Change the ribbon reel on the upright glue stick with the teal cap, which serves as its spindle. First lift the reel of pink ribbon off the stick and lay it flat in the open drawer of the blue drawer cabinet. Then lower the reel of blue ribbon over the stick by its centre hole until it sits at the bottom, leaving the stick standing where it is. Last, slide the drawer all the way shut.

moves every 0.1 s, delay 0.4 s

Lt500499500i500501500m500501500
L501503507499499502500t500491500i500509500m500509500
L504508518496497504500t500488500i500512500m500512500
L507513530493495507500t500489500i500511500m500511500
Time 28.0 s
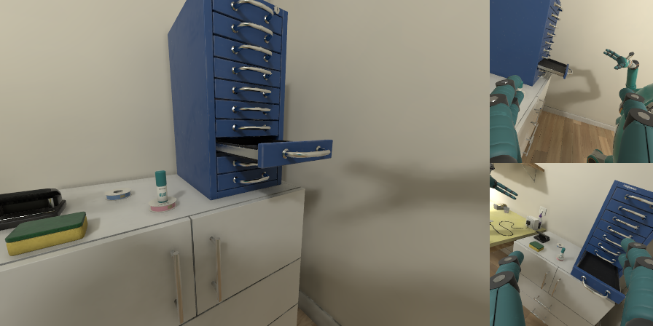C511 R544460293417506555549461578126t500425646i512574647m488574647e626515228 L406466274582507557556469423126t500575645i512426647m488426647e380520200

L509517541491493511500t500492500i500511500m500511500
L510520547490492513500t500494500i500511500m500511500
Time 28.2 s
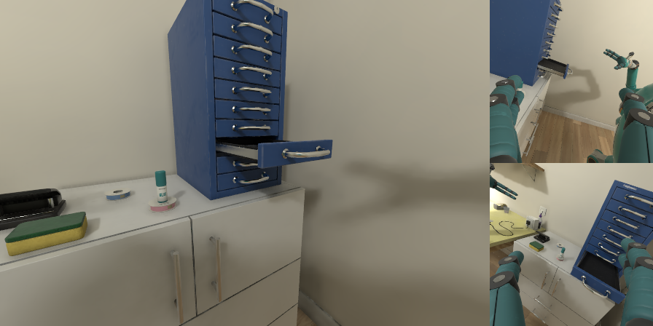C511 R544460293417506555549461578126t500425646i512574647m488574647e626515228 L406467275582508557557469424126t500572646i512429647m488429647e379520201

L511522549490491513500t500494500i500504500m500504500
L513523549490491513500t500494500i500504500m500504500
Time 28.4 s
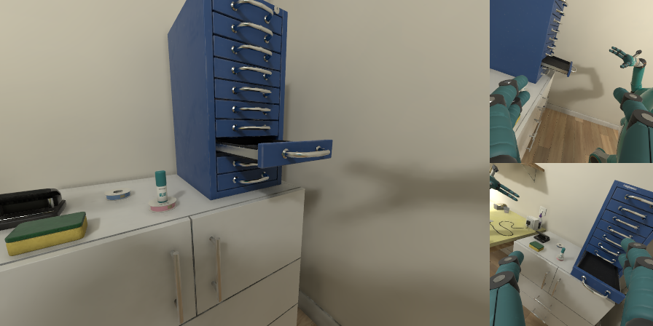C511 R544460293417506555549461578126t500425646i512574647m488574647e626515228 L408470281579515559560468427109t500564646i512438647m488438647e377518202

L515524548490491513500t500501500i500501500m500501500
L518525547489490513500t500501500i500505500m500505500
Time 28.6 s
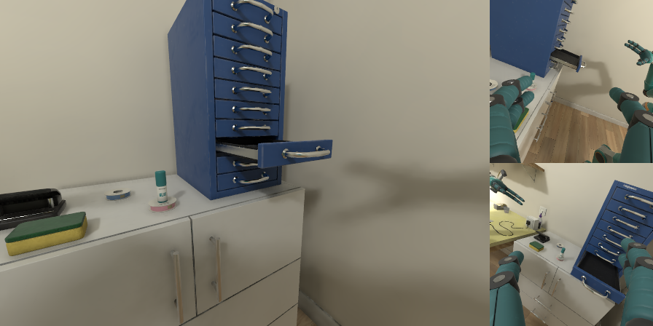C511 R544460293417506555549461578126t500425646i512574647m488574647e626515228 L409473289575524561566469431101t500560646i512442647m488442647e375516203

L520526546489490513500t500499500i500502500m500502500
L522527544490490513500t500499500i500500499m500500499
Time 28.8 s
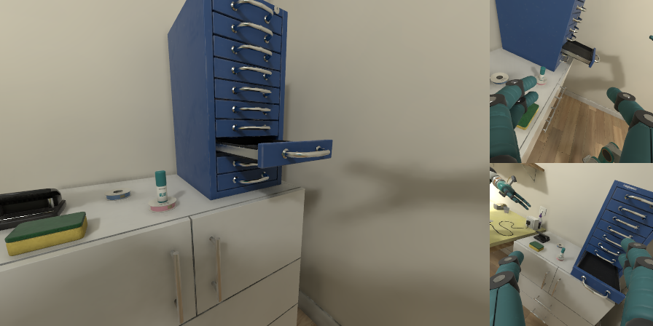C511 R544460293417506555549461578126t500425646i512574647m488574647e626515228 L412479302567538564574471439093t500556646i512446647m488446647e368506209

L524528543490490514500t500494500i500503500m500503500e490443549
L527528541490491514500t500496500i500500499m500500499e498437557
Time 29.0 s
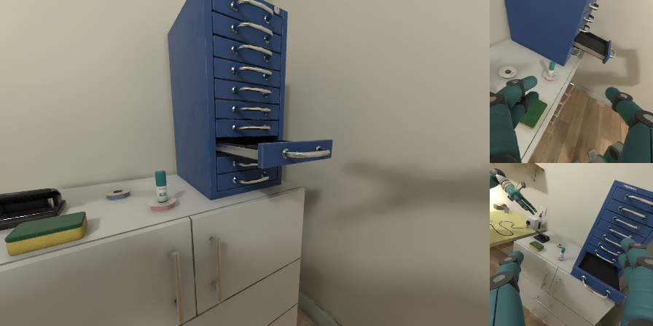C511 R544460293417506555549461578126t500425646i512574647m488574647e626515228 L415485312559549564580474447092t500557646i512448647m488448647e363497215

L529529539489491513500i500503500m500503500
L530529536490491512500i500499500m500499500
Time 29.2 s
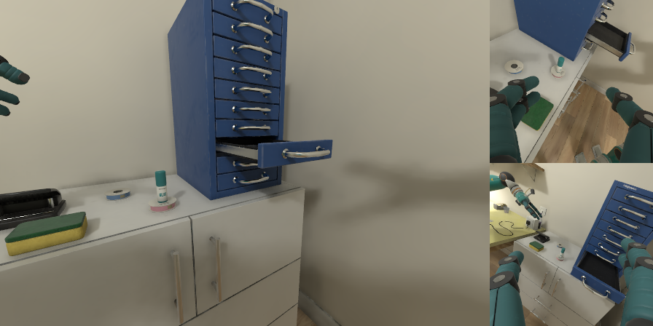C511 R544460293417507555549461578126t500425646i512574647m488574647e626515228 L420491322549559564586478454090t500556646i512449647m488449647e360487224

L530528533491491512500
L530526531491492512500
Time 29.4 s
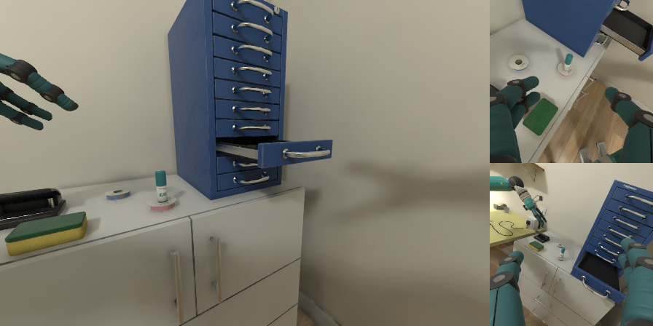C511 R544460293417507555549461578126t500425646i512574647m488574647e626515228 L424495328541566562590482459087t500553646i512450647m488450647e359481230

L531527532491492512500
L530527529492492511500
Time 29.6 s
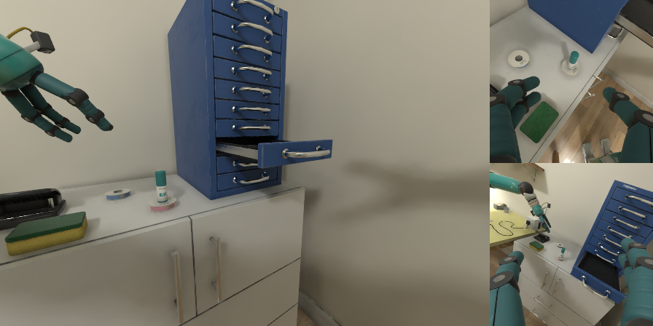C511 R544460293417507555549461578126t500425646i512574647m488574647e626515228 L431503338529577558594489468084t500552646i512451646m488451646e363460251

L525522523493494508500
L517515515495496505500
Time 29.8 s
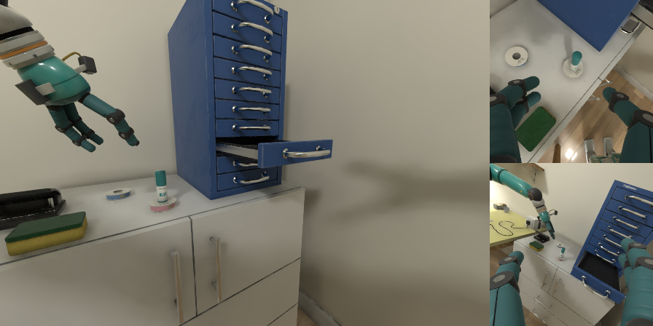C511 R544460293417507555549461578126t500425646i512574647m488574647e626515228 L437509345518583553596495474085t500552646i512450646m488450646e372446264

L508507507
hold
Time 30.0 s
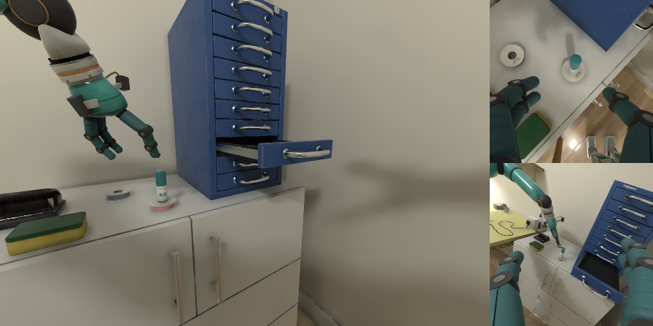C511 R544460294417507555549461578126t500425646i512574647m488574647e626515228 L443515351508587549598502480085t500552646i512450646m488450646e387436277

hold
hold
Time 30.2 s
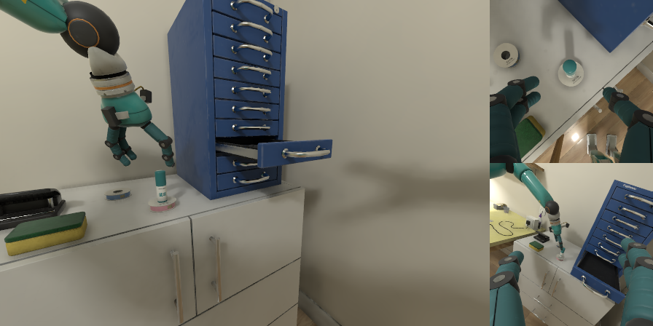C511 R544460293417507555549461578126t500425646i512574647m488574647e626515228 L446518355503589545598506483085t500552646i512450646m488450646e396434283

hold
hold
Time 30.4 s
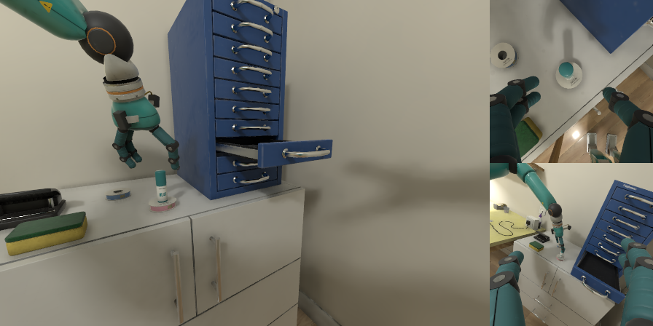C511 R544460293417506555549461578126t500425646i512574647m488574647e626515228 L447519355502589545598506483085t500552646i512450646m488450646e397434284

L498499500500500501500
L493497501501499501500
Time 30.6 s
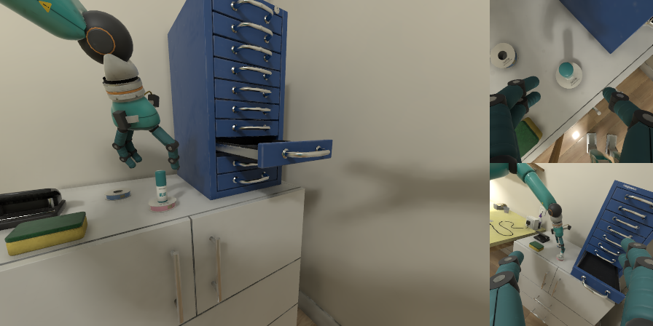C511 R544460293417506555549461578126t500425646i512574647m488574647e626515228 L447519355502589545598506483085t500552646i512450646m488450646e397434284

L486494502502498502500
L480493503502497502500
L474491503502496503500
L470489502502495504500e487498488
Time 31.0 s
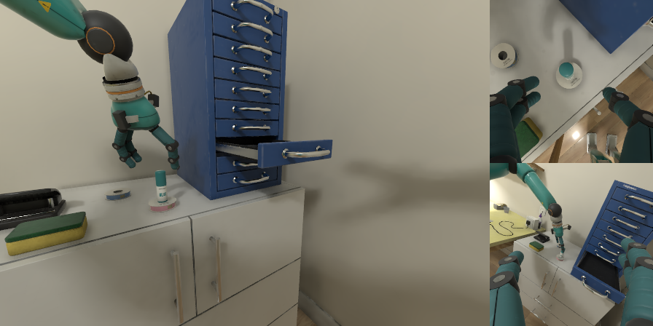C511 R544460293417506555549461578126t500425646i512574647m488574647e626515228 L446518355501589545598507484085t500552646i512450646m488450646e396434284

L465489500502495504500e485498485
L462489499502494503500e483500483
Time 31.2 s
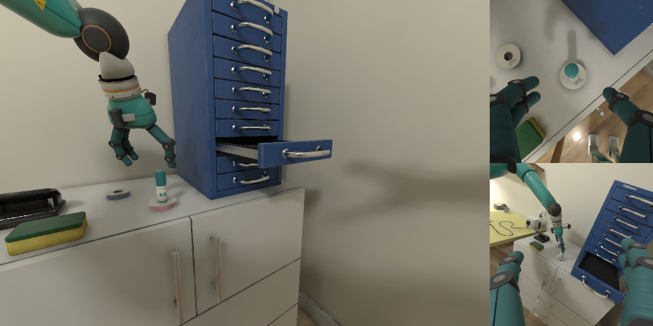C511 R544460293417506555549461578126t500425646i512574647m488574647e626515228 L443517356499588547599508485085t500552646i512450646m488450646e394434282

L460491497501493503500e481504482
L459493495501493503500e480507482
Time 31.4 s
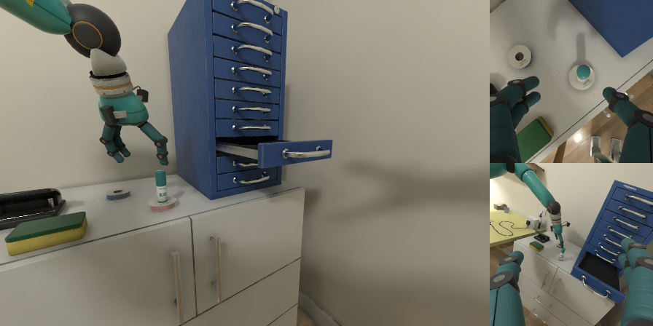C511 R544460293417506555549461578126t500425646i512574647m488574647e626515228 L437515356496588548599511489085t500552646i512450646m488450646e391434279

L459497493500494503500e479510482
L462501491499494502500e479514483
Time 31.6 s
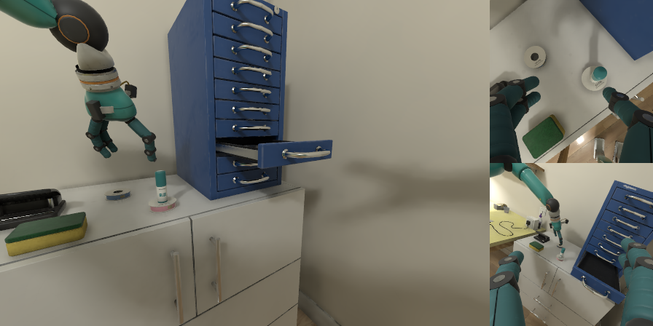C511 R544461293417506555549461578126t500425646i512574647m488574647e626515228 L429513356492587549599513493085t500552646i512450646m488450646e387434275

L466506489498494501500e479518484
L472509489498494500500e481521486
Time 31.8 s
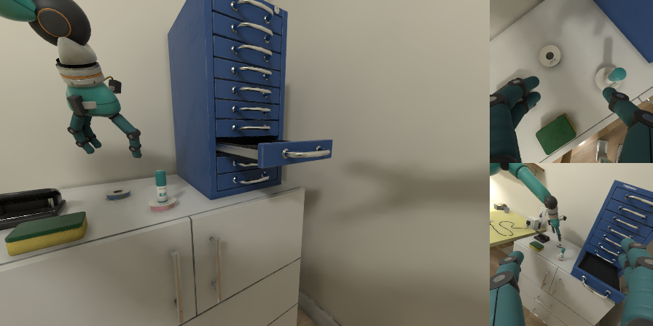C511 R544460293417506555549461578126t500425646i512574647m488574647e626515228 L420511355488586549599515498085t500552646i512450646m488450646e382435271

L479511490498495499500e483524489
L487512492498497498500e485527493
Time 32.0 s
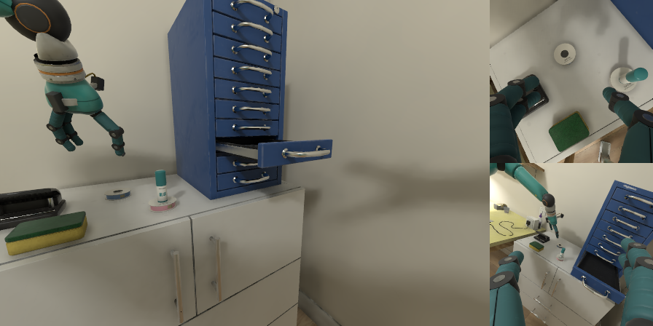C510 R543458293417506556550461578126t500425646i512574647m488574647e625513227 L411508354485586548599516501085t500552646i512449646m488449646e376436269

L495513494498498497500e488528497
L502512497498499497500e492527501
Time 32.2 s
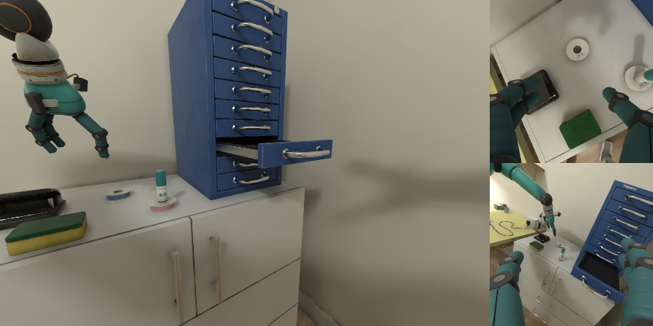C511 R544460293417506555549461578126t500425646i512574647m488574647e626515228 L405512351483587546598516506085t500552646i512449646m488449646e373443264

L509510501499500497500e495528505
L515510503499500496500e497530508
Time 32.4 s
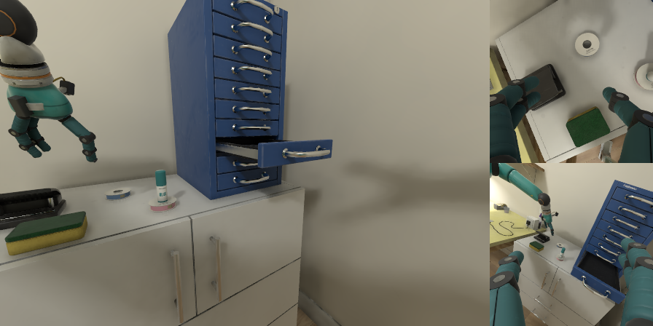C510 R543458293417506556550461578126t500425646i512574647m488574647e625513227 L401513350483588545599515508085t500552646i512449646m488449646e369447264

L521508505500502496500
L525507506500503497500
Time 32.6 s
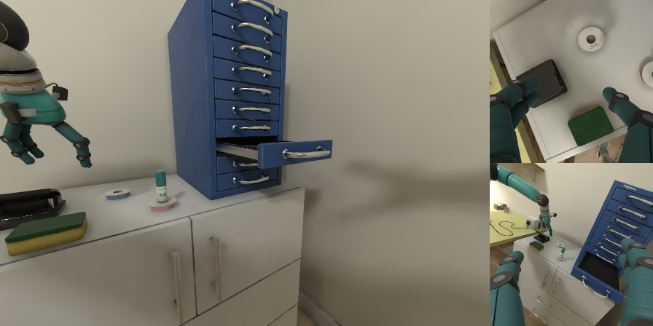C511 R544460293417506555549461578126t500425646i512574647m488574647e626515228 L401518348484589543599513510085t500552646i512449646m488449646e368456263

L529504507499504497500e507524518
L532503508499505497500e510521521
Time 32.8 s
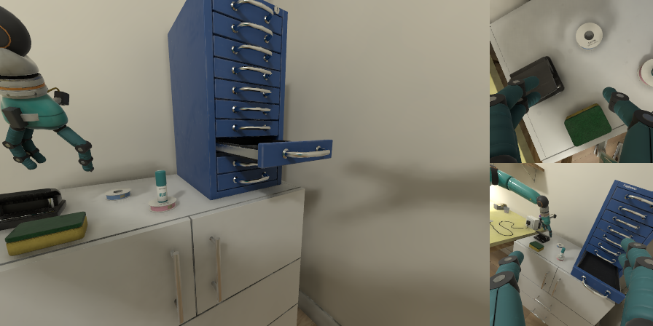C511 R544460293417506555549461578126t500425646i512574647m488574647e626515228 L404520348487590542599510509085t500552646i512449646m488449646e367462264

L532501508500505498500e511518520
L533500507500506499500e513517521
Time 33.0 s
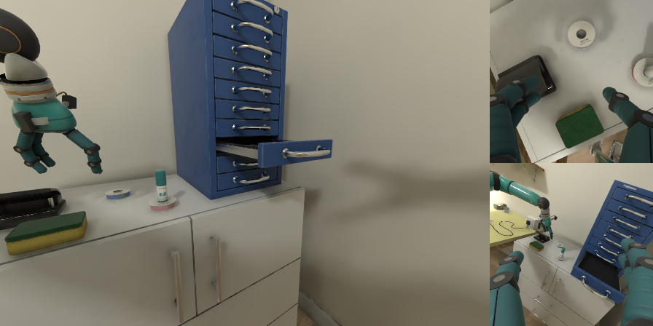C510 R543458293417506556550461578126t500425646i512574647m488574647e625513227 L408519351490590543599508506085t500552646i512449646m488449646e367466269

L533497506501506500500e514512521
L532497505501506500500e514510520
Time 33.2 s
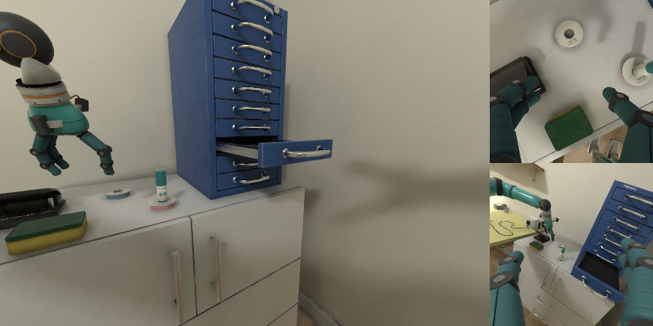C510 R543458293417506556550461578126t500425646i512574647m488574647e625513227 L415520352494590542600506503085t500552646i512449646m488449646e369471273

L530495505501506500500e513506518
L526495504501505500500e513505516
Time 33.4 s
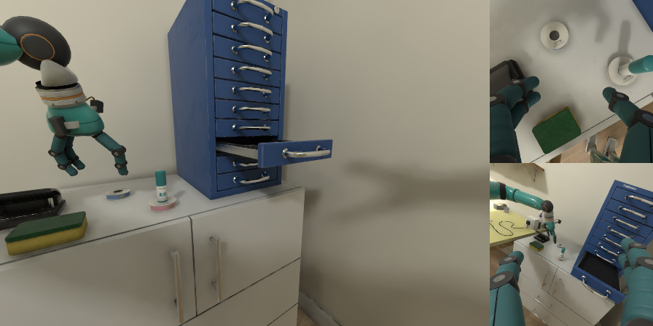C511 R544460293417506555549461578126t500425646i512574647m488574647e626515228 L423522353496590542600504500085t500552646i512449646m488449646e373476277

L523494503501505500500e511504513
L520495502501504500500e511502512
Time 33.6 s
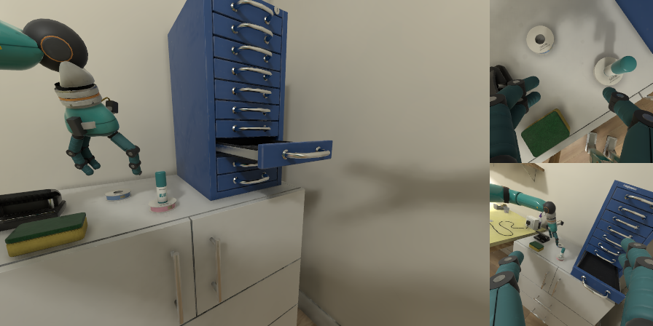C511 R544461293417507555549461578126t500425646i512574647m488574647e626515228 L430522354497590543600505495085t500552646i512449646m488449646e376479281

L515496501500503501500
L510496501501502501500
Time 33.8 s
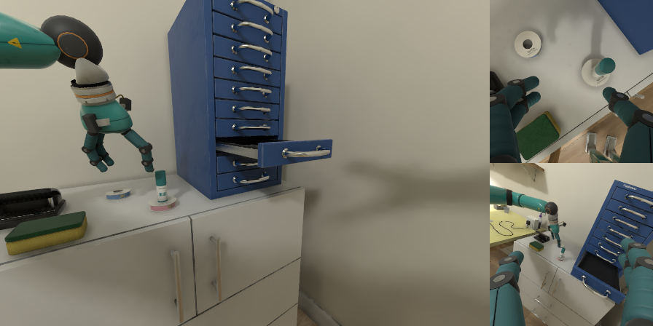C510 R543458293417506556550461578126t500425646i512574647m488574647e625513227 L436518356500590544599505490085t500552646i512449646m488449646e378478286

L506499501
L503500500500501500500
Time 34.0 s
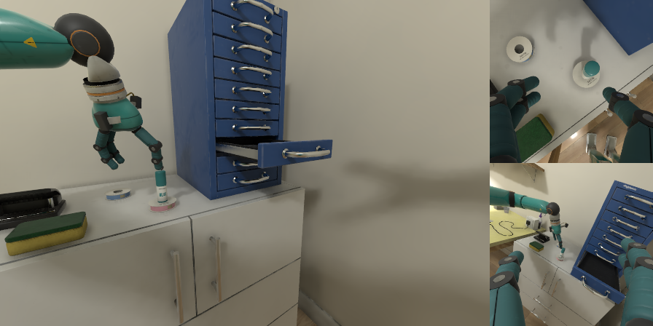C511 R544460293417506555549461578126t500425646i512574647m488574647e626515228 L441519356501589545599505487085t500552646i512449646m488449646e381480287

L501500500
hold
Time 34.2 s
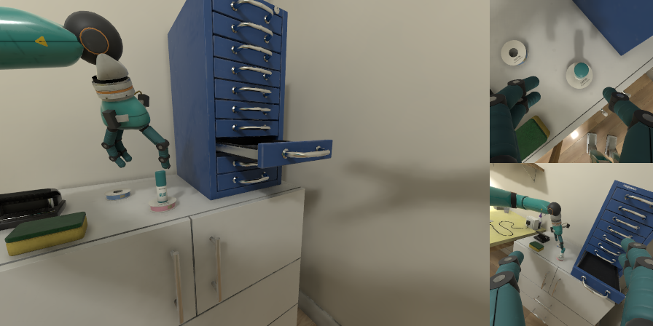C511 R544460293417506555549461578126t500425646i512574647m488574647e626515228 L444518356501589545599506486085t500552646i512449646m488449646e382481289

hold
L501509504
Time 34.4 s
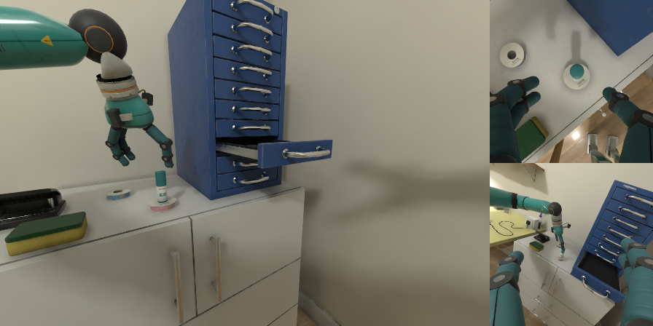C511 R544460293417506555549461578126t500425646i512574647m488574647e626515228 L445518356501589545599507485085t500552646i512449646m488449646e383481289

L502519509
L504528513
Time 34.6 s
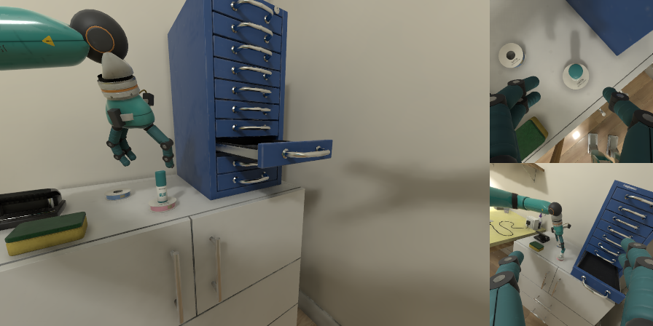C511 R544460293417506555549461578126t500425646i512574647m488574647e626515228 L445518356501589545599507485085t500552646i512449646m488449646e383481289

L505533515
L505535515
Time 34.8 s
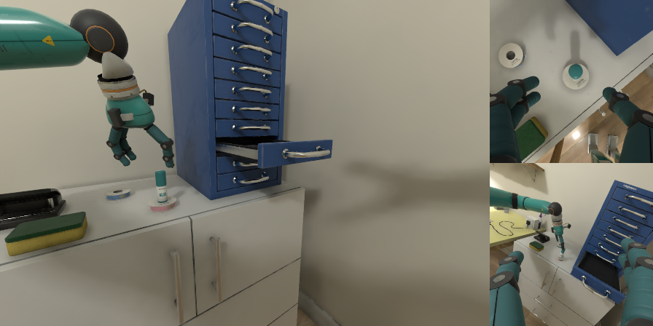C511 R544460293417506555549461578126t500425646i512574647m488574647e626515228 L446519357501589545599507485085t500552646i512449646m488449646e383482290

L503533514
L502529510
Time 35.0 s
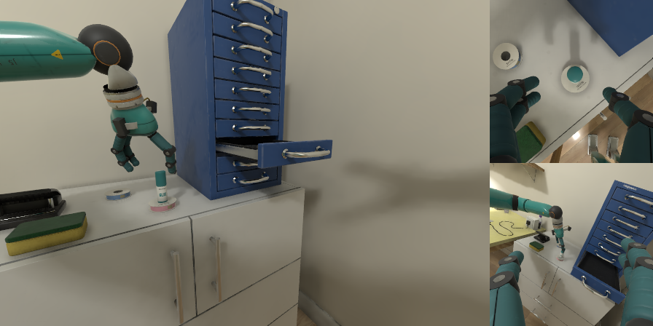C511 R544460293417506555549461578126t500425646i512574647m488574647e626515228 L446523359501589545599507485085t500552646i512449646m488449646e384483290

L501525506
L500519502
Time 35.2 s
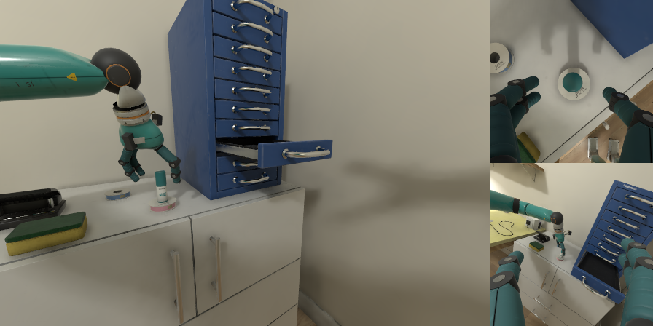C511 R544460293417507555549461578126t500425646i512574647m488574647e626515228 L448532363501589545599507484085t500552646i512449646m488449646e387489292

L499513500
L500507500
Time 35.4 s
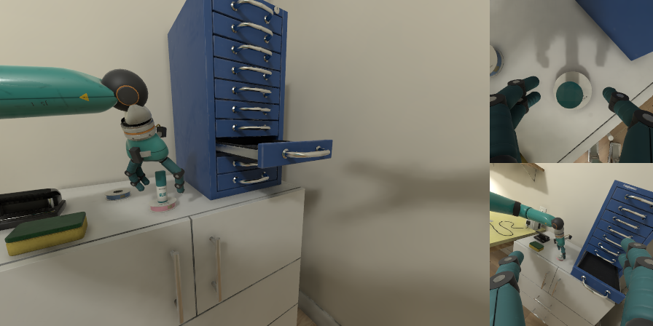C511 R544460293417507555549461578126t500425646i512574647m488574647e626515228 L448539366501589545599507484085t500552646i512449646m488449646e389492292

hold
hold
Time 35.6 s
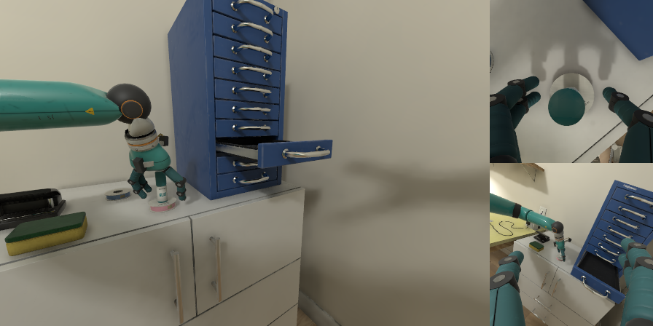C511 R544460293417506555549461578126t500425646i512574647m488574647e626515228 L448543366501589545599507484085t500552646i512449646m488449646e389494292

hold
Lt500491500m500507500
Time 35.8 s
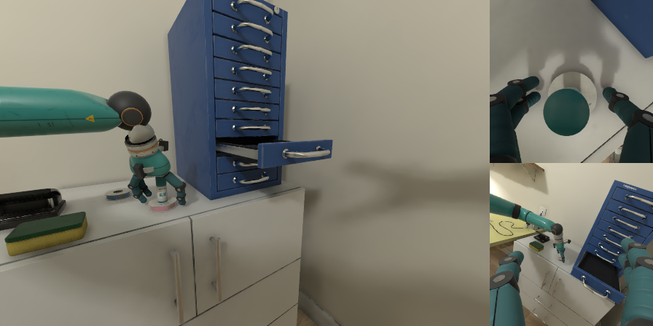C511 R544460293417506555549461578126t500425646i512574647m488574647e626515228 L448545366501589545599507484085t500552646i512449646m488449646e389495292

hold
Lt500491500m500507500
Lt500493500m500507500
Lt500494500m500506500
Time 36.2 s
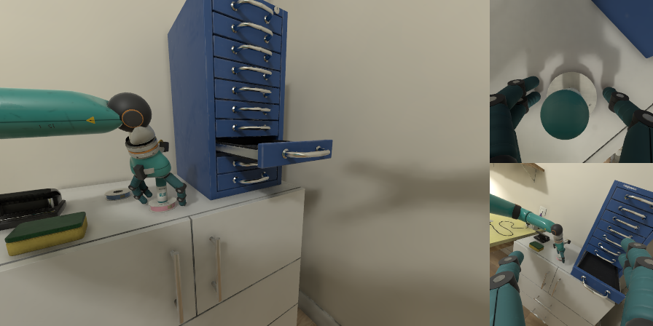C511 R544460293417506555549461578126t500425646i512574647m488574647e626515228 L448545366501589545599507484085t500552646i512449646m488449646e389495292

Lm500506500
Lt500495499m500506500
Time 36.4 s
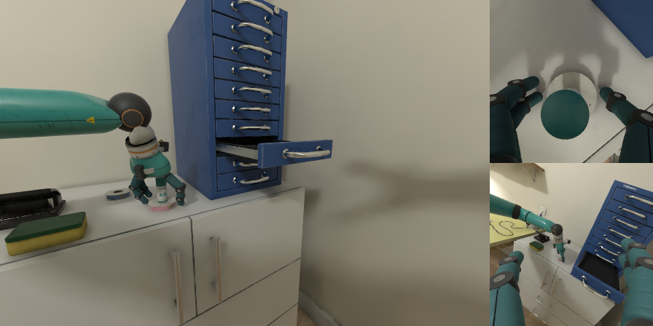C511 R544460293417506555549461578126t500425646i512574647m488574647e626515228 L448545366501589545599507484075t500544646i512449646m488455646e389495292

Lt500495499m500506500
Lt500494499
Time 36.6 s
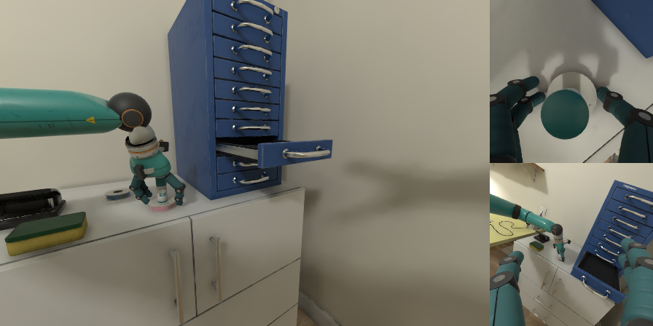C511 R544460293417506555549461578126t500425646i512574647m488574647e626515228 L448545366501589545599507484070t500541646i512449646m488458646e389495292

Lt500493499
Lt500492499
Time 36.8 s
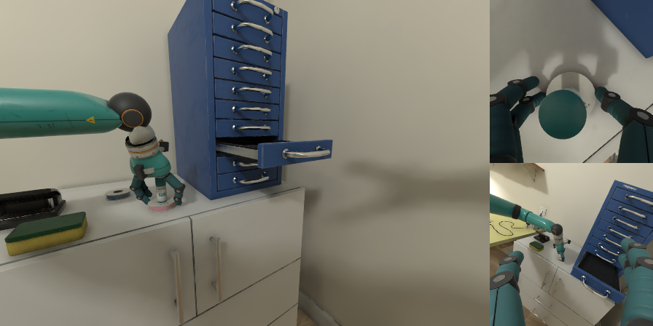C511 R544460293417506555549461578126t500425646i512574647m488574647e626515228 L448545366501589545599507484068t500540646i512449646m488459647e389495292

Lt500491499
hold
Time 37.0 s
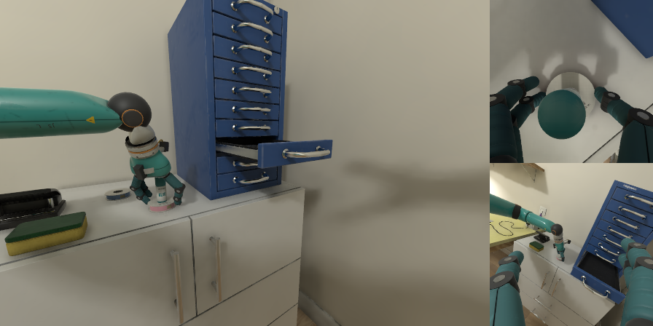C511 R544460293417506555549461578126t500425646i512574647m488574647e626515228 L448545366501589545599507484067t500538646i512449646m488459647e389495292

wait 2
L501495500
L501490500500500501500
L501484500
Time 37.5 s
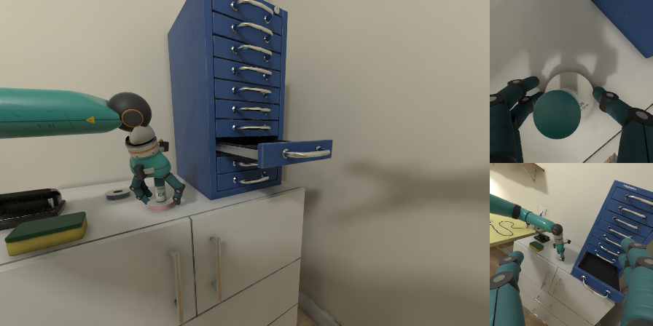C511 R544460293417506555549461578126t500425646i512574647m488574647e626515228 L448545366501589545599507484066t500536646i512449646m488457647e389495292

L501481499
L500477500
L500476500
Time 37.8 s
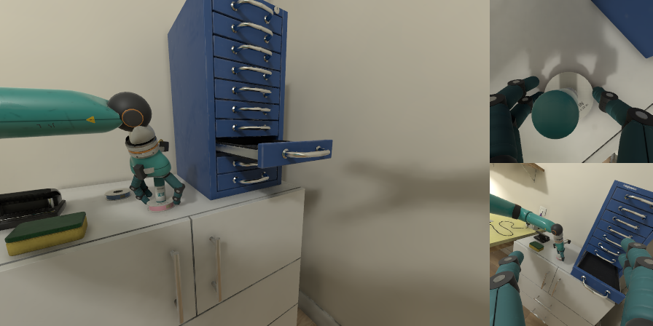C511 R544460293417506555549461578126t500425646i512574647m488574647e626515228 L449544366501589545599507484066t500536646i512449646m488457647e389494292

L500474500
L500474500
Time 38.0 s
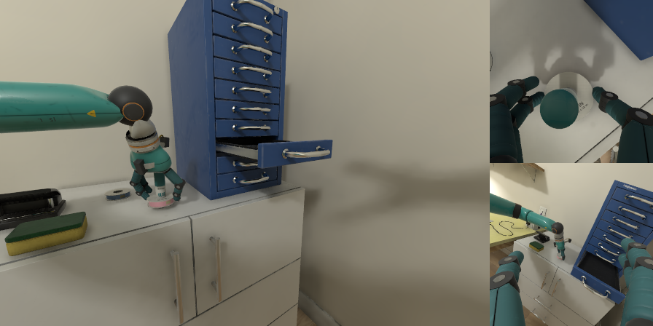C511 R544460293417506555549461578126t500425646i512574647m488574647e626515228 L449540366500589545598508484066t500536646i512449646m488457647e389492293

L500474500
L500475500
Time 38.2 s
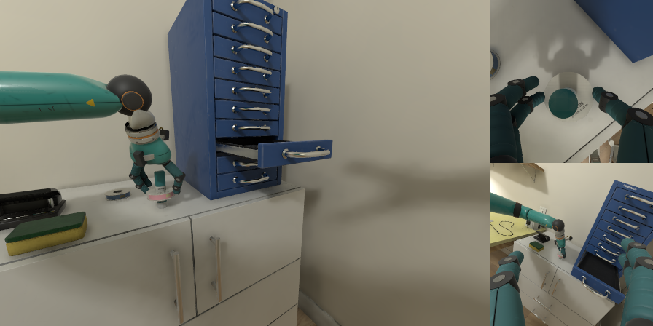C511 R544460293417506555549461578126t500425646i512574647m488574647e626515228 L449535366500589545599508485066t500536646i512449646m488457647e389490293

L500477500
L500481500
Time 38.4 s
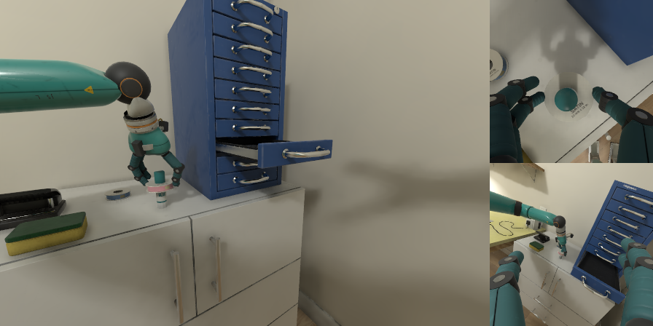C511 R544460293417506555549461578126t500425646i512574647m488574647e626515228 L449529366500589545599508485066t500536646i512449646m488457647e389488294

L500490500
hold
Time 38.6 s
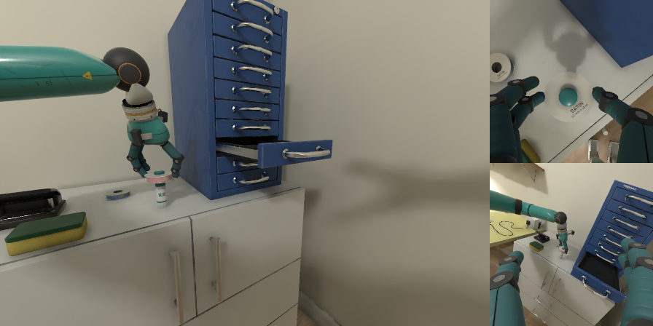C511 R544460293417506555549461578126t500425646i512574647m488574647e626515228 L448524366500589545598508485066t500536646i512449646m488457647e389485295

hold
L501500500
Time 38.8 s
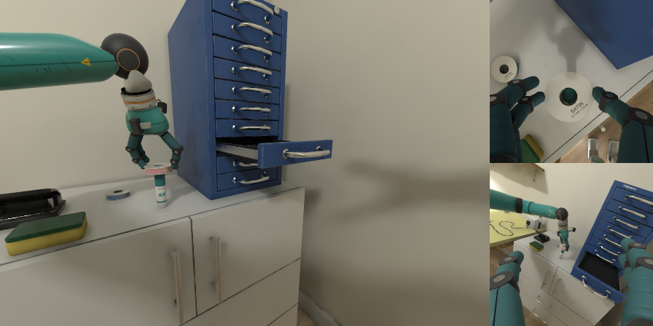C511 R544460293417506555549461578126t500425646i512574647m488574647e626515228 L448519366500589545599508485066t500536646i512449646m488457647e389483295

L502498500
L506491499
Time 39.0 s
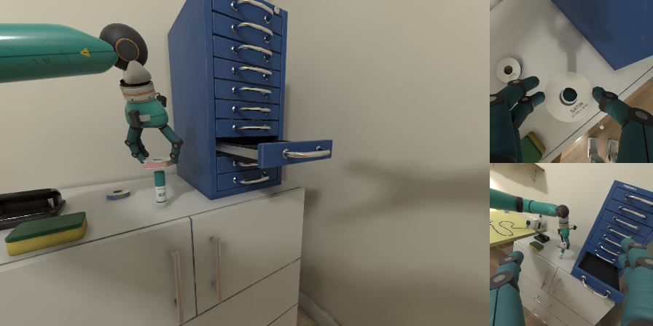C511 R544460293417506555549461578126t500425646i512574647m488574647e626515228 L448518366500589545599508485066t500536646i512449646m488457647e389483295

L513483498
L528478495
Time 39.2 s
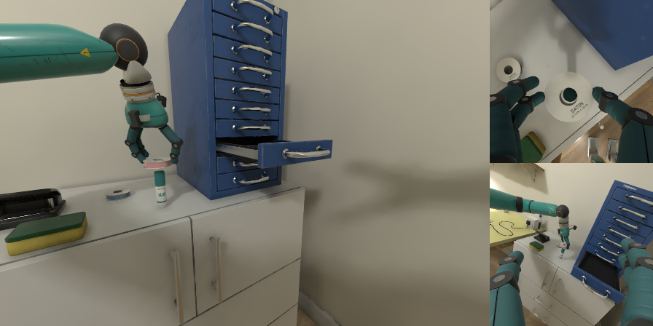C511 R544460293417506555549461578126t500425646i512574647m488574647e626515228 L449518366500589545599508485066t500536646i512449646m488457647e390483296

L541477493
L548475492
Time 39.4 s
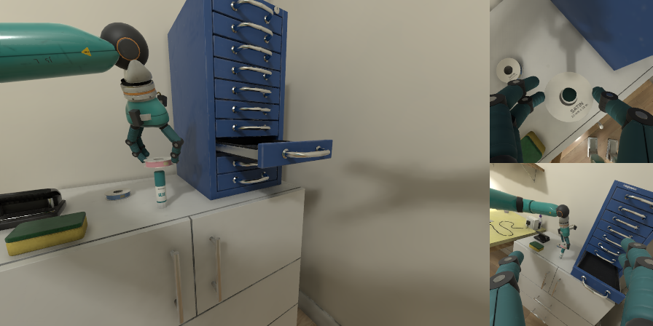C511 R544460293417506555549461578126t500425646i512574647m488574647e626515228 L449516366500589545599508485066t500536646i512449646m488457647e390483296

L550474492e538487523
L550474492e538474521
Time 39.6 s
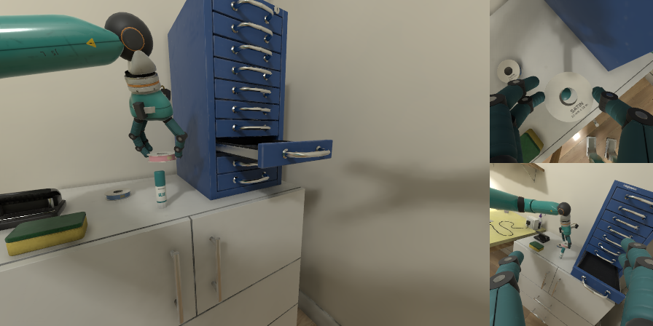C511 R544460293417506555549461578126t500425646i512574647m488574647e626515228 L455511365500589545599508485066t500536646i512449646m488457647e394482299

L549476493499500499500e536469517
L551478495e540471515
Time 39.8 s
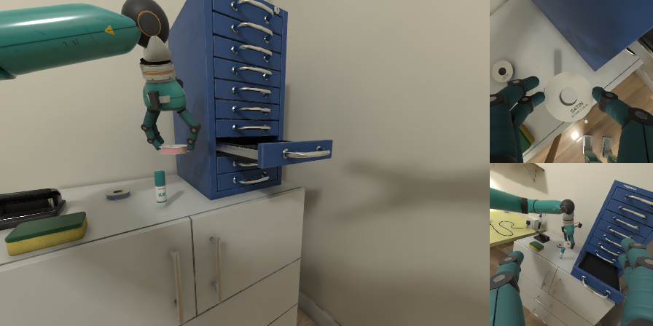C511 R544460293417506555549461578126t500425646i512574647m488574647e626515228 L465506363500589545599508485066t500536646i512449646m488457647e402481305

L552482498e545477513
L554489502
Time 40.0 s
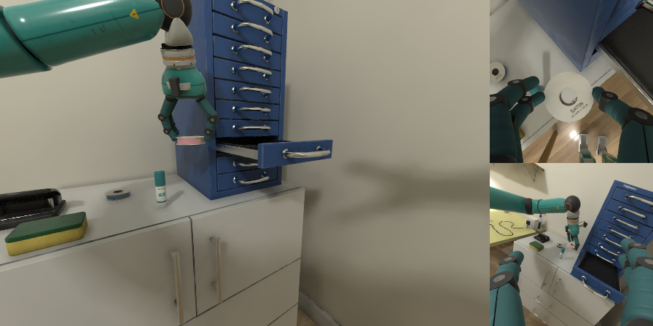C511 R544460293417506555549461578126t500425646i512574647m488574647e626515228 L476500361500589546598508485066t500536646i512449646m488457647e410475309

L554495507
L550503512
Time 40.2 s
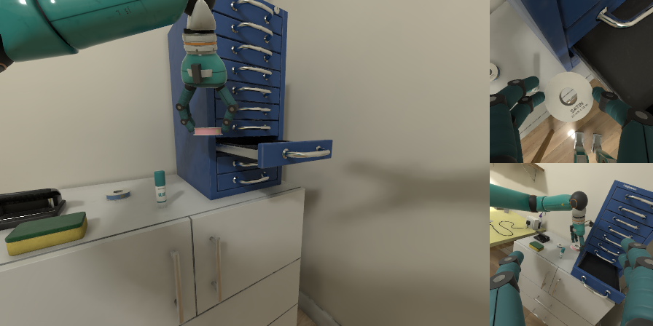C511 R544460293417506555549461578126t500425646i512574647m488574647e626515228 L487495360500589545599507485066t500536646i512449646m488457647e419469313

L545510516
L534513516
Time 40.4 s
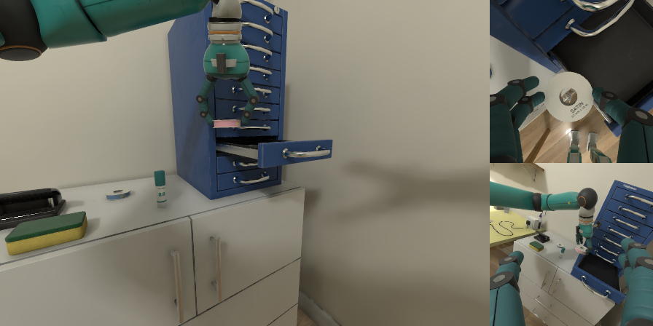C510 R543458293417506556550461578126t500425646i512574647m488574647e625513227 L495491360501589545598508484066t500536646i512449646m488457647e423465315

L522512513
L510507507
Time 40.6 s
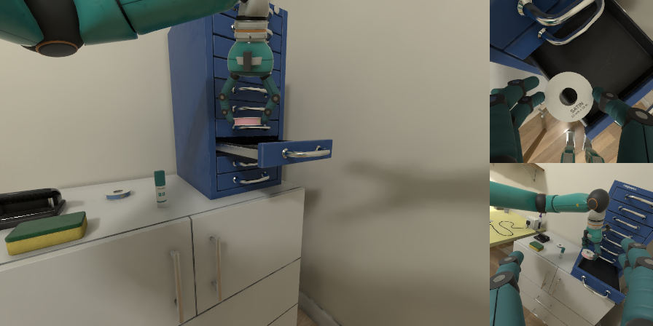C510 R543458293417506556550461578126t500425646i512574647m488574647e625513227 L507490362500589545598508484066t500536646i512449646m488457647e434463316

hold
L500500501
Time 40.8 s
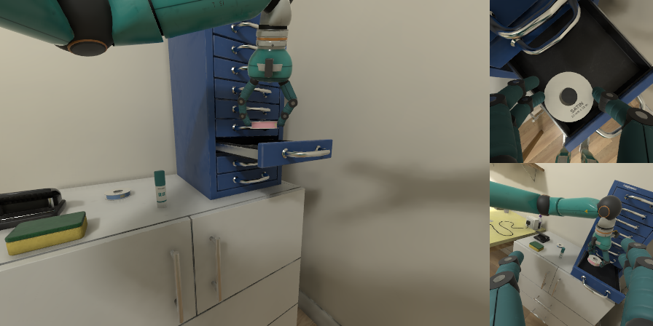C510 R543458293417506556550461578126t500425646i512574647m488574647e625513227 L517493366500590545598508484066t500536646i512449646m488457647e448463316

hold
hold
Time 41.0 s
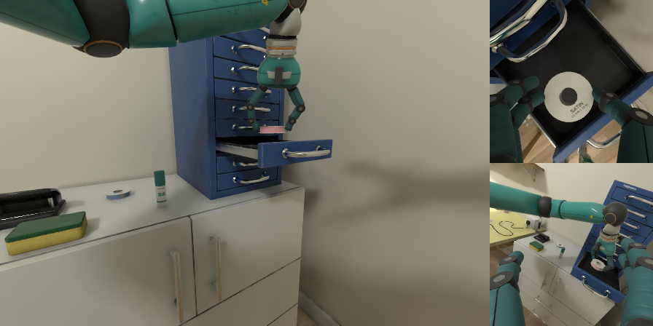C510 R543458293417506556550461578126t500425646i512574647m488574647e625513227 L520495368500589545598508484066t500536646i512449646m488457647e451463316

L499511501
L498522503
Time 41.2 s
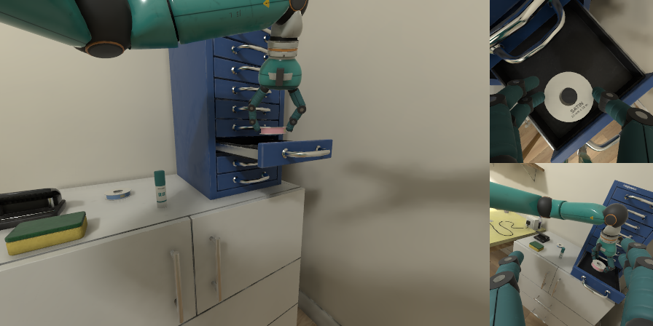C510 R543458293417506556550461578126t500425646i512574647m488574647e625513227 L520495368501589545598508484066t500536646i512449646m488457647e451463316

L498525504
L499522504
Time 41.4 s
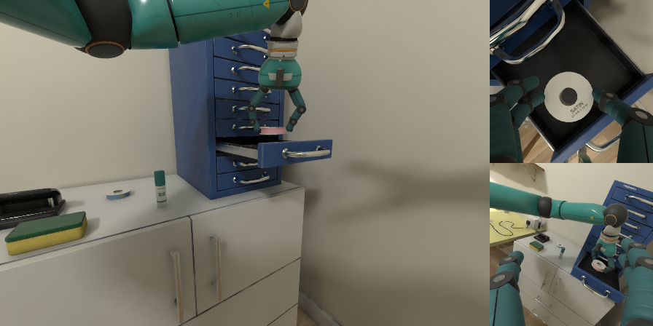C510 R543458293417506556550461578126t500425646i512574647m488574647e625513227 L520495368501589545598507484066t500536646i512449646m488457647e451463316

L499517502
L499513500
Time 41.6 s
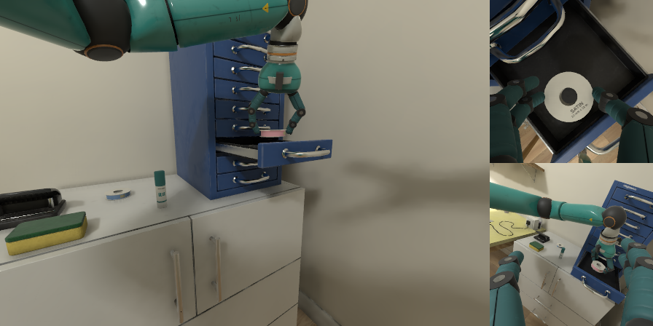C511 R544460293417506555549461578126t500425646i512574647m488574647e626515228 L520502369500589545599507484066t500536646i512449646m488457647e451468316

hold
hold
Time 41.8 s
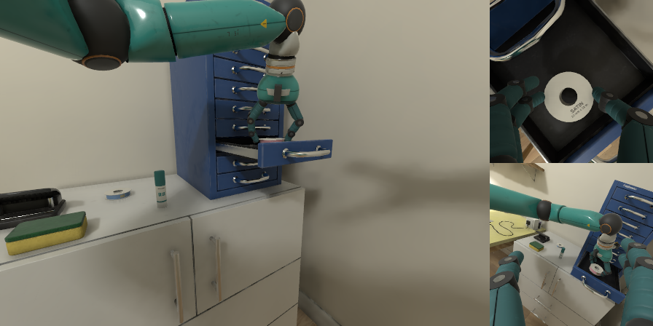C510 R543458293417506556550461578126t500425646i512574647m488574647e625513227 L520504370501589545598507483066t500536646i512449646m488457647e450468316

L500500500500499500500
hold
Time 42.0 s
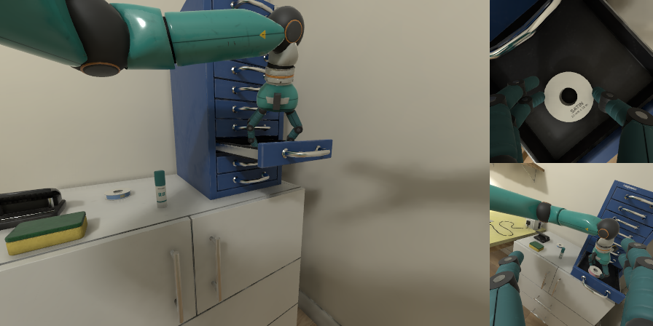C510 R543458293417506556550461578126t500425646i512574647m488574647e625513227 L519507370501589545598507483066t500536646i512449646m488457647e449470317

hold
Lt500501500m500506500
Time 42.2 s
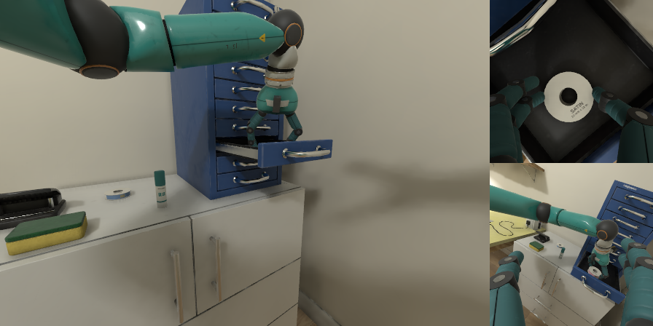C510 R543458293417506556550461578126t500425646i512574647m488574647e625513227 L519508370501589545598507483066t500536646i512449646m488457647e449470316

Lm500502500
Li500499500m500499500
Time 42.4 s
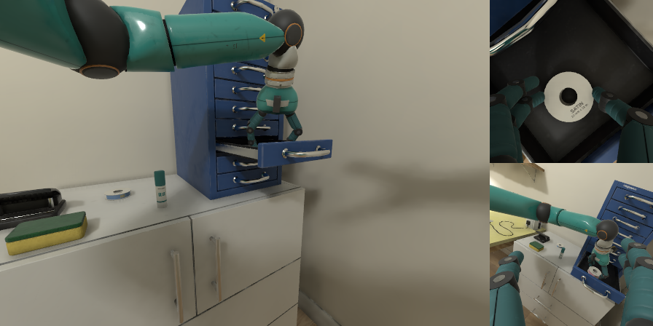C510 R543458293417506556550461578126t500425646i512574647m488574647e625513227 L519508370501589545598507484066t500536646i512449646m488457647e450470316

Lt500501500i500497500m500497500
Lt500502500i500496500m500496500
Lt500504500i500495500m500495500
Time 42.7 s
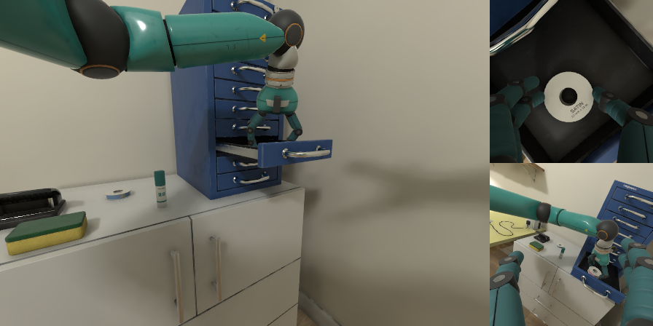C510 R543458293417506556550461578126t500425646i512574647m488574647e625513227 L519508370501589545598507484067t500537646i512449646m488457647e450470316

Lt500510500i500497500
Li500501500m500499500
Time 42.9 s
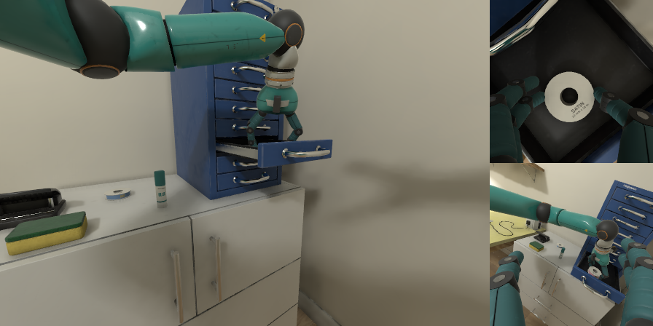C510 R543458293417506556550461578126t500425646i512574647m488574647e625513227 L519508370501589545598507484069t500538646i512449646m488456647e450470316

Li500504500
Li500506500
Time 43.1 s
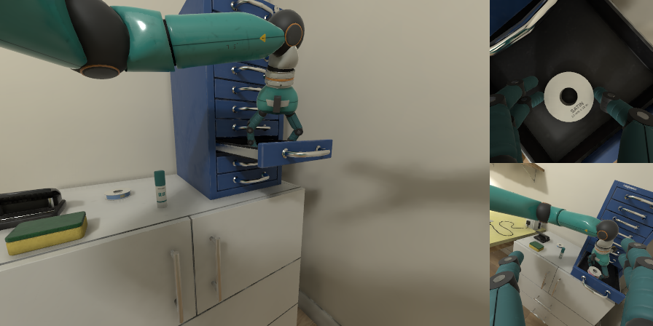C510 R543458293417506556550461578126t500425646i512574647m488574647e625513227 L519508370501589545598507484072t500539646i512447647m488454647e450470316

L500498500i500506500
L500489500
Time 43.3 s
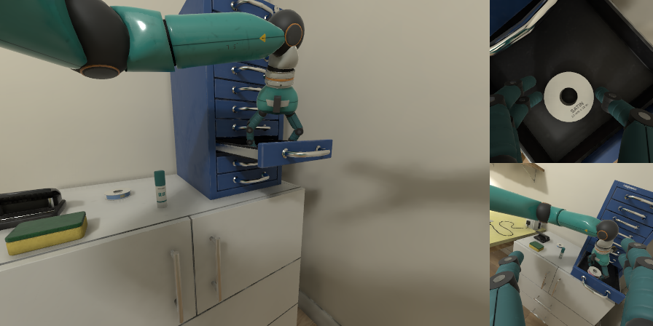C510 R543458293417506556550461578126t500425646i512574647m488574647e625513227 L519508370501589545598507484080t500545646i512445647m488451647e450470316

L500478499
L496468495
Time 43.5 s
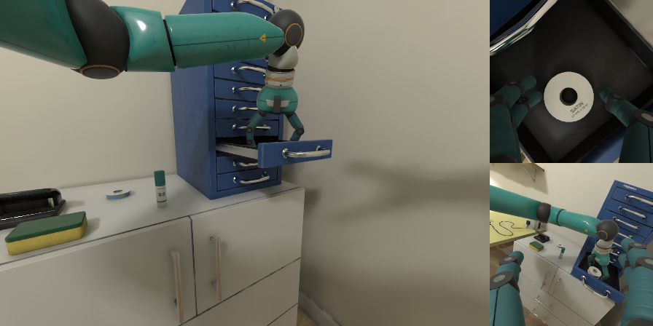C510 R543458293417506556550461578126t500425646i512574647m488574647e625513227 L519508370501589545598507484082t500548646i512447647m488452647e450470316

L490465489
L479472478500498500500
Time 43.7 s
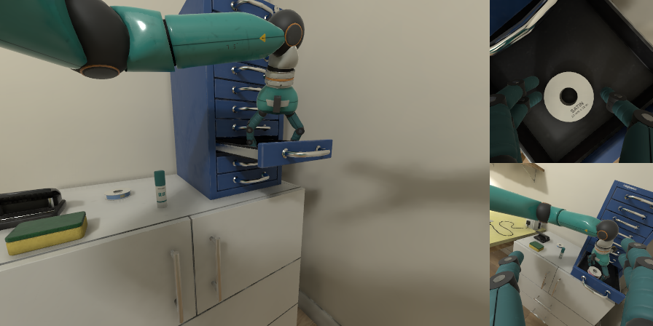C510 R543458293417506556550461578126t500425646i512574647m488574647e625513227 L519508370501589545598507484081t500548646i512450647m488452647e450470316

L468484470500496500500
L457496476500496500500e454493498
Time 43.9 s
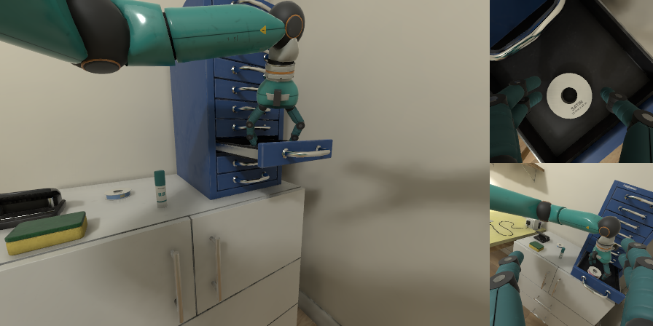C510 R543458293417506556550461578126t500425646i512574647m488574647e625513227 L519501369501589545599507484080t500549646i512452647m488452647e449465316

L451504487500496500500
L448508496499496500500
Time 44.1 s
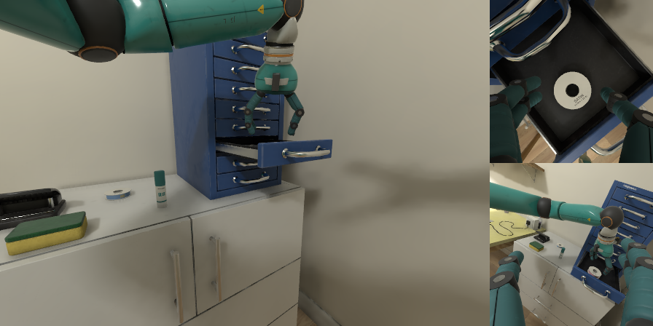C510 R543458293417506556550461578126t500425646i512574647m488574647e625513227 L517495367501589545599507484080t500549646i512452647m488452647e448463317

L448511503499496501500
L449512508499497501500
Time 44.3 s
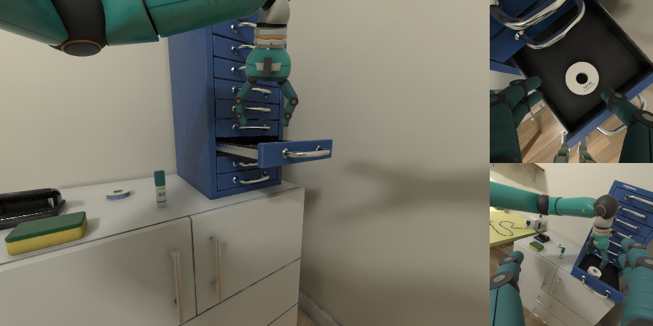C510 R543458293417506556550461578126t500425646i512574647m488574647e625513227 L511492361500589546599507487080t500549646i512452647m488452647e440462317

L449512510499497500500
L449512512500497500500
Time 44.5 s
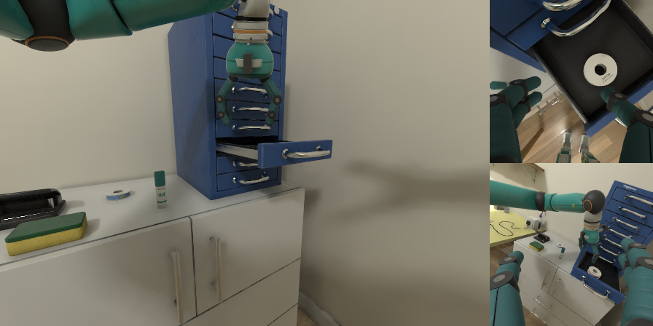C511 R544460293417506555549461578126t500425646i512574647m488574647e626515228 L498495358498589546599507491080t500549646i512452647m488452647e425464314

L449513513500497500500
L451513513500497500500
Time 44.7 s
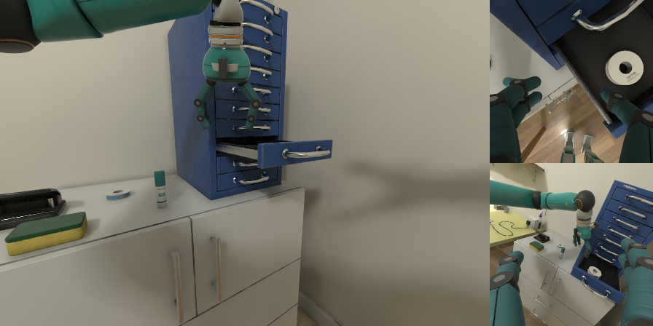C511 R544460293417506555549461578126t500425646i512574647m488574647e626515228 L486497359496589546600507494080t500549646i512452647m488452647e416465312

L450513513500497500500
L450513513500497500500
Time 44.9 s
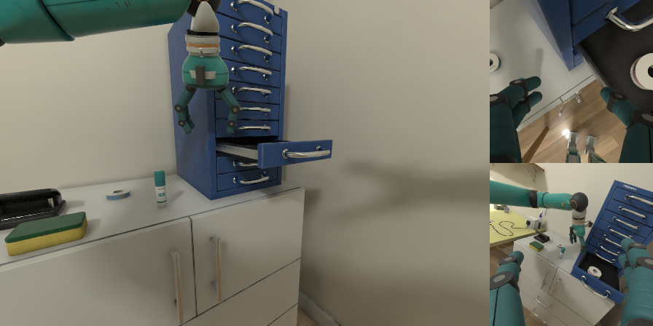C511 R544460293417506555549461578126t500425646i512574647m488574647e626515228 L478499361496589545600507496080t500549646i512452647m488452647e411466310

L450513513501496500500
L451512513501496500500
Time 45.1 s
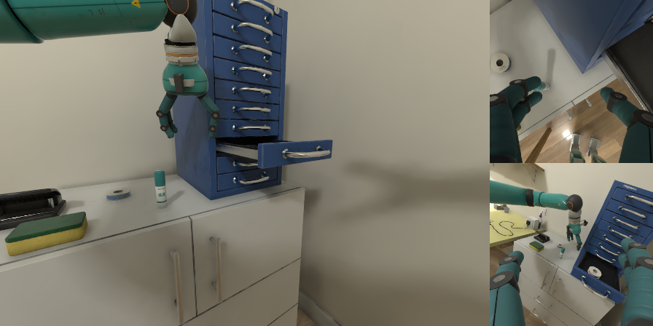C511 R544460293417506555549461578126t500425646i512574647m488574647e626515228 L464503364495589545600507498080t500549646i512452647m488452647e400467304

L450512513500497500500
L450513513500497500500
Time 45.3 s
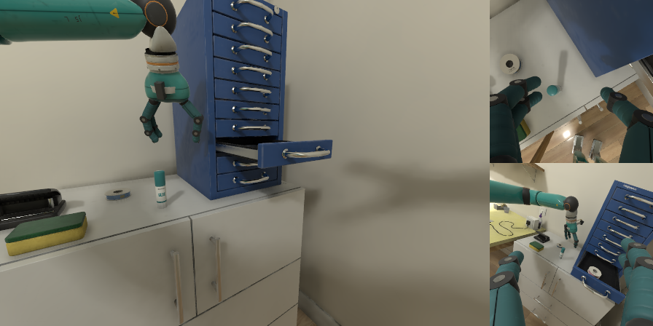C511 R544460293417506555549461578126t500425646i512574647m488574647e626515228 L454506367494589545600507500080t500549646i512452647m488452647e393467299

L451513513500497500500
L451515514501497500500
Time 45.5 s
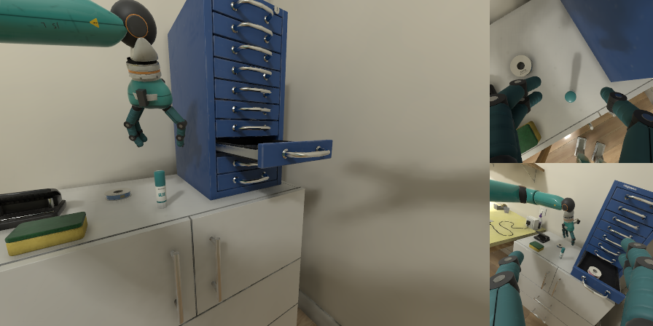C511 R544460293417506555549461578126t500425646i512574647m488574647e626515228 L443509370493589545600506503080t500549646i512452647m488452647e388467295

L455518514501497500500
L465525514500497500500
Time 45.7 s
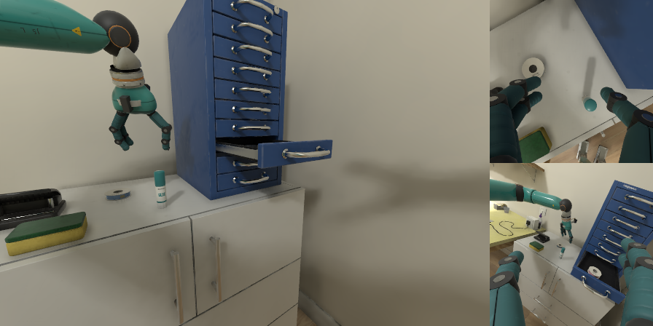C511 R544460293417506555549461578126t500425646i512574647m488574647e626515228 L432511373492589544600506505080t500549646i512452647m488452647e384467291

L476531514
L487529511
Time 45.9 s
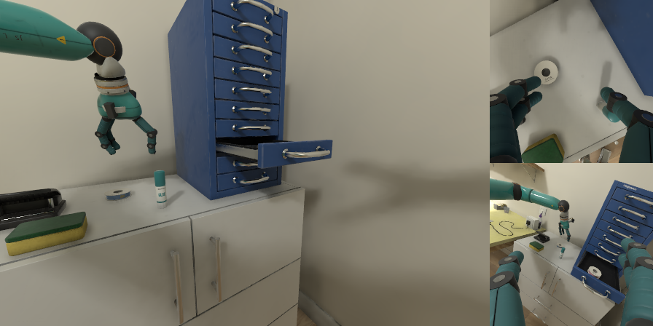C511 R544460293417506555549461578126t500425646i512574647m488574647e626515228 L421514376491589544600506508080t500549646i512452647m488452647e381467288

L495522507501500501500
L499512504
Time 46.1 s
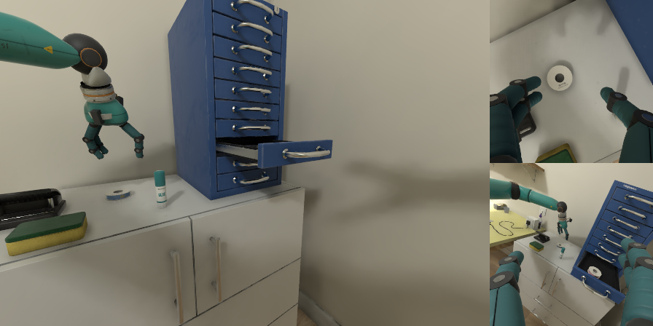C511 R544460293417506555549461578126t500425646i512574647m488574647e626515228 L412519379490589544599506510080t500549646i512452647m488452647e381468287

L500504501
hold
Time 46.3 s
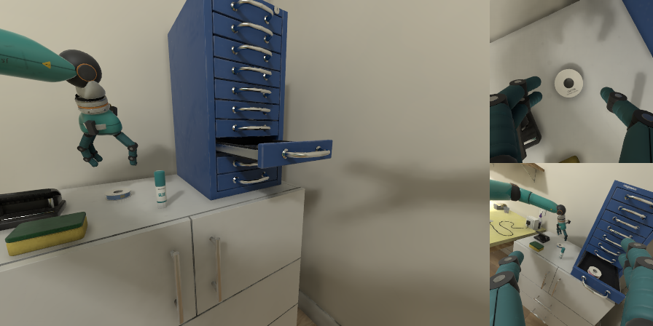C511 R544460294417507555549461578126t500425646i512574647m488574647e626515228 L408526382490590543599506511080t500549646i512452647m488452647e381471288

hold
L499511502t500505500i500496500m500496500
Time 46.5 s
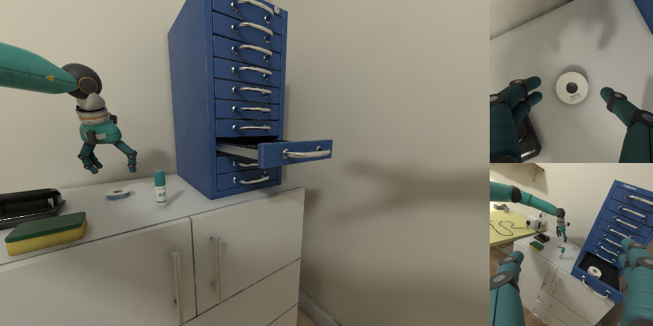C511 R544460293417507555549461578126t500425646i512574647m488574647e626515228 L407529383490589544599506511080t500549646i512452647m488452647e382472289

L499522504
L499529505
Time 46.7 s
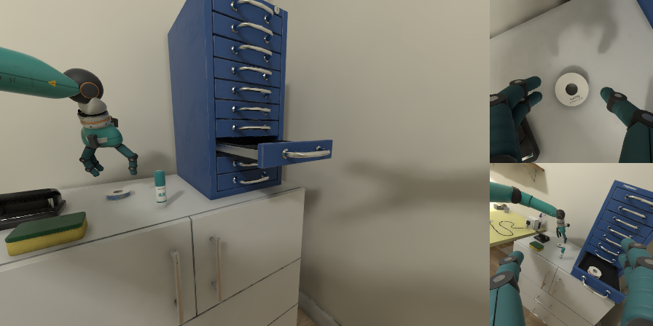C511 R544460293417506555549461578126t500425646i512574647m488574647e626515228 L407530383490589544599506511080t500549646i512452647m488452647e382473289

L499528504t500501500
L499523502
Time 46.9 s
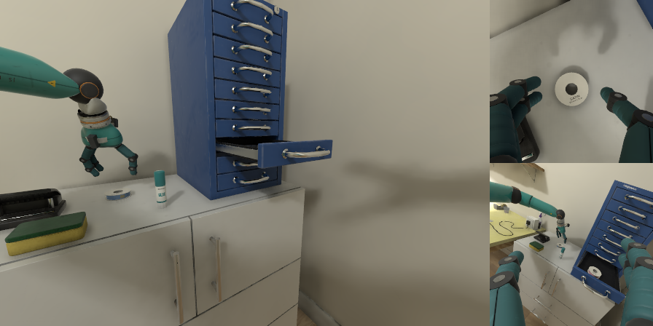C511 R544460293417506555549461578126t500425646i512574647m488574647e626515228 L407531383490589544599506511080t500549646i512452647m488452647e382474289

L500517500
hold
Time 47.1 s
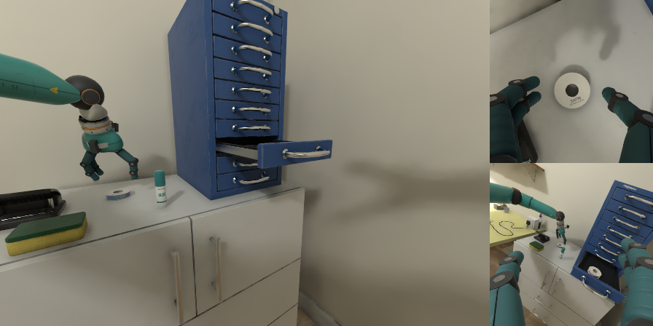C511 R544460293417506555549461578126t500425646i512574647m488574647e626515228 L407536384490589544599506511087t500553646i512449647m488449647e383476290

L500503500
hold
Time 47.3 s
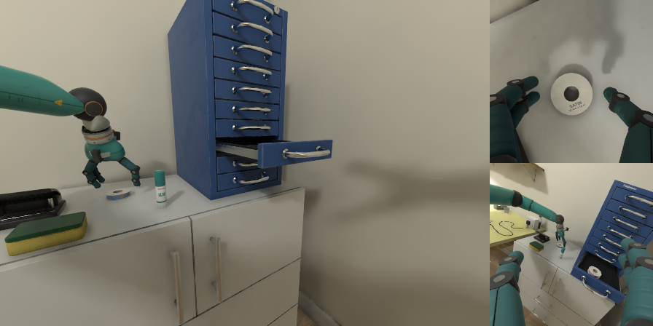C511 R544460293417506555549461578126t500425646i512574647m488574647e626515228 L407542385490589544599506511088t500553646i512448647m488448647e384479291

hold
Lt500489500m500509500
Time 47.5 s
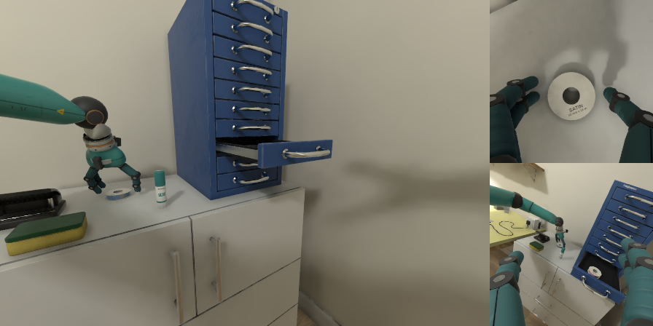C511 R544460293417506555549461578126t500425646i512574647m488574647e626515228 L407546385490589544599506511088t500553646i512448647m488448647e384480291

Lt500486500m500516500
Lm500516500
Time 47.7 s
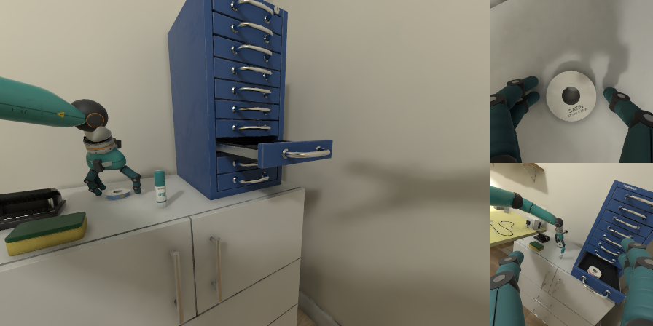C511 R544460293417506555549461578126t500425646i512574647m488574647e626515228 L407546385490589544599506511088t500553646i512448647m488448647e384480291

Lm500514500
Lt500495499m500514499
Lt500491498m500516498
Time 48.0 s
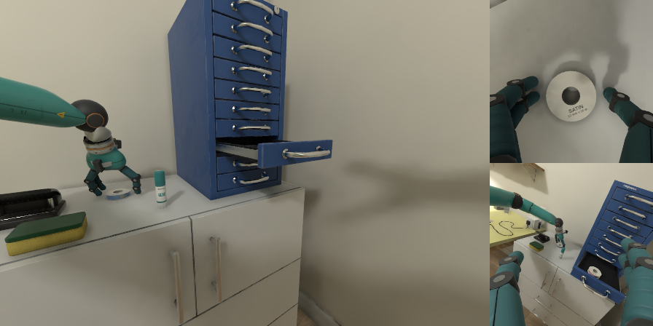C511 R544460293417506555549461578126t500425646i512574647m488574647e626515228 L407546385490589544599506511085t500551646i512448647m488450647e384480291

Lt500487497
Lt500484497
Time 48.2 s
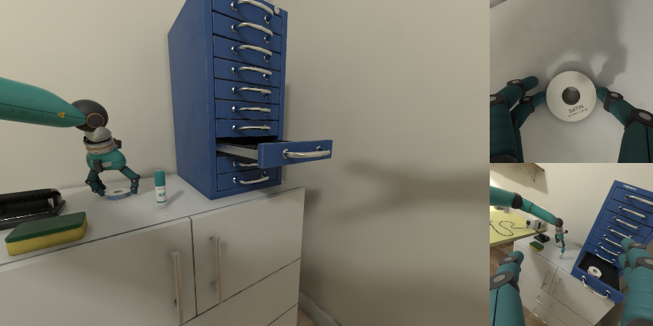C511 R544460293417506555549461578126t500425646i512574647m488574647e626515228 L407546385490589544599506511070t500542646i512448647m488461647e384480291

Lt500482497
Lt500481497
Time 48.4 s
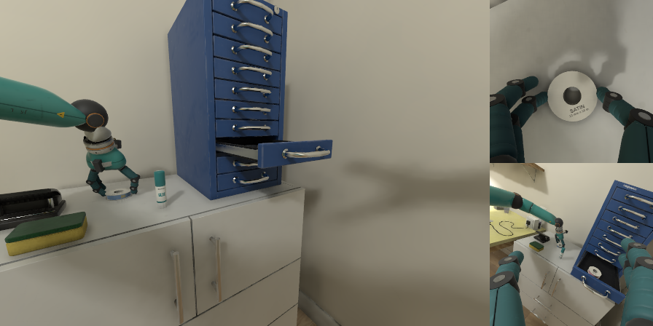C511 R544460293417506555549461578126t500425646i512574647m488574647e626515228 L407546385490589544599506511070t500542646i512448647m488463648e384480291

hold
hold
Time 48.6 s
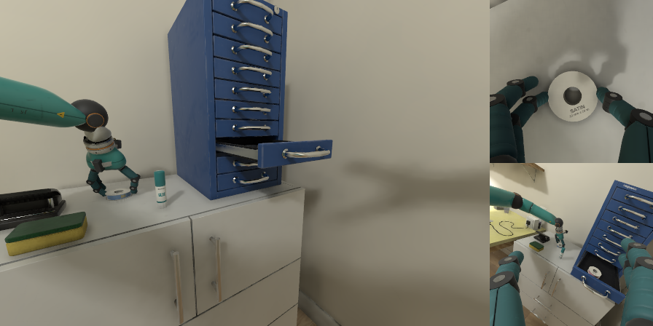C511 R544460293417506555549461578126t500425646i512574647m488574647e626515228 L407546385490589544599506511069t500541645i512448647m488462648e384480291

L504490498
L509479496
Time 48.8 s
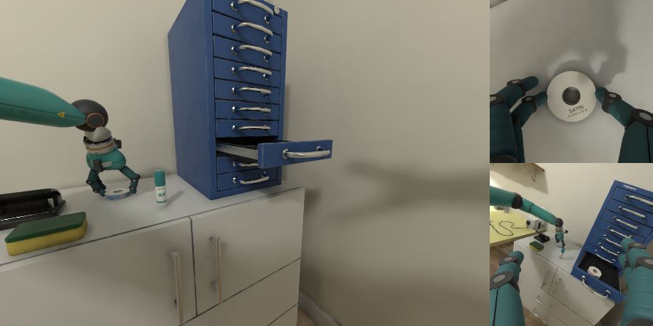C511 R544460293417506555549461578126t500425646i512574647m488574647e626515228 L407546385490589544599506511068t500539645i512448647m488461648e384480291

L513468494
L515463493
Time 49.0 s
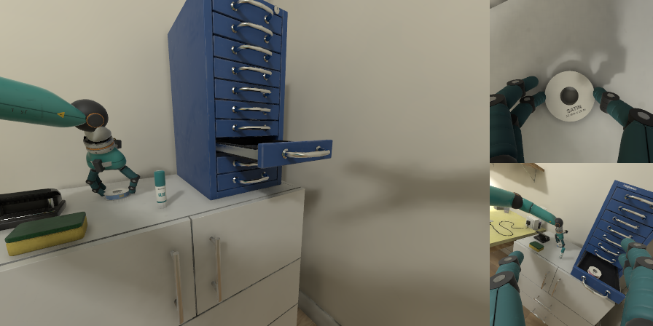C511 R544460293417506555549461578126t500425646i512574647m488574647e626515228 L407546385490589544599506511066t500537645i512448647m488458648e384480291

L516459493
L518459491
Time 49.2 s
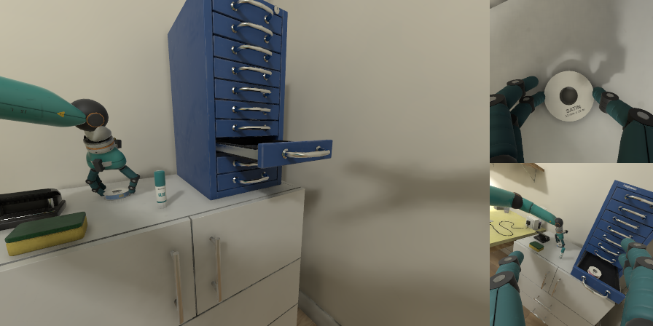C511 R544460293417506555549461578126t500425646i512574647m488574647e626515228 L408543385490589544599506511066t500536645i512448647m488458648e383478290

L523463489499500499500
L528471487500501497500
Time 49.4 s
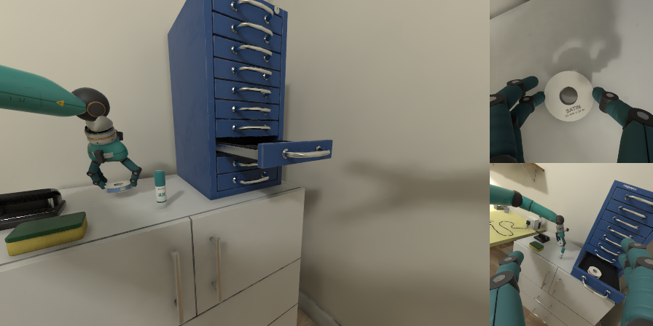C511 R544460293417506555549461578126t500425646i512574647m488574647e626515228 L411535383489589545599506511066t500536645i512448647m488458648e383475290

L532482485501503494500
L534493482501504491500
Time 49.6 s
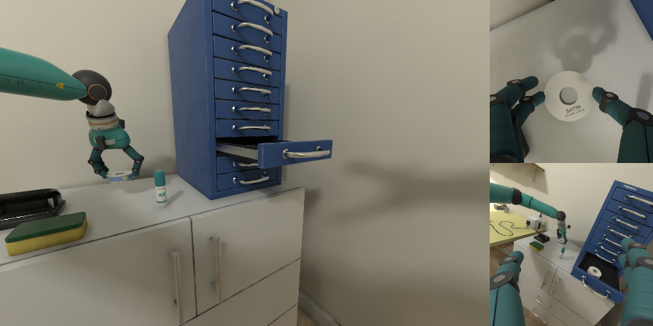C511 R544460293417506555549461578126t500425646i512574647m488574647e626515228 L414526381489589545599506511066t500536645i512448647m488458648e383471290

L536500482501505491500
L535503482501505491500
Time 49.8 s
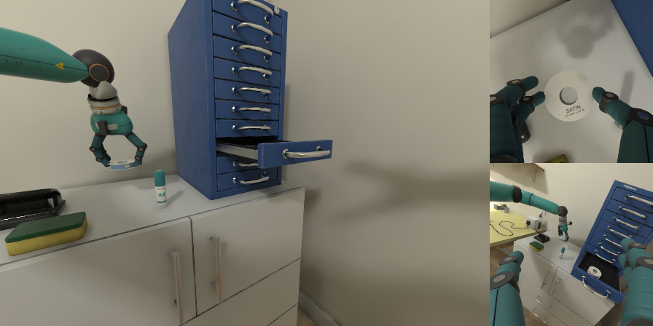C511 R544460293417506555549461578126t500425646i512574647m488574647e626515228 L420519379490589545599505511066t500536645i512448647m488458648e383469290

L531504485501504492500
L525504488501502494500
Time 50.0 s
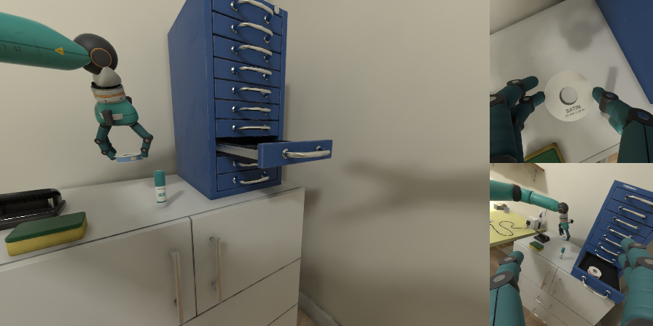C511 R544460293417506555549461578126t500425646i512574647m488574647e626515228 L427516375496589546600500508066t500536645i512448647m488458648e382469289

L518507491500501497500
L513507494
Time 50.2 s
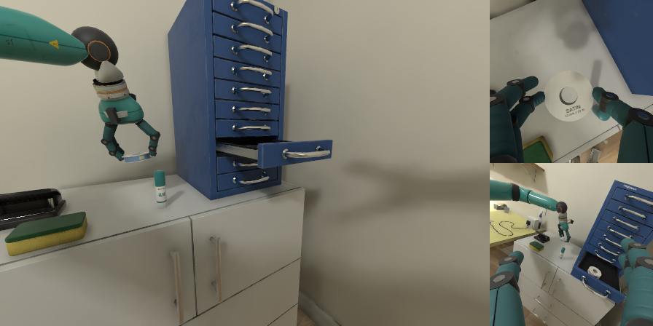C511 R544460293417506555549461578126t500425646i512574647m488574647e626515228 L435516371504588547600494504066t500536645i512448647m488458648e381469288

L507505497
hold
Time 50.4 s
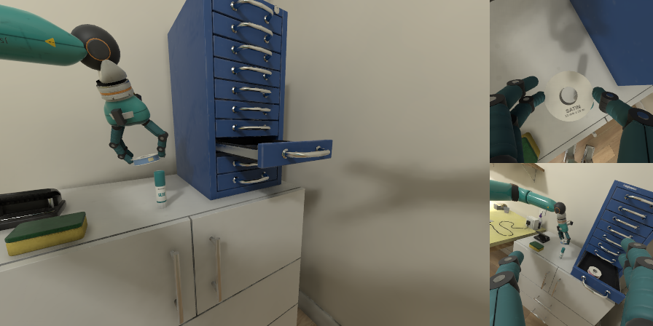C511 R544460293417506555549461578126t500425646i512574647m488574647e626515228 L441517368510588547599488502066t500536645i512448647m488458648e381470288

hold
hold
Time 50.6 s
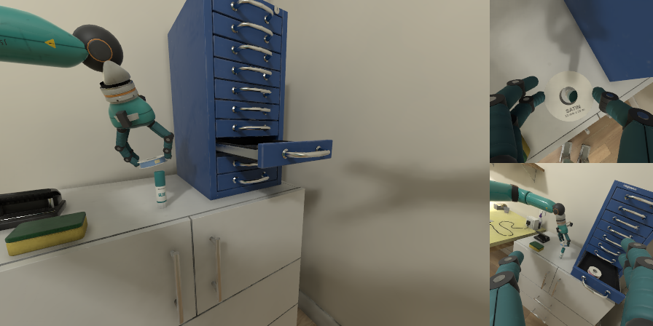C511 R544460293417506555549461578126t500425646i512574647m488574647e626515228 L445518366511587547599486501066t500536645i512448647m488458648e382471289

L500503500500500498500
L500505499500500496500
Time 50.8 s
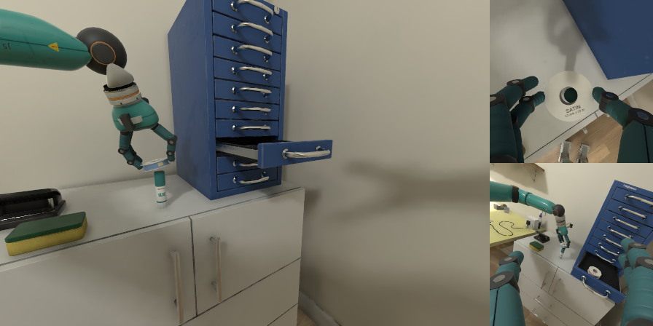C511 R544460293417506555549461578126t500425646i512574647m488574647e626515228 L446519366511587547599486501066t500536645i512448647m488458648e382471289

L500505499500500496500
L501503500
L503502501
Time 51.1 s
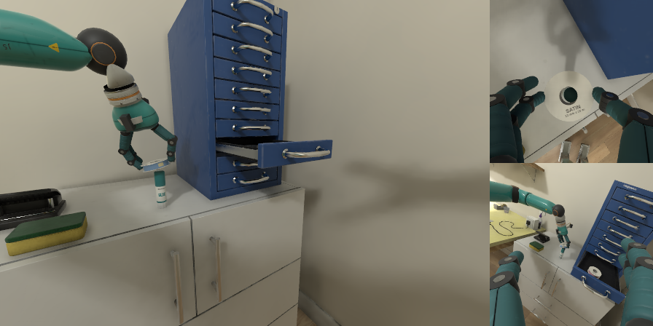C511 R544460293417506555549461578126t500425646i512574647m488574647e626515228 L446519366512587547599486501066t500536645i512448647m488458648e382471289

L504501501500500502500
L504501500499500507500
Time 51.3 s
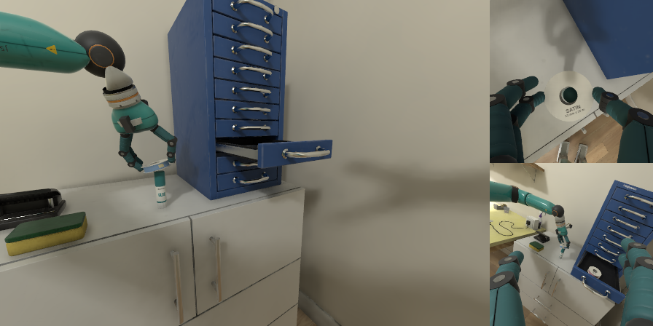C511 R544460293417506555549461578126t500425646i512574647m488574647e626515228 L446520366514587547599484501066t500536645i512448647m488458648e381472288

L504501500498500511500
L504501501498500512500
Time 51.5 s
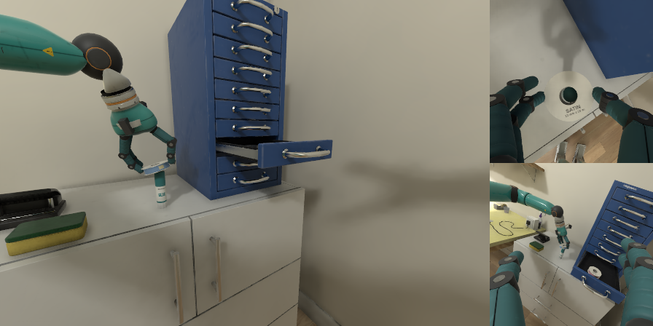C511 R544460293417506555549461578126t500425646i512574647m488574647e626515228 L446521366515587547598482501066t500536645i512448647m488458648e381472288

L503500501499500510500
L502500500499500507500
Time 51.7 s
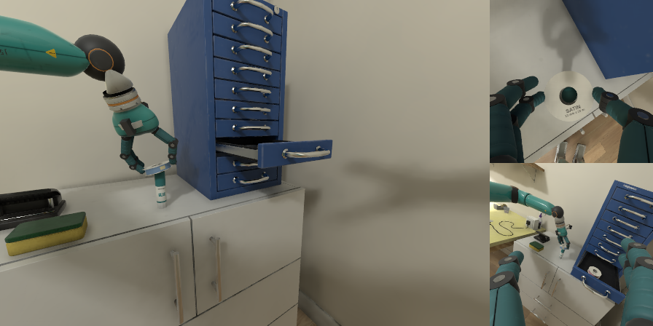C511 R544460293417506555549461578126t500425646i512574647m488574647e626515228 L447521366513587547599484501066t500536645i512448647m488458648e383473290

L501501499499500505500
L501502500499500506500
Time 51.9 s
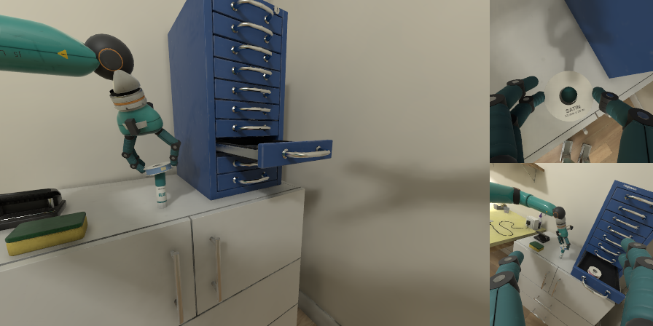C511 R544460293417506555549461578126t500425646i512574647m488574647e626515228 L448521366506589546600493501066t500536645i512448647m488458648e386474293

L501503500499500507500
hold
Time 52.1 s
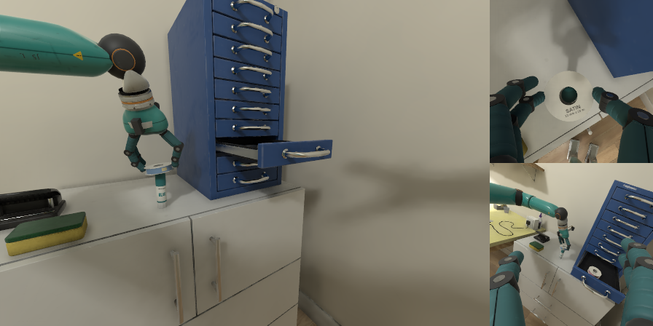C511 R544460293417506555549461578126t500425646i512574647m488574647e626515228 L448521366500589545600500501066t500536645i512448647m488458648e388474295

hold
hold
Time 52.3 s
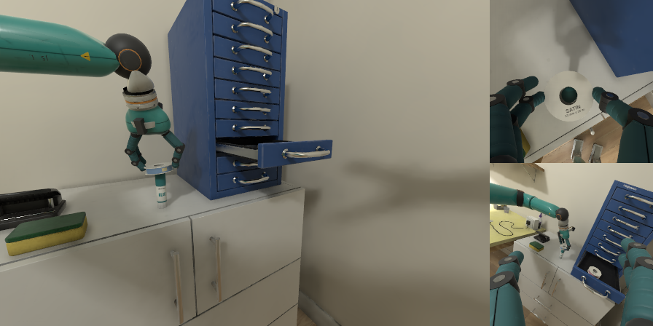C511 R544460293417506555549461578126t500425646i512574647m488574647e626515228 L448522366496589544600504501066t500536645i512448647m488458648e390474297

L500504500
L499509500e500500500
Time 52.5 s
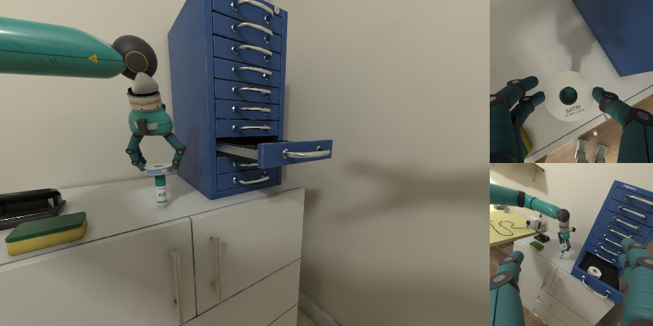C511 R544460293417506555549461578126t500425646i512574647m488574647e626515228 L448522366492590544600509501066t500536645i512448647m488458648e391474298

L499515500
L499519500
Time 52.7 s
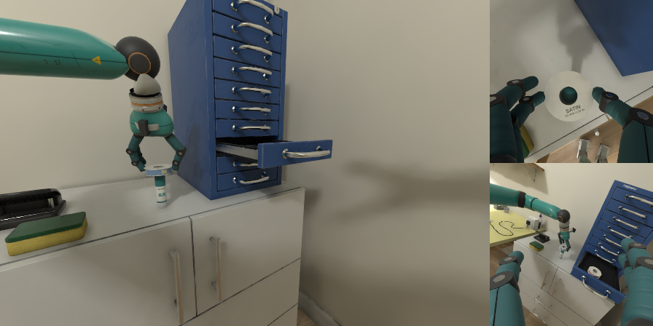C511 R544460293417506555549461578126t500425646i512574647m488574647e626515228 L448522366492589544600509502066t500536645i512448647m488458648e391474298

L500524500
L499525500
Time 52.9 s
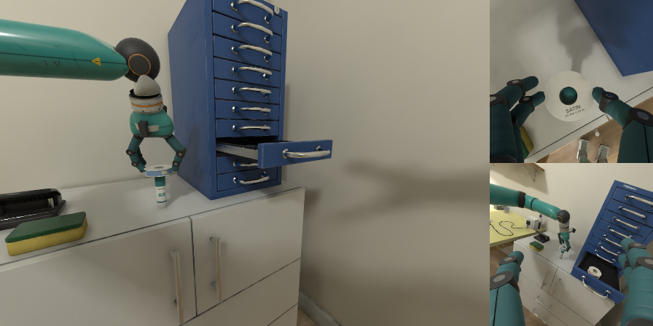C511 R544460293417506555549461578126t500425646i512574647m488574647e626515228 L448524366492589544600509501066t500536645i512448647m488458648e391475298

L499526499
L500525500
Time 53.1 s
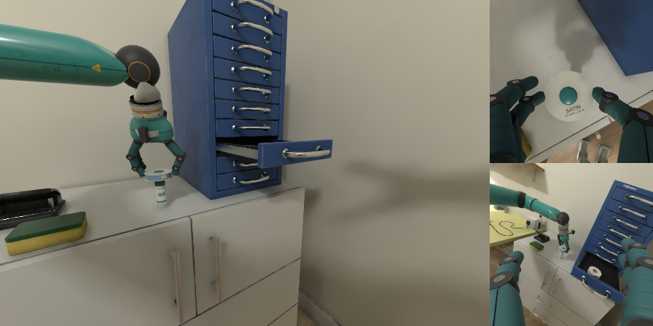C511 R544460293417506555549461578126t500425646i512574647m488574647e626515228 L448528366492590544600509501066t500536645i512448647m488458648e391476297

L500522500
L500517500
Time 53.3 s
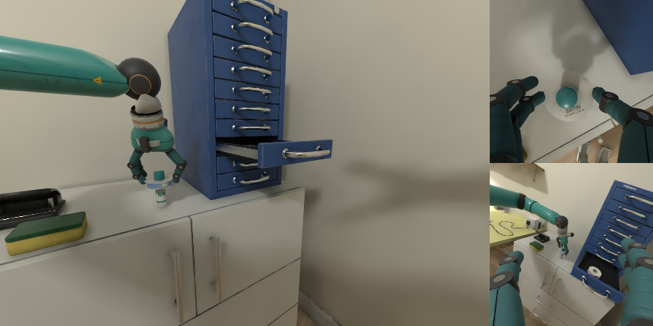C511 R544460293417506555549461578126t500425646i512574647m488574647e626515228 L448534366492590544600509501066t500536645i512448647m488458648e391478297

L499513500500500501500
L500510500
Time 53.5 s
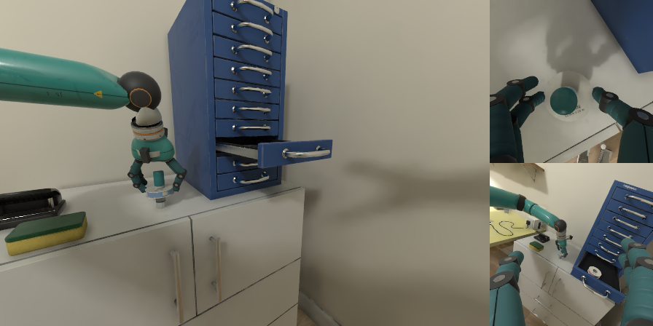C511 R544460293417506555549461578126t500425646i512574647m488574647e626515228 L448538366492590544600508501066t500536645i512448647m488458648e391479297

hold
L500502500
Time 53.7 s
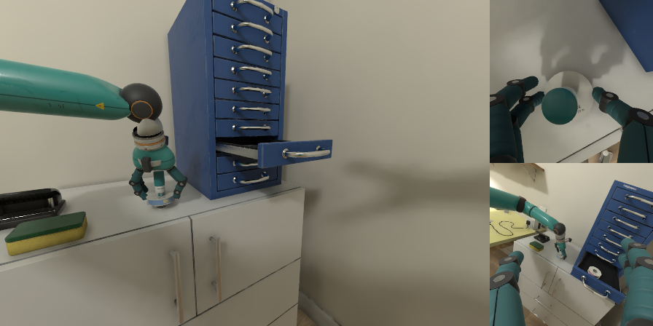C511 R544460293417506555549461578126t500425646i512574647m488574647e626515228 L448543366492590544600508501066t500536645i512448647m488458648e391483297

hold
hold
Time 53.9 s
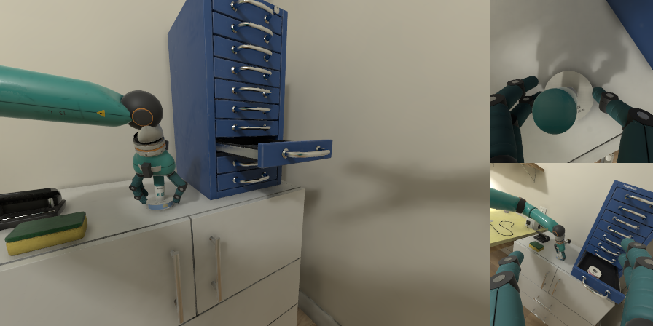C511 R544460293417506555549461578126t500425646i512574647m488574647e626515228 L448545366491589544600509501066t500536645i512448647m488458648e392484297

R504504511496504499500t500504500i500496500m500496500 Lt500503501m500515499
R507508522491509498500t500512500i500488500m500488500 Lt500501500m500505500
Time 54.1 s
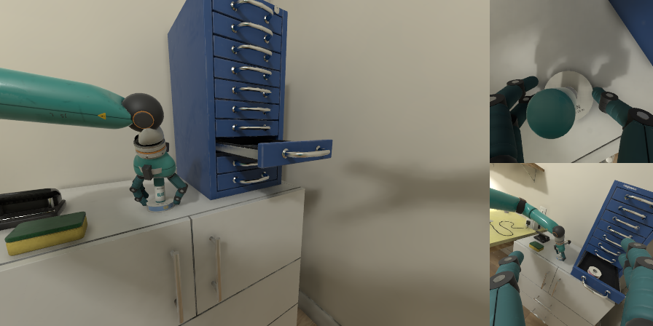C511 R544460293417506555549461578126t500425646i512574647m488574647e626515228 L448546366491589544600509501066t500536645i512448647m488457648e392484297

R508511528488511497500 L500500500i500499500m500499500
R509513531486512497500t500510499i500490499m500490499 Lt500499499i500497500m500496500
R509514531486513497500t500507499i500489499m500489499 Lt500501500i500496500m500495500
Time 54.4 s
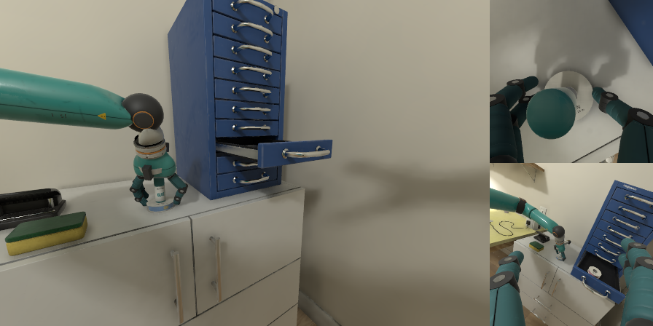C511 R545461295418508557550462578126t500426646i512573647m488573647e627514228 L448546366491589544600509501067t500536645i512448647m488458648e392484297

R509515528486513497500t500506500i500489500m500489500 L500499500t500503500i500495500m500495500
R507516525487513497500t500506500i500488500m500488500e503478515 L500491500t500516500i500491500m500491499
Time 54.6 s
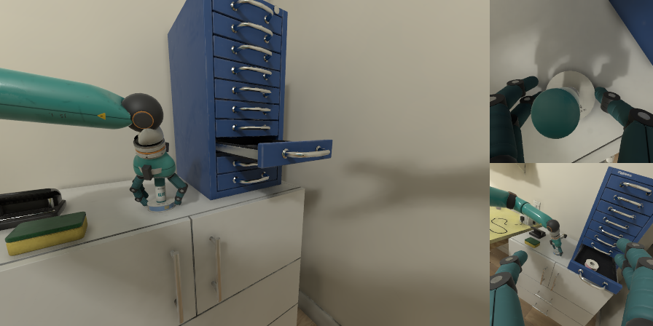C511 R547463301423515562556468577111t500435646i512563647m488563647e630509229 L448545366491589544600509501069t500539645i512448647m488458648e392484297

R506517524487513497500t500506500i500487500m500487500e500480518 L500481498t500515501i500495500m500494499
R505517521486513497500t500508500i500488500m500488500e499481519 L500474493i500499500m500496499
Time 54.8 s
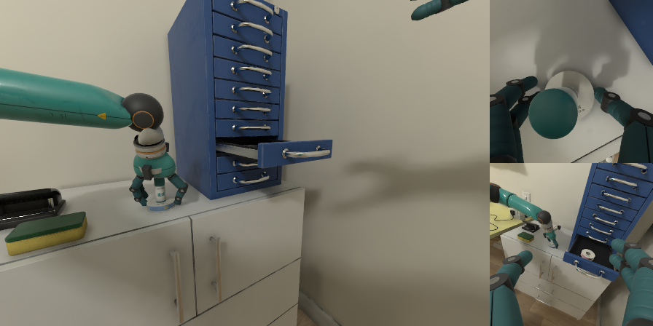C511 R549467308430524567562475574100t500440645i512557647m488557647e632502231 L448546366491590544600509501071t500539645i512446647m488455648e392484297

R504518518486513496500t500508500i500488500m500488500e497482521 L500471487i500504500
R502519515486513496500t500509500i500488500m500488500 L500470480t500501500i500506500
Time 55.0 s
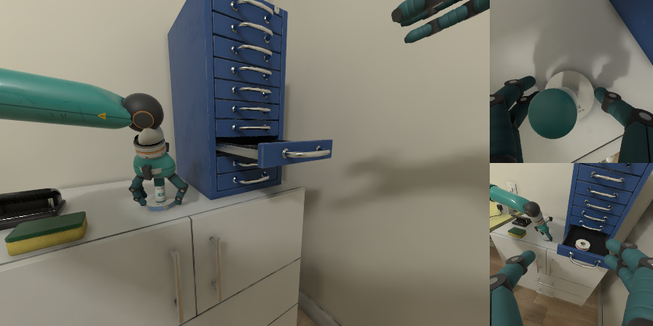C511 R550470314437532571569481570090t500443646i512550647m488550647e633498234 L448544366491589544600509501080t500543645i512442647m488451648e392483297

R501520514486513497500t500509500i500488500m500488500 L500467474i500506500
R500521512486513497500t500509500i500488500m500488500 L500467472
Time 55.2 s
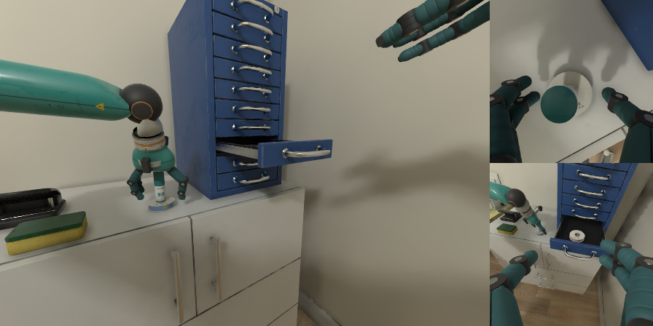C510 R551471317443538573574485566081t500446645i512544646m488544646e631494235 L448538366492589544600509500091t500552645i512440647m488448647e390480298

R499522510487513497500t500511500i500488500m500488500 L500469473
R498522507487512497500t500512500i500495500m500495500 L500476478
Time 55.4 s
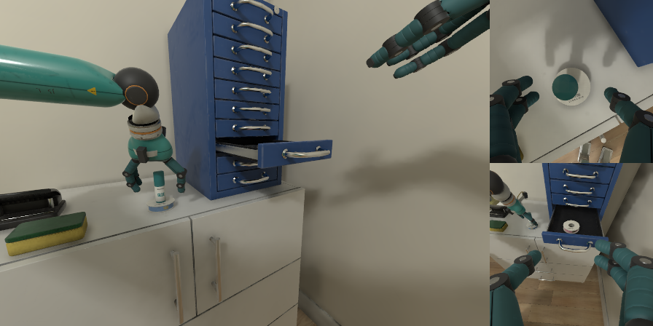C511 R552479322453550573580491559066t500453646i512536647m488536647e631491243 L448532360491589544600509502092t500554646i512443647m488447647e389477295

R497524505486512497500t500512500i500495500m500495500 L500483485
R496527504486513496500t500512500i500498500m500498500 L500491492
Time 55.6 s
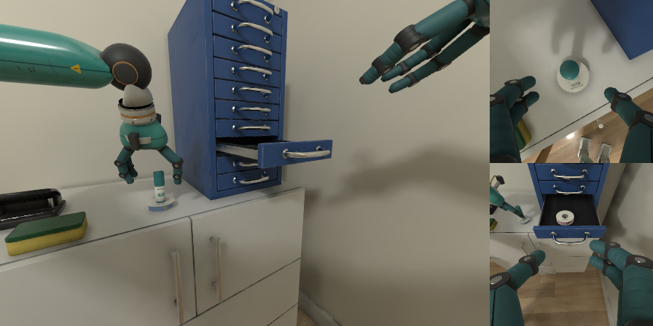C511 R553482324459556572584494553056t500457646i512530647m488530647e630489246 L448527356491589544600509501091t500554646i512446647m488447647e387475294

R495530504486513496500t500502499i500497499m500497499
R494532505486512497500t500508498i500492498m500492498
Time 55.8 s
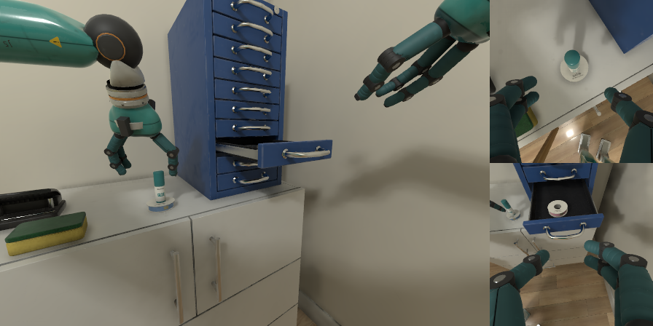C511 R552489327468566569590498544040t500465646i512523647m488523647e627488253 L448519349491589544600509501090t500554646i512447647m488447647e384470292

R493532506487512497500t500502500i500499500m500499500
R491528510489511497500t500509498i500495499m500495499
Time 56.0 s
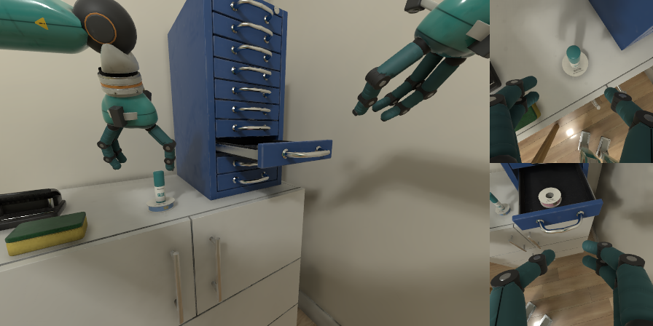C511 R552495327477573564594499535032t500473646i512521647m488521647e623488259 L448517347491589544600509502090t500554646i512447647m488447647e384469291

R489520514491508498500t500501501i500503501m500503501
R487510519495504499500i500503501m500503501
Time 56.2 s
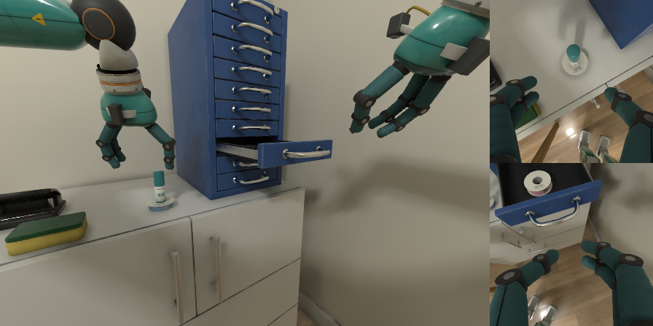C511 R551502328484580557596501526027t500475645i512519646m488519646e619489263 L448517347491589544600509502090t500554646i512447647m488447647e384469291

R485504522
R487500520501500500500
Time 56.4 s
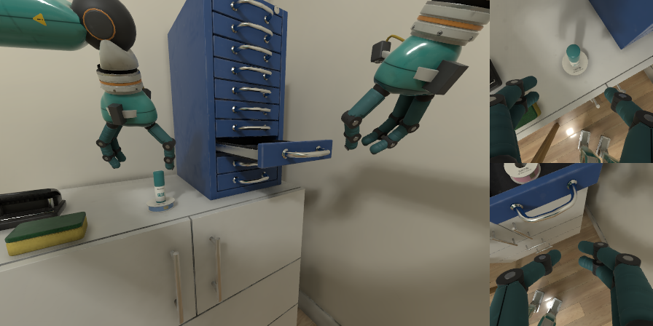C511 R549508330490585551598500518022t500478645i512517646m488517646e614491268 L448517347491589544600509502090t500554646i512447647m488447647e384469291

R488500517503499500500
R487500520505499501500
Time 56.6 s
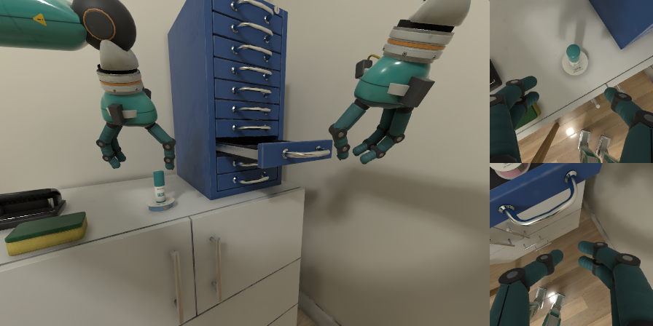C511 R546511334493588548599500514022t500479645i512518646m488518646e610491272 L448517347491589544600509502090t500554646i512447647m488447647e384469291

R484501525507498502500
R480500532510497502500
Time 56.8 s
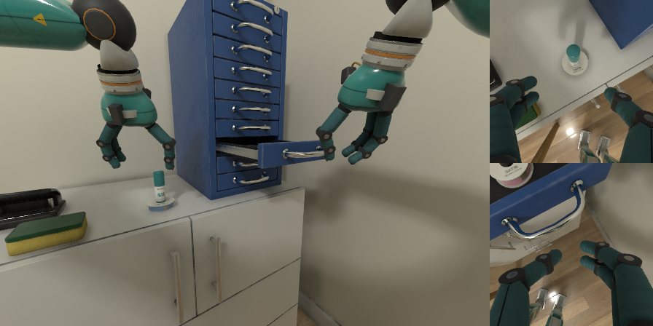C511 R543511339493588548599500514024t500478645i512520647m488520647e606491275 L448517347491589544600509502090t500554646i512447647m488447647e384469291

R477500536512496503500e485503509 L499500501
R475500538513496503500
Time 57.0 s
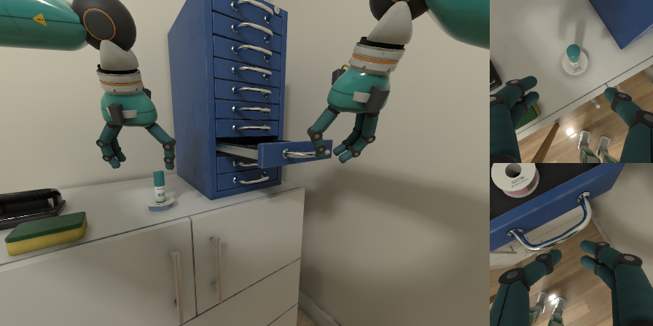C511 R540511342492586550599500515024t500479645i512520647m488520647e603492277 L448517347491589544600509502090t500554646i512447647m488447647e384469291

R475500538512497503500
R476500537512496503500 L500500500
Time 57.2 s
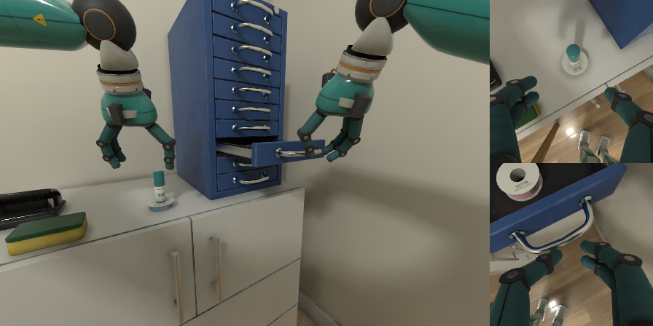C511 R536511349490582556598500517024t500479645i512520647m488520647e600493279 L448517347491589544600509502090t500554646i512447647m488447647e384469291

R477500536512496503500
R480500532508498502500t500499500
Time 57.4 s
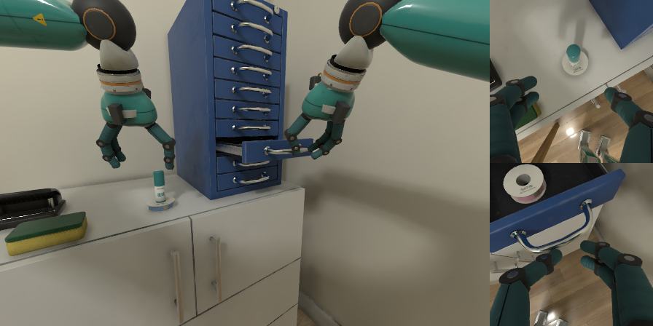C511 R531511357487577563598500520024t500479645i512520647m488520647e597493281 L448517347491589544600509502090t500554646i512447647m488447647e384469291

R483499526504499501500
R486499520e483494508
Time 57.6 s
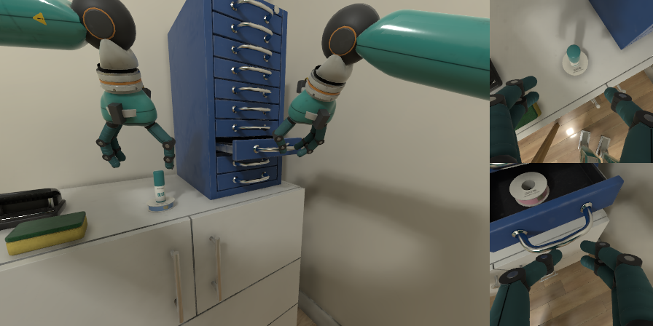C510 R525509365484571569597500522024t500479645i512520647m488520647e591493282 L447515348491589544600509501090t500554646i512447647m488447647e383467292

R490499515e487493506
R493500511t500499501e489495505
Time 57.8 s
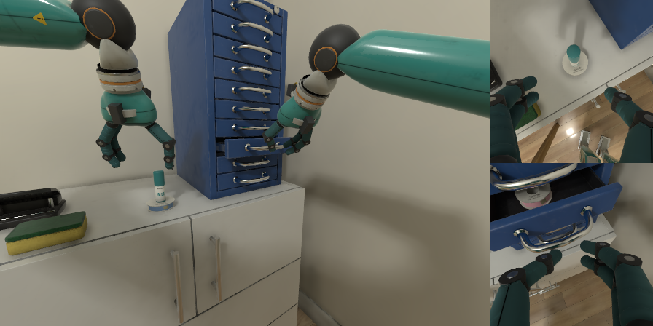C510 R522510371482567572597500524024t500479645i512520647m488520647e589494283 L447515348491589544600509501090t500554646i512447647m488447647e383467292

R494501509
R496501505
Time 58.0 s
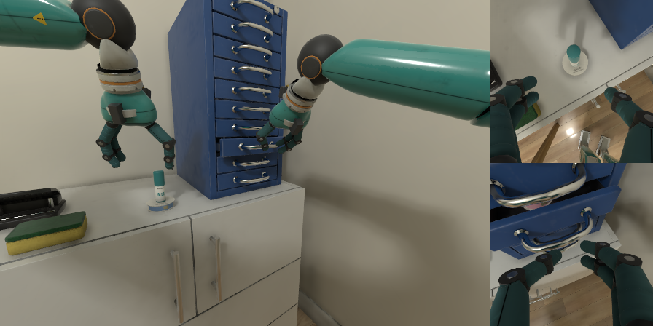C510 R518509377481565574597500525024t500479645i512520647m488520647e582492286 L447515348491589544600509501090t500554646i512447647m488447647e383467292

hold
R500501500501500500500
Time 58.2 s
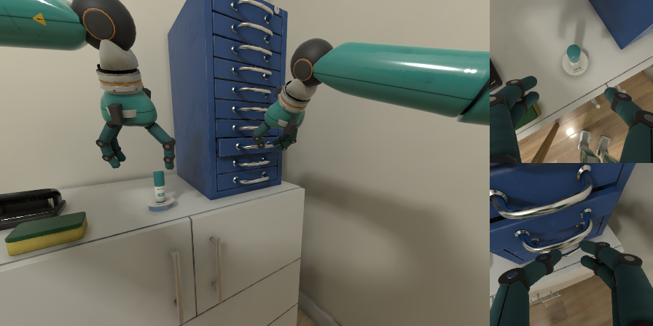C511 R516511379480565573597500526025t500478645i512520647m488520647e582494287 L448517347491589544600509502090t500554646i512447647m488447647e384469291

Rt500501499
hold
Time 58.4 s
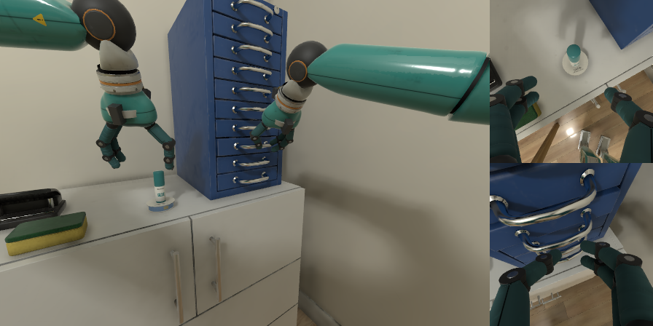C511 R515511381480565573597500526025t500478646i512520647m488520647e580493288 L448517347491589544600509502090t500554646i512447647m488447647e384469291

R501499498t500497500i500504500m500504500
R506498491t500488500i500512500m500512500
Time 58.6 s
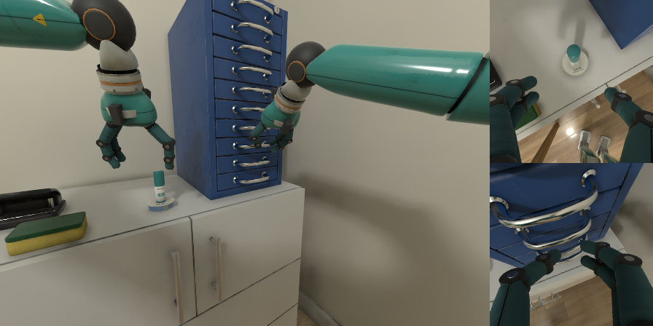C511 R515511381480565574597500526025t500478646i512520647m488520647e579493288 L448517347491589544600509502090t500554646i512447647m488447647e384469291

R511496483t500483500i500517500m500517500
R518493474
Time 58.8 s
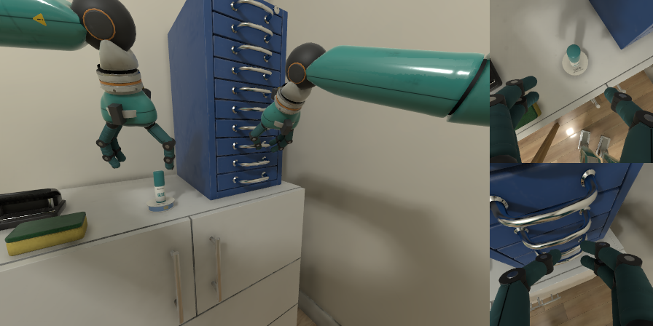C511 R515511381480564574597500526025t500478645i512520647m488520647e579493288 L448517347491589544600509502090t500554646i512447647m488447647e384469291

R521491468
R523491465e533500485
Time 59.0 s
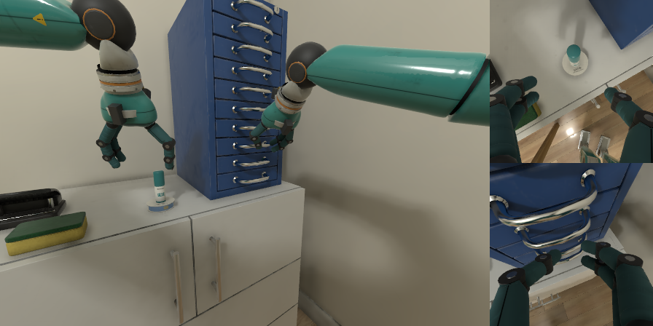C511 R516511380480564574597500526033t500474646i512524647m488524647e581494288 L448517347491589544600509502090t500554646i512447647m488447647e384469291

R522491466
R518492473
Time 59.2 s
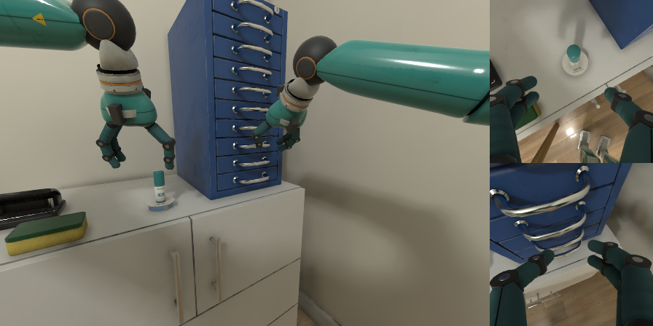C511 R519509375480564574597500526054t500464646i512534647m488534647e586495285 L448517347491589544600509502090t500554646i512447647m488447647e384469291

R513495481
R507498490
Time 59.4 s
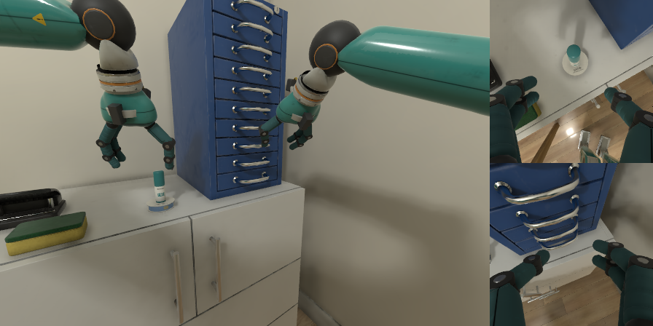C511 R524508367480564574597500526059t500461645i512537647m488537647e593495282 L448517347491589544600509502090t500554646i512447647m488447647e384469291

hold
hold
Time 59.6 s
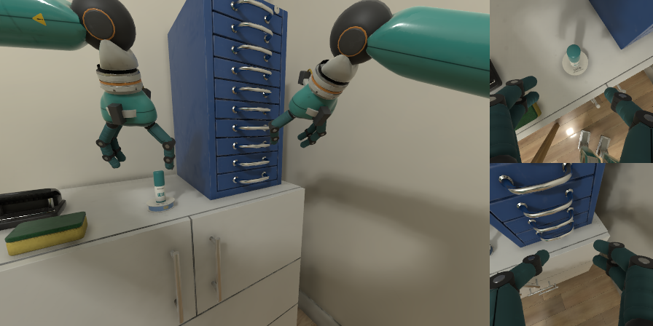C511 R528506361480564574597500526059t500461645i512537647m488537647e599495279 L448517347491589544600509502090t500554646i512447647m488447647e384469291

hold
hold
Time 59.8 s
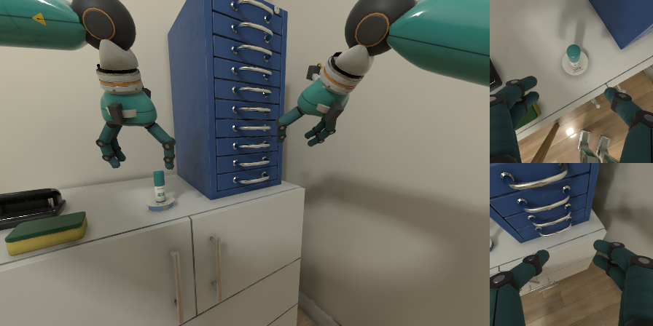C511 R530505358480564574597500526059t500461645i512537647m488537647e601495278 L448517347491589544600509502090t500554646i512447647m488447647e384469291

hold
hold
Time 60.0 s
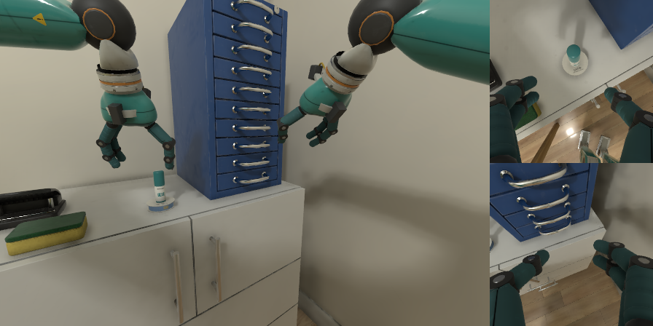C511 R530505358480564574597500526059t500461645i512537647m488537647e601495278 L448517347491589544600509502090t500554646i512447647m488447647e384469291

hold
hold
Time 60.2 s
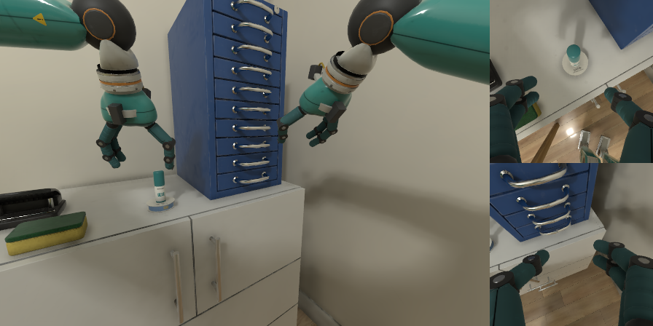C511 R530505358480564574597500526059t500461645i512537647m488537647e601495278 L448517347491589544600509502090t500554646i512447647m488447647e384469291

hold
hold
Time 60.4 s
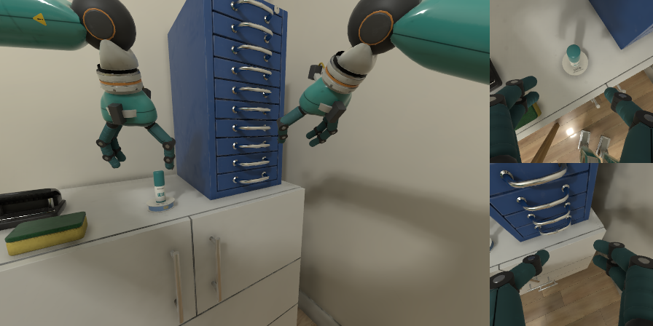C511 R530505358480564574597500526059t500461645i512537647m488537647e601495278 L448517347491589544600509502090t500554646i512447647m488447647e384469291

hold
hold
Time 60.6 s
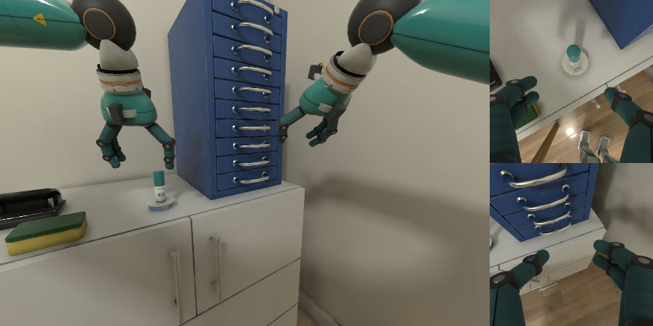C511 R530505358480564574597500526059t500461645i512537647m488537647e601495278 L448517347491589544600509502090t500554646i512447647m488447647e384469291

done
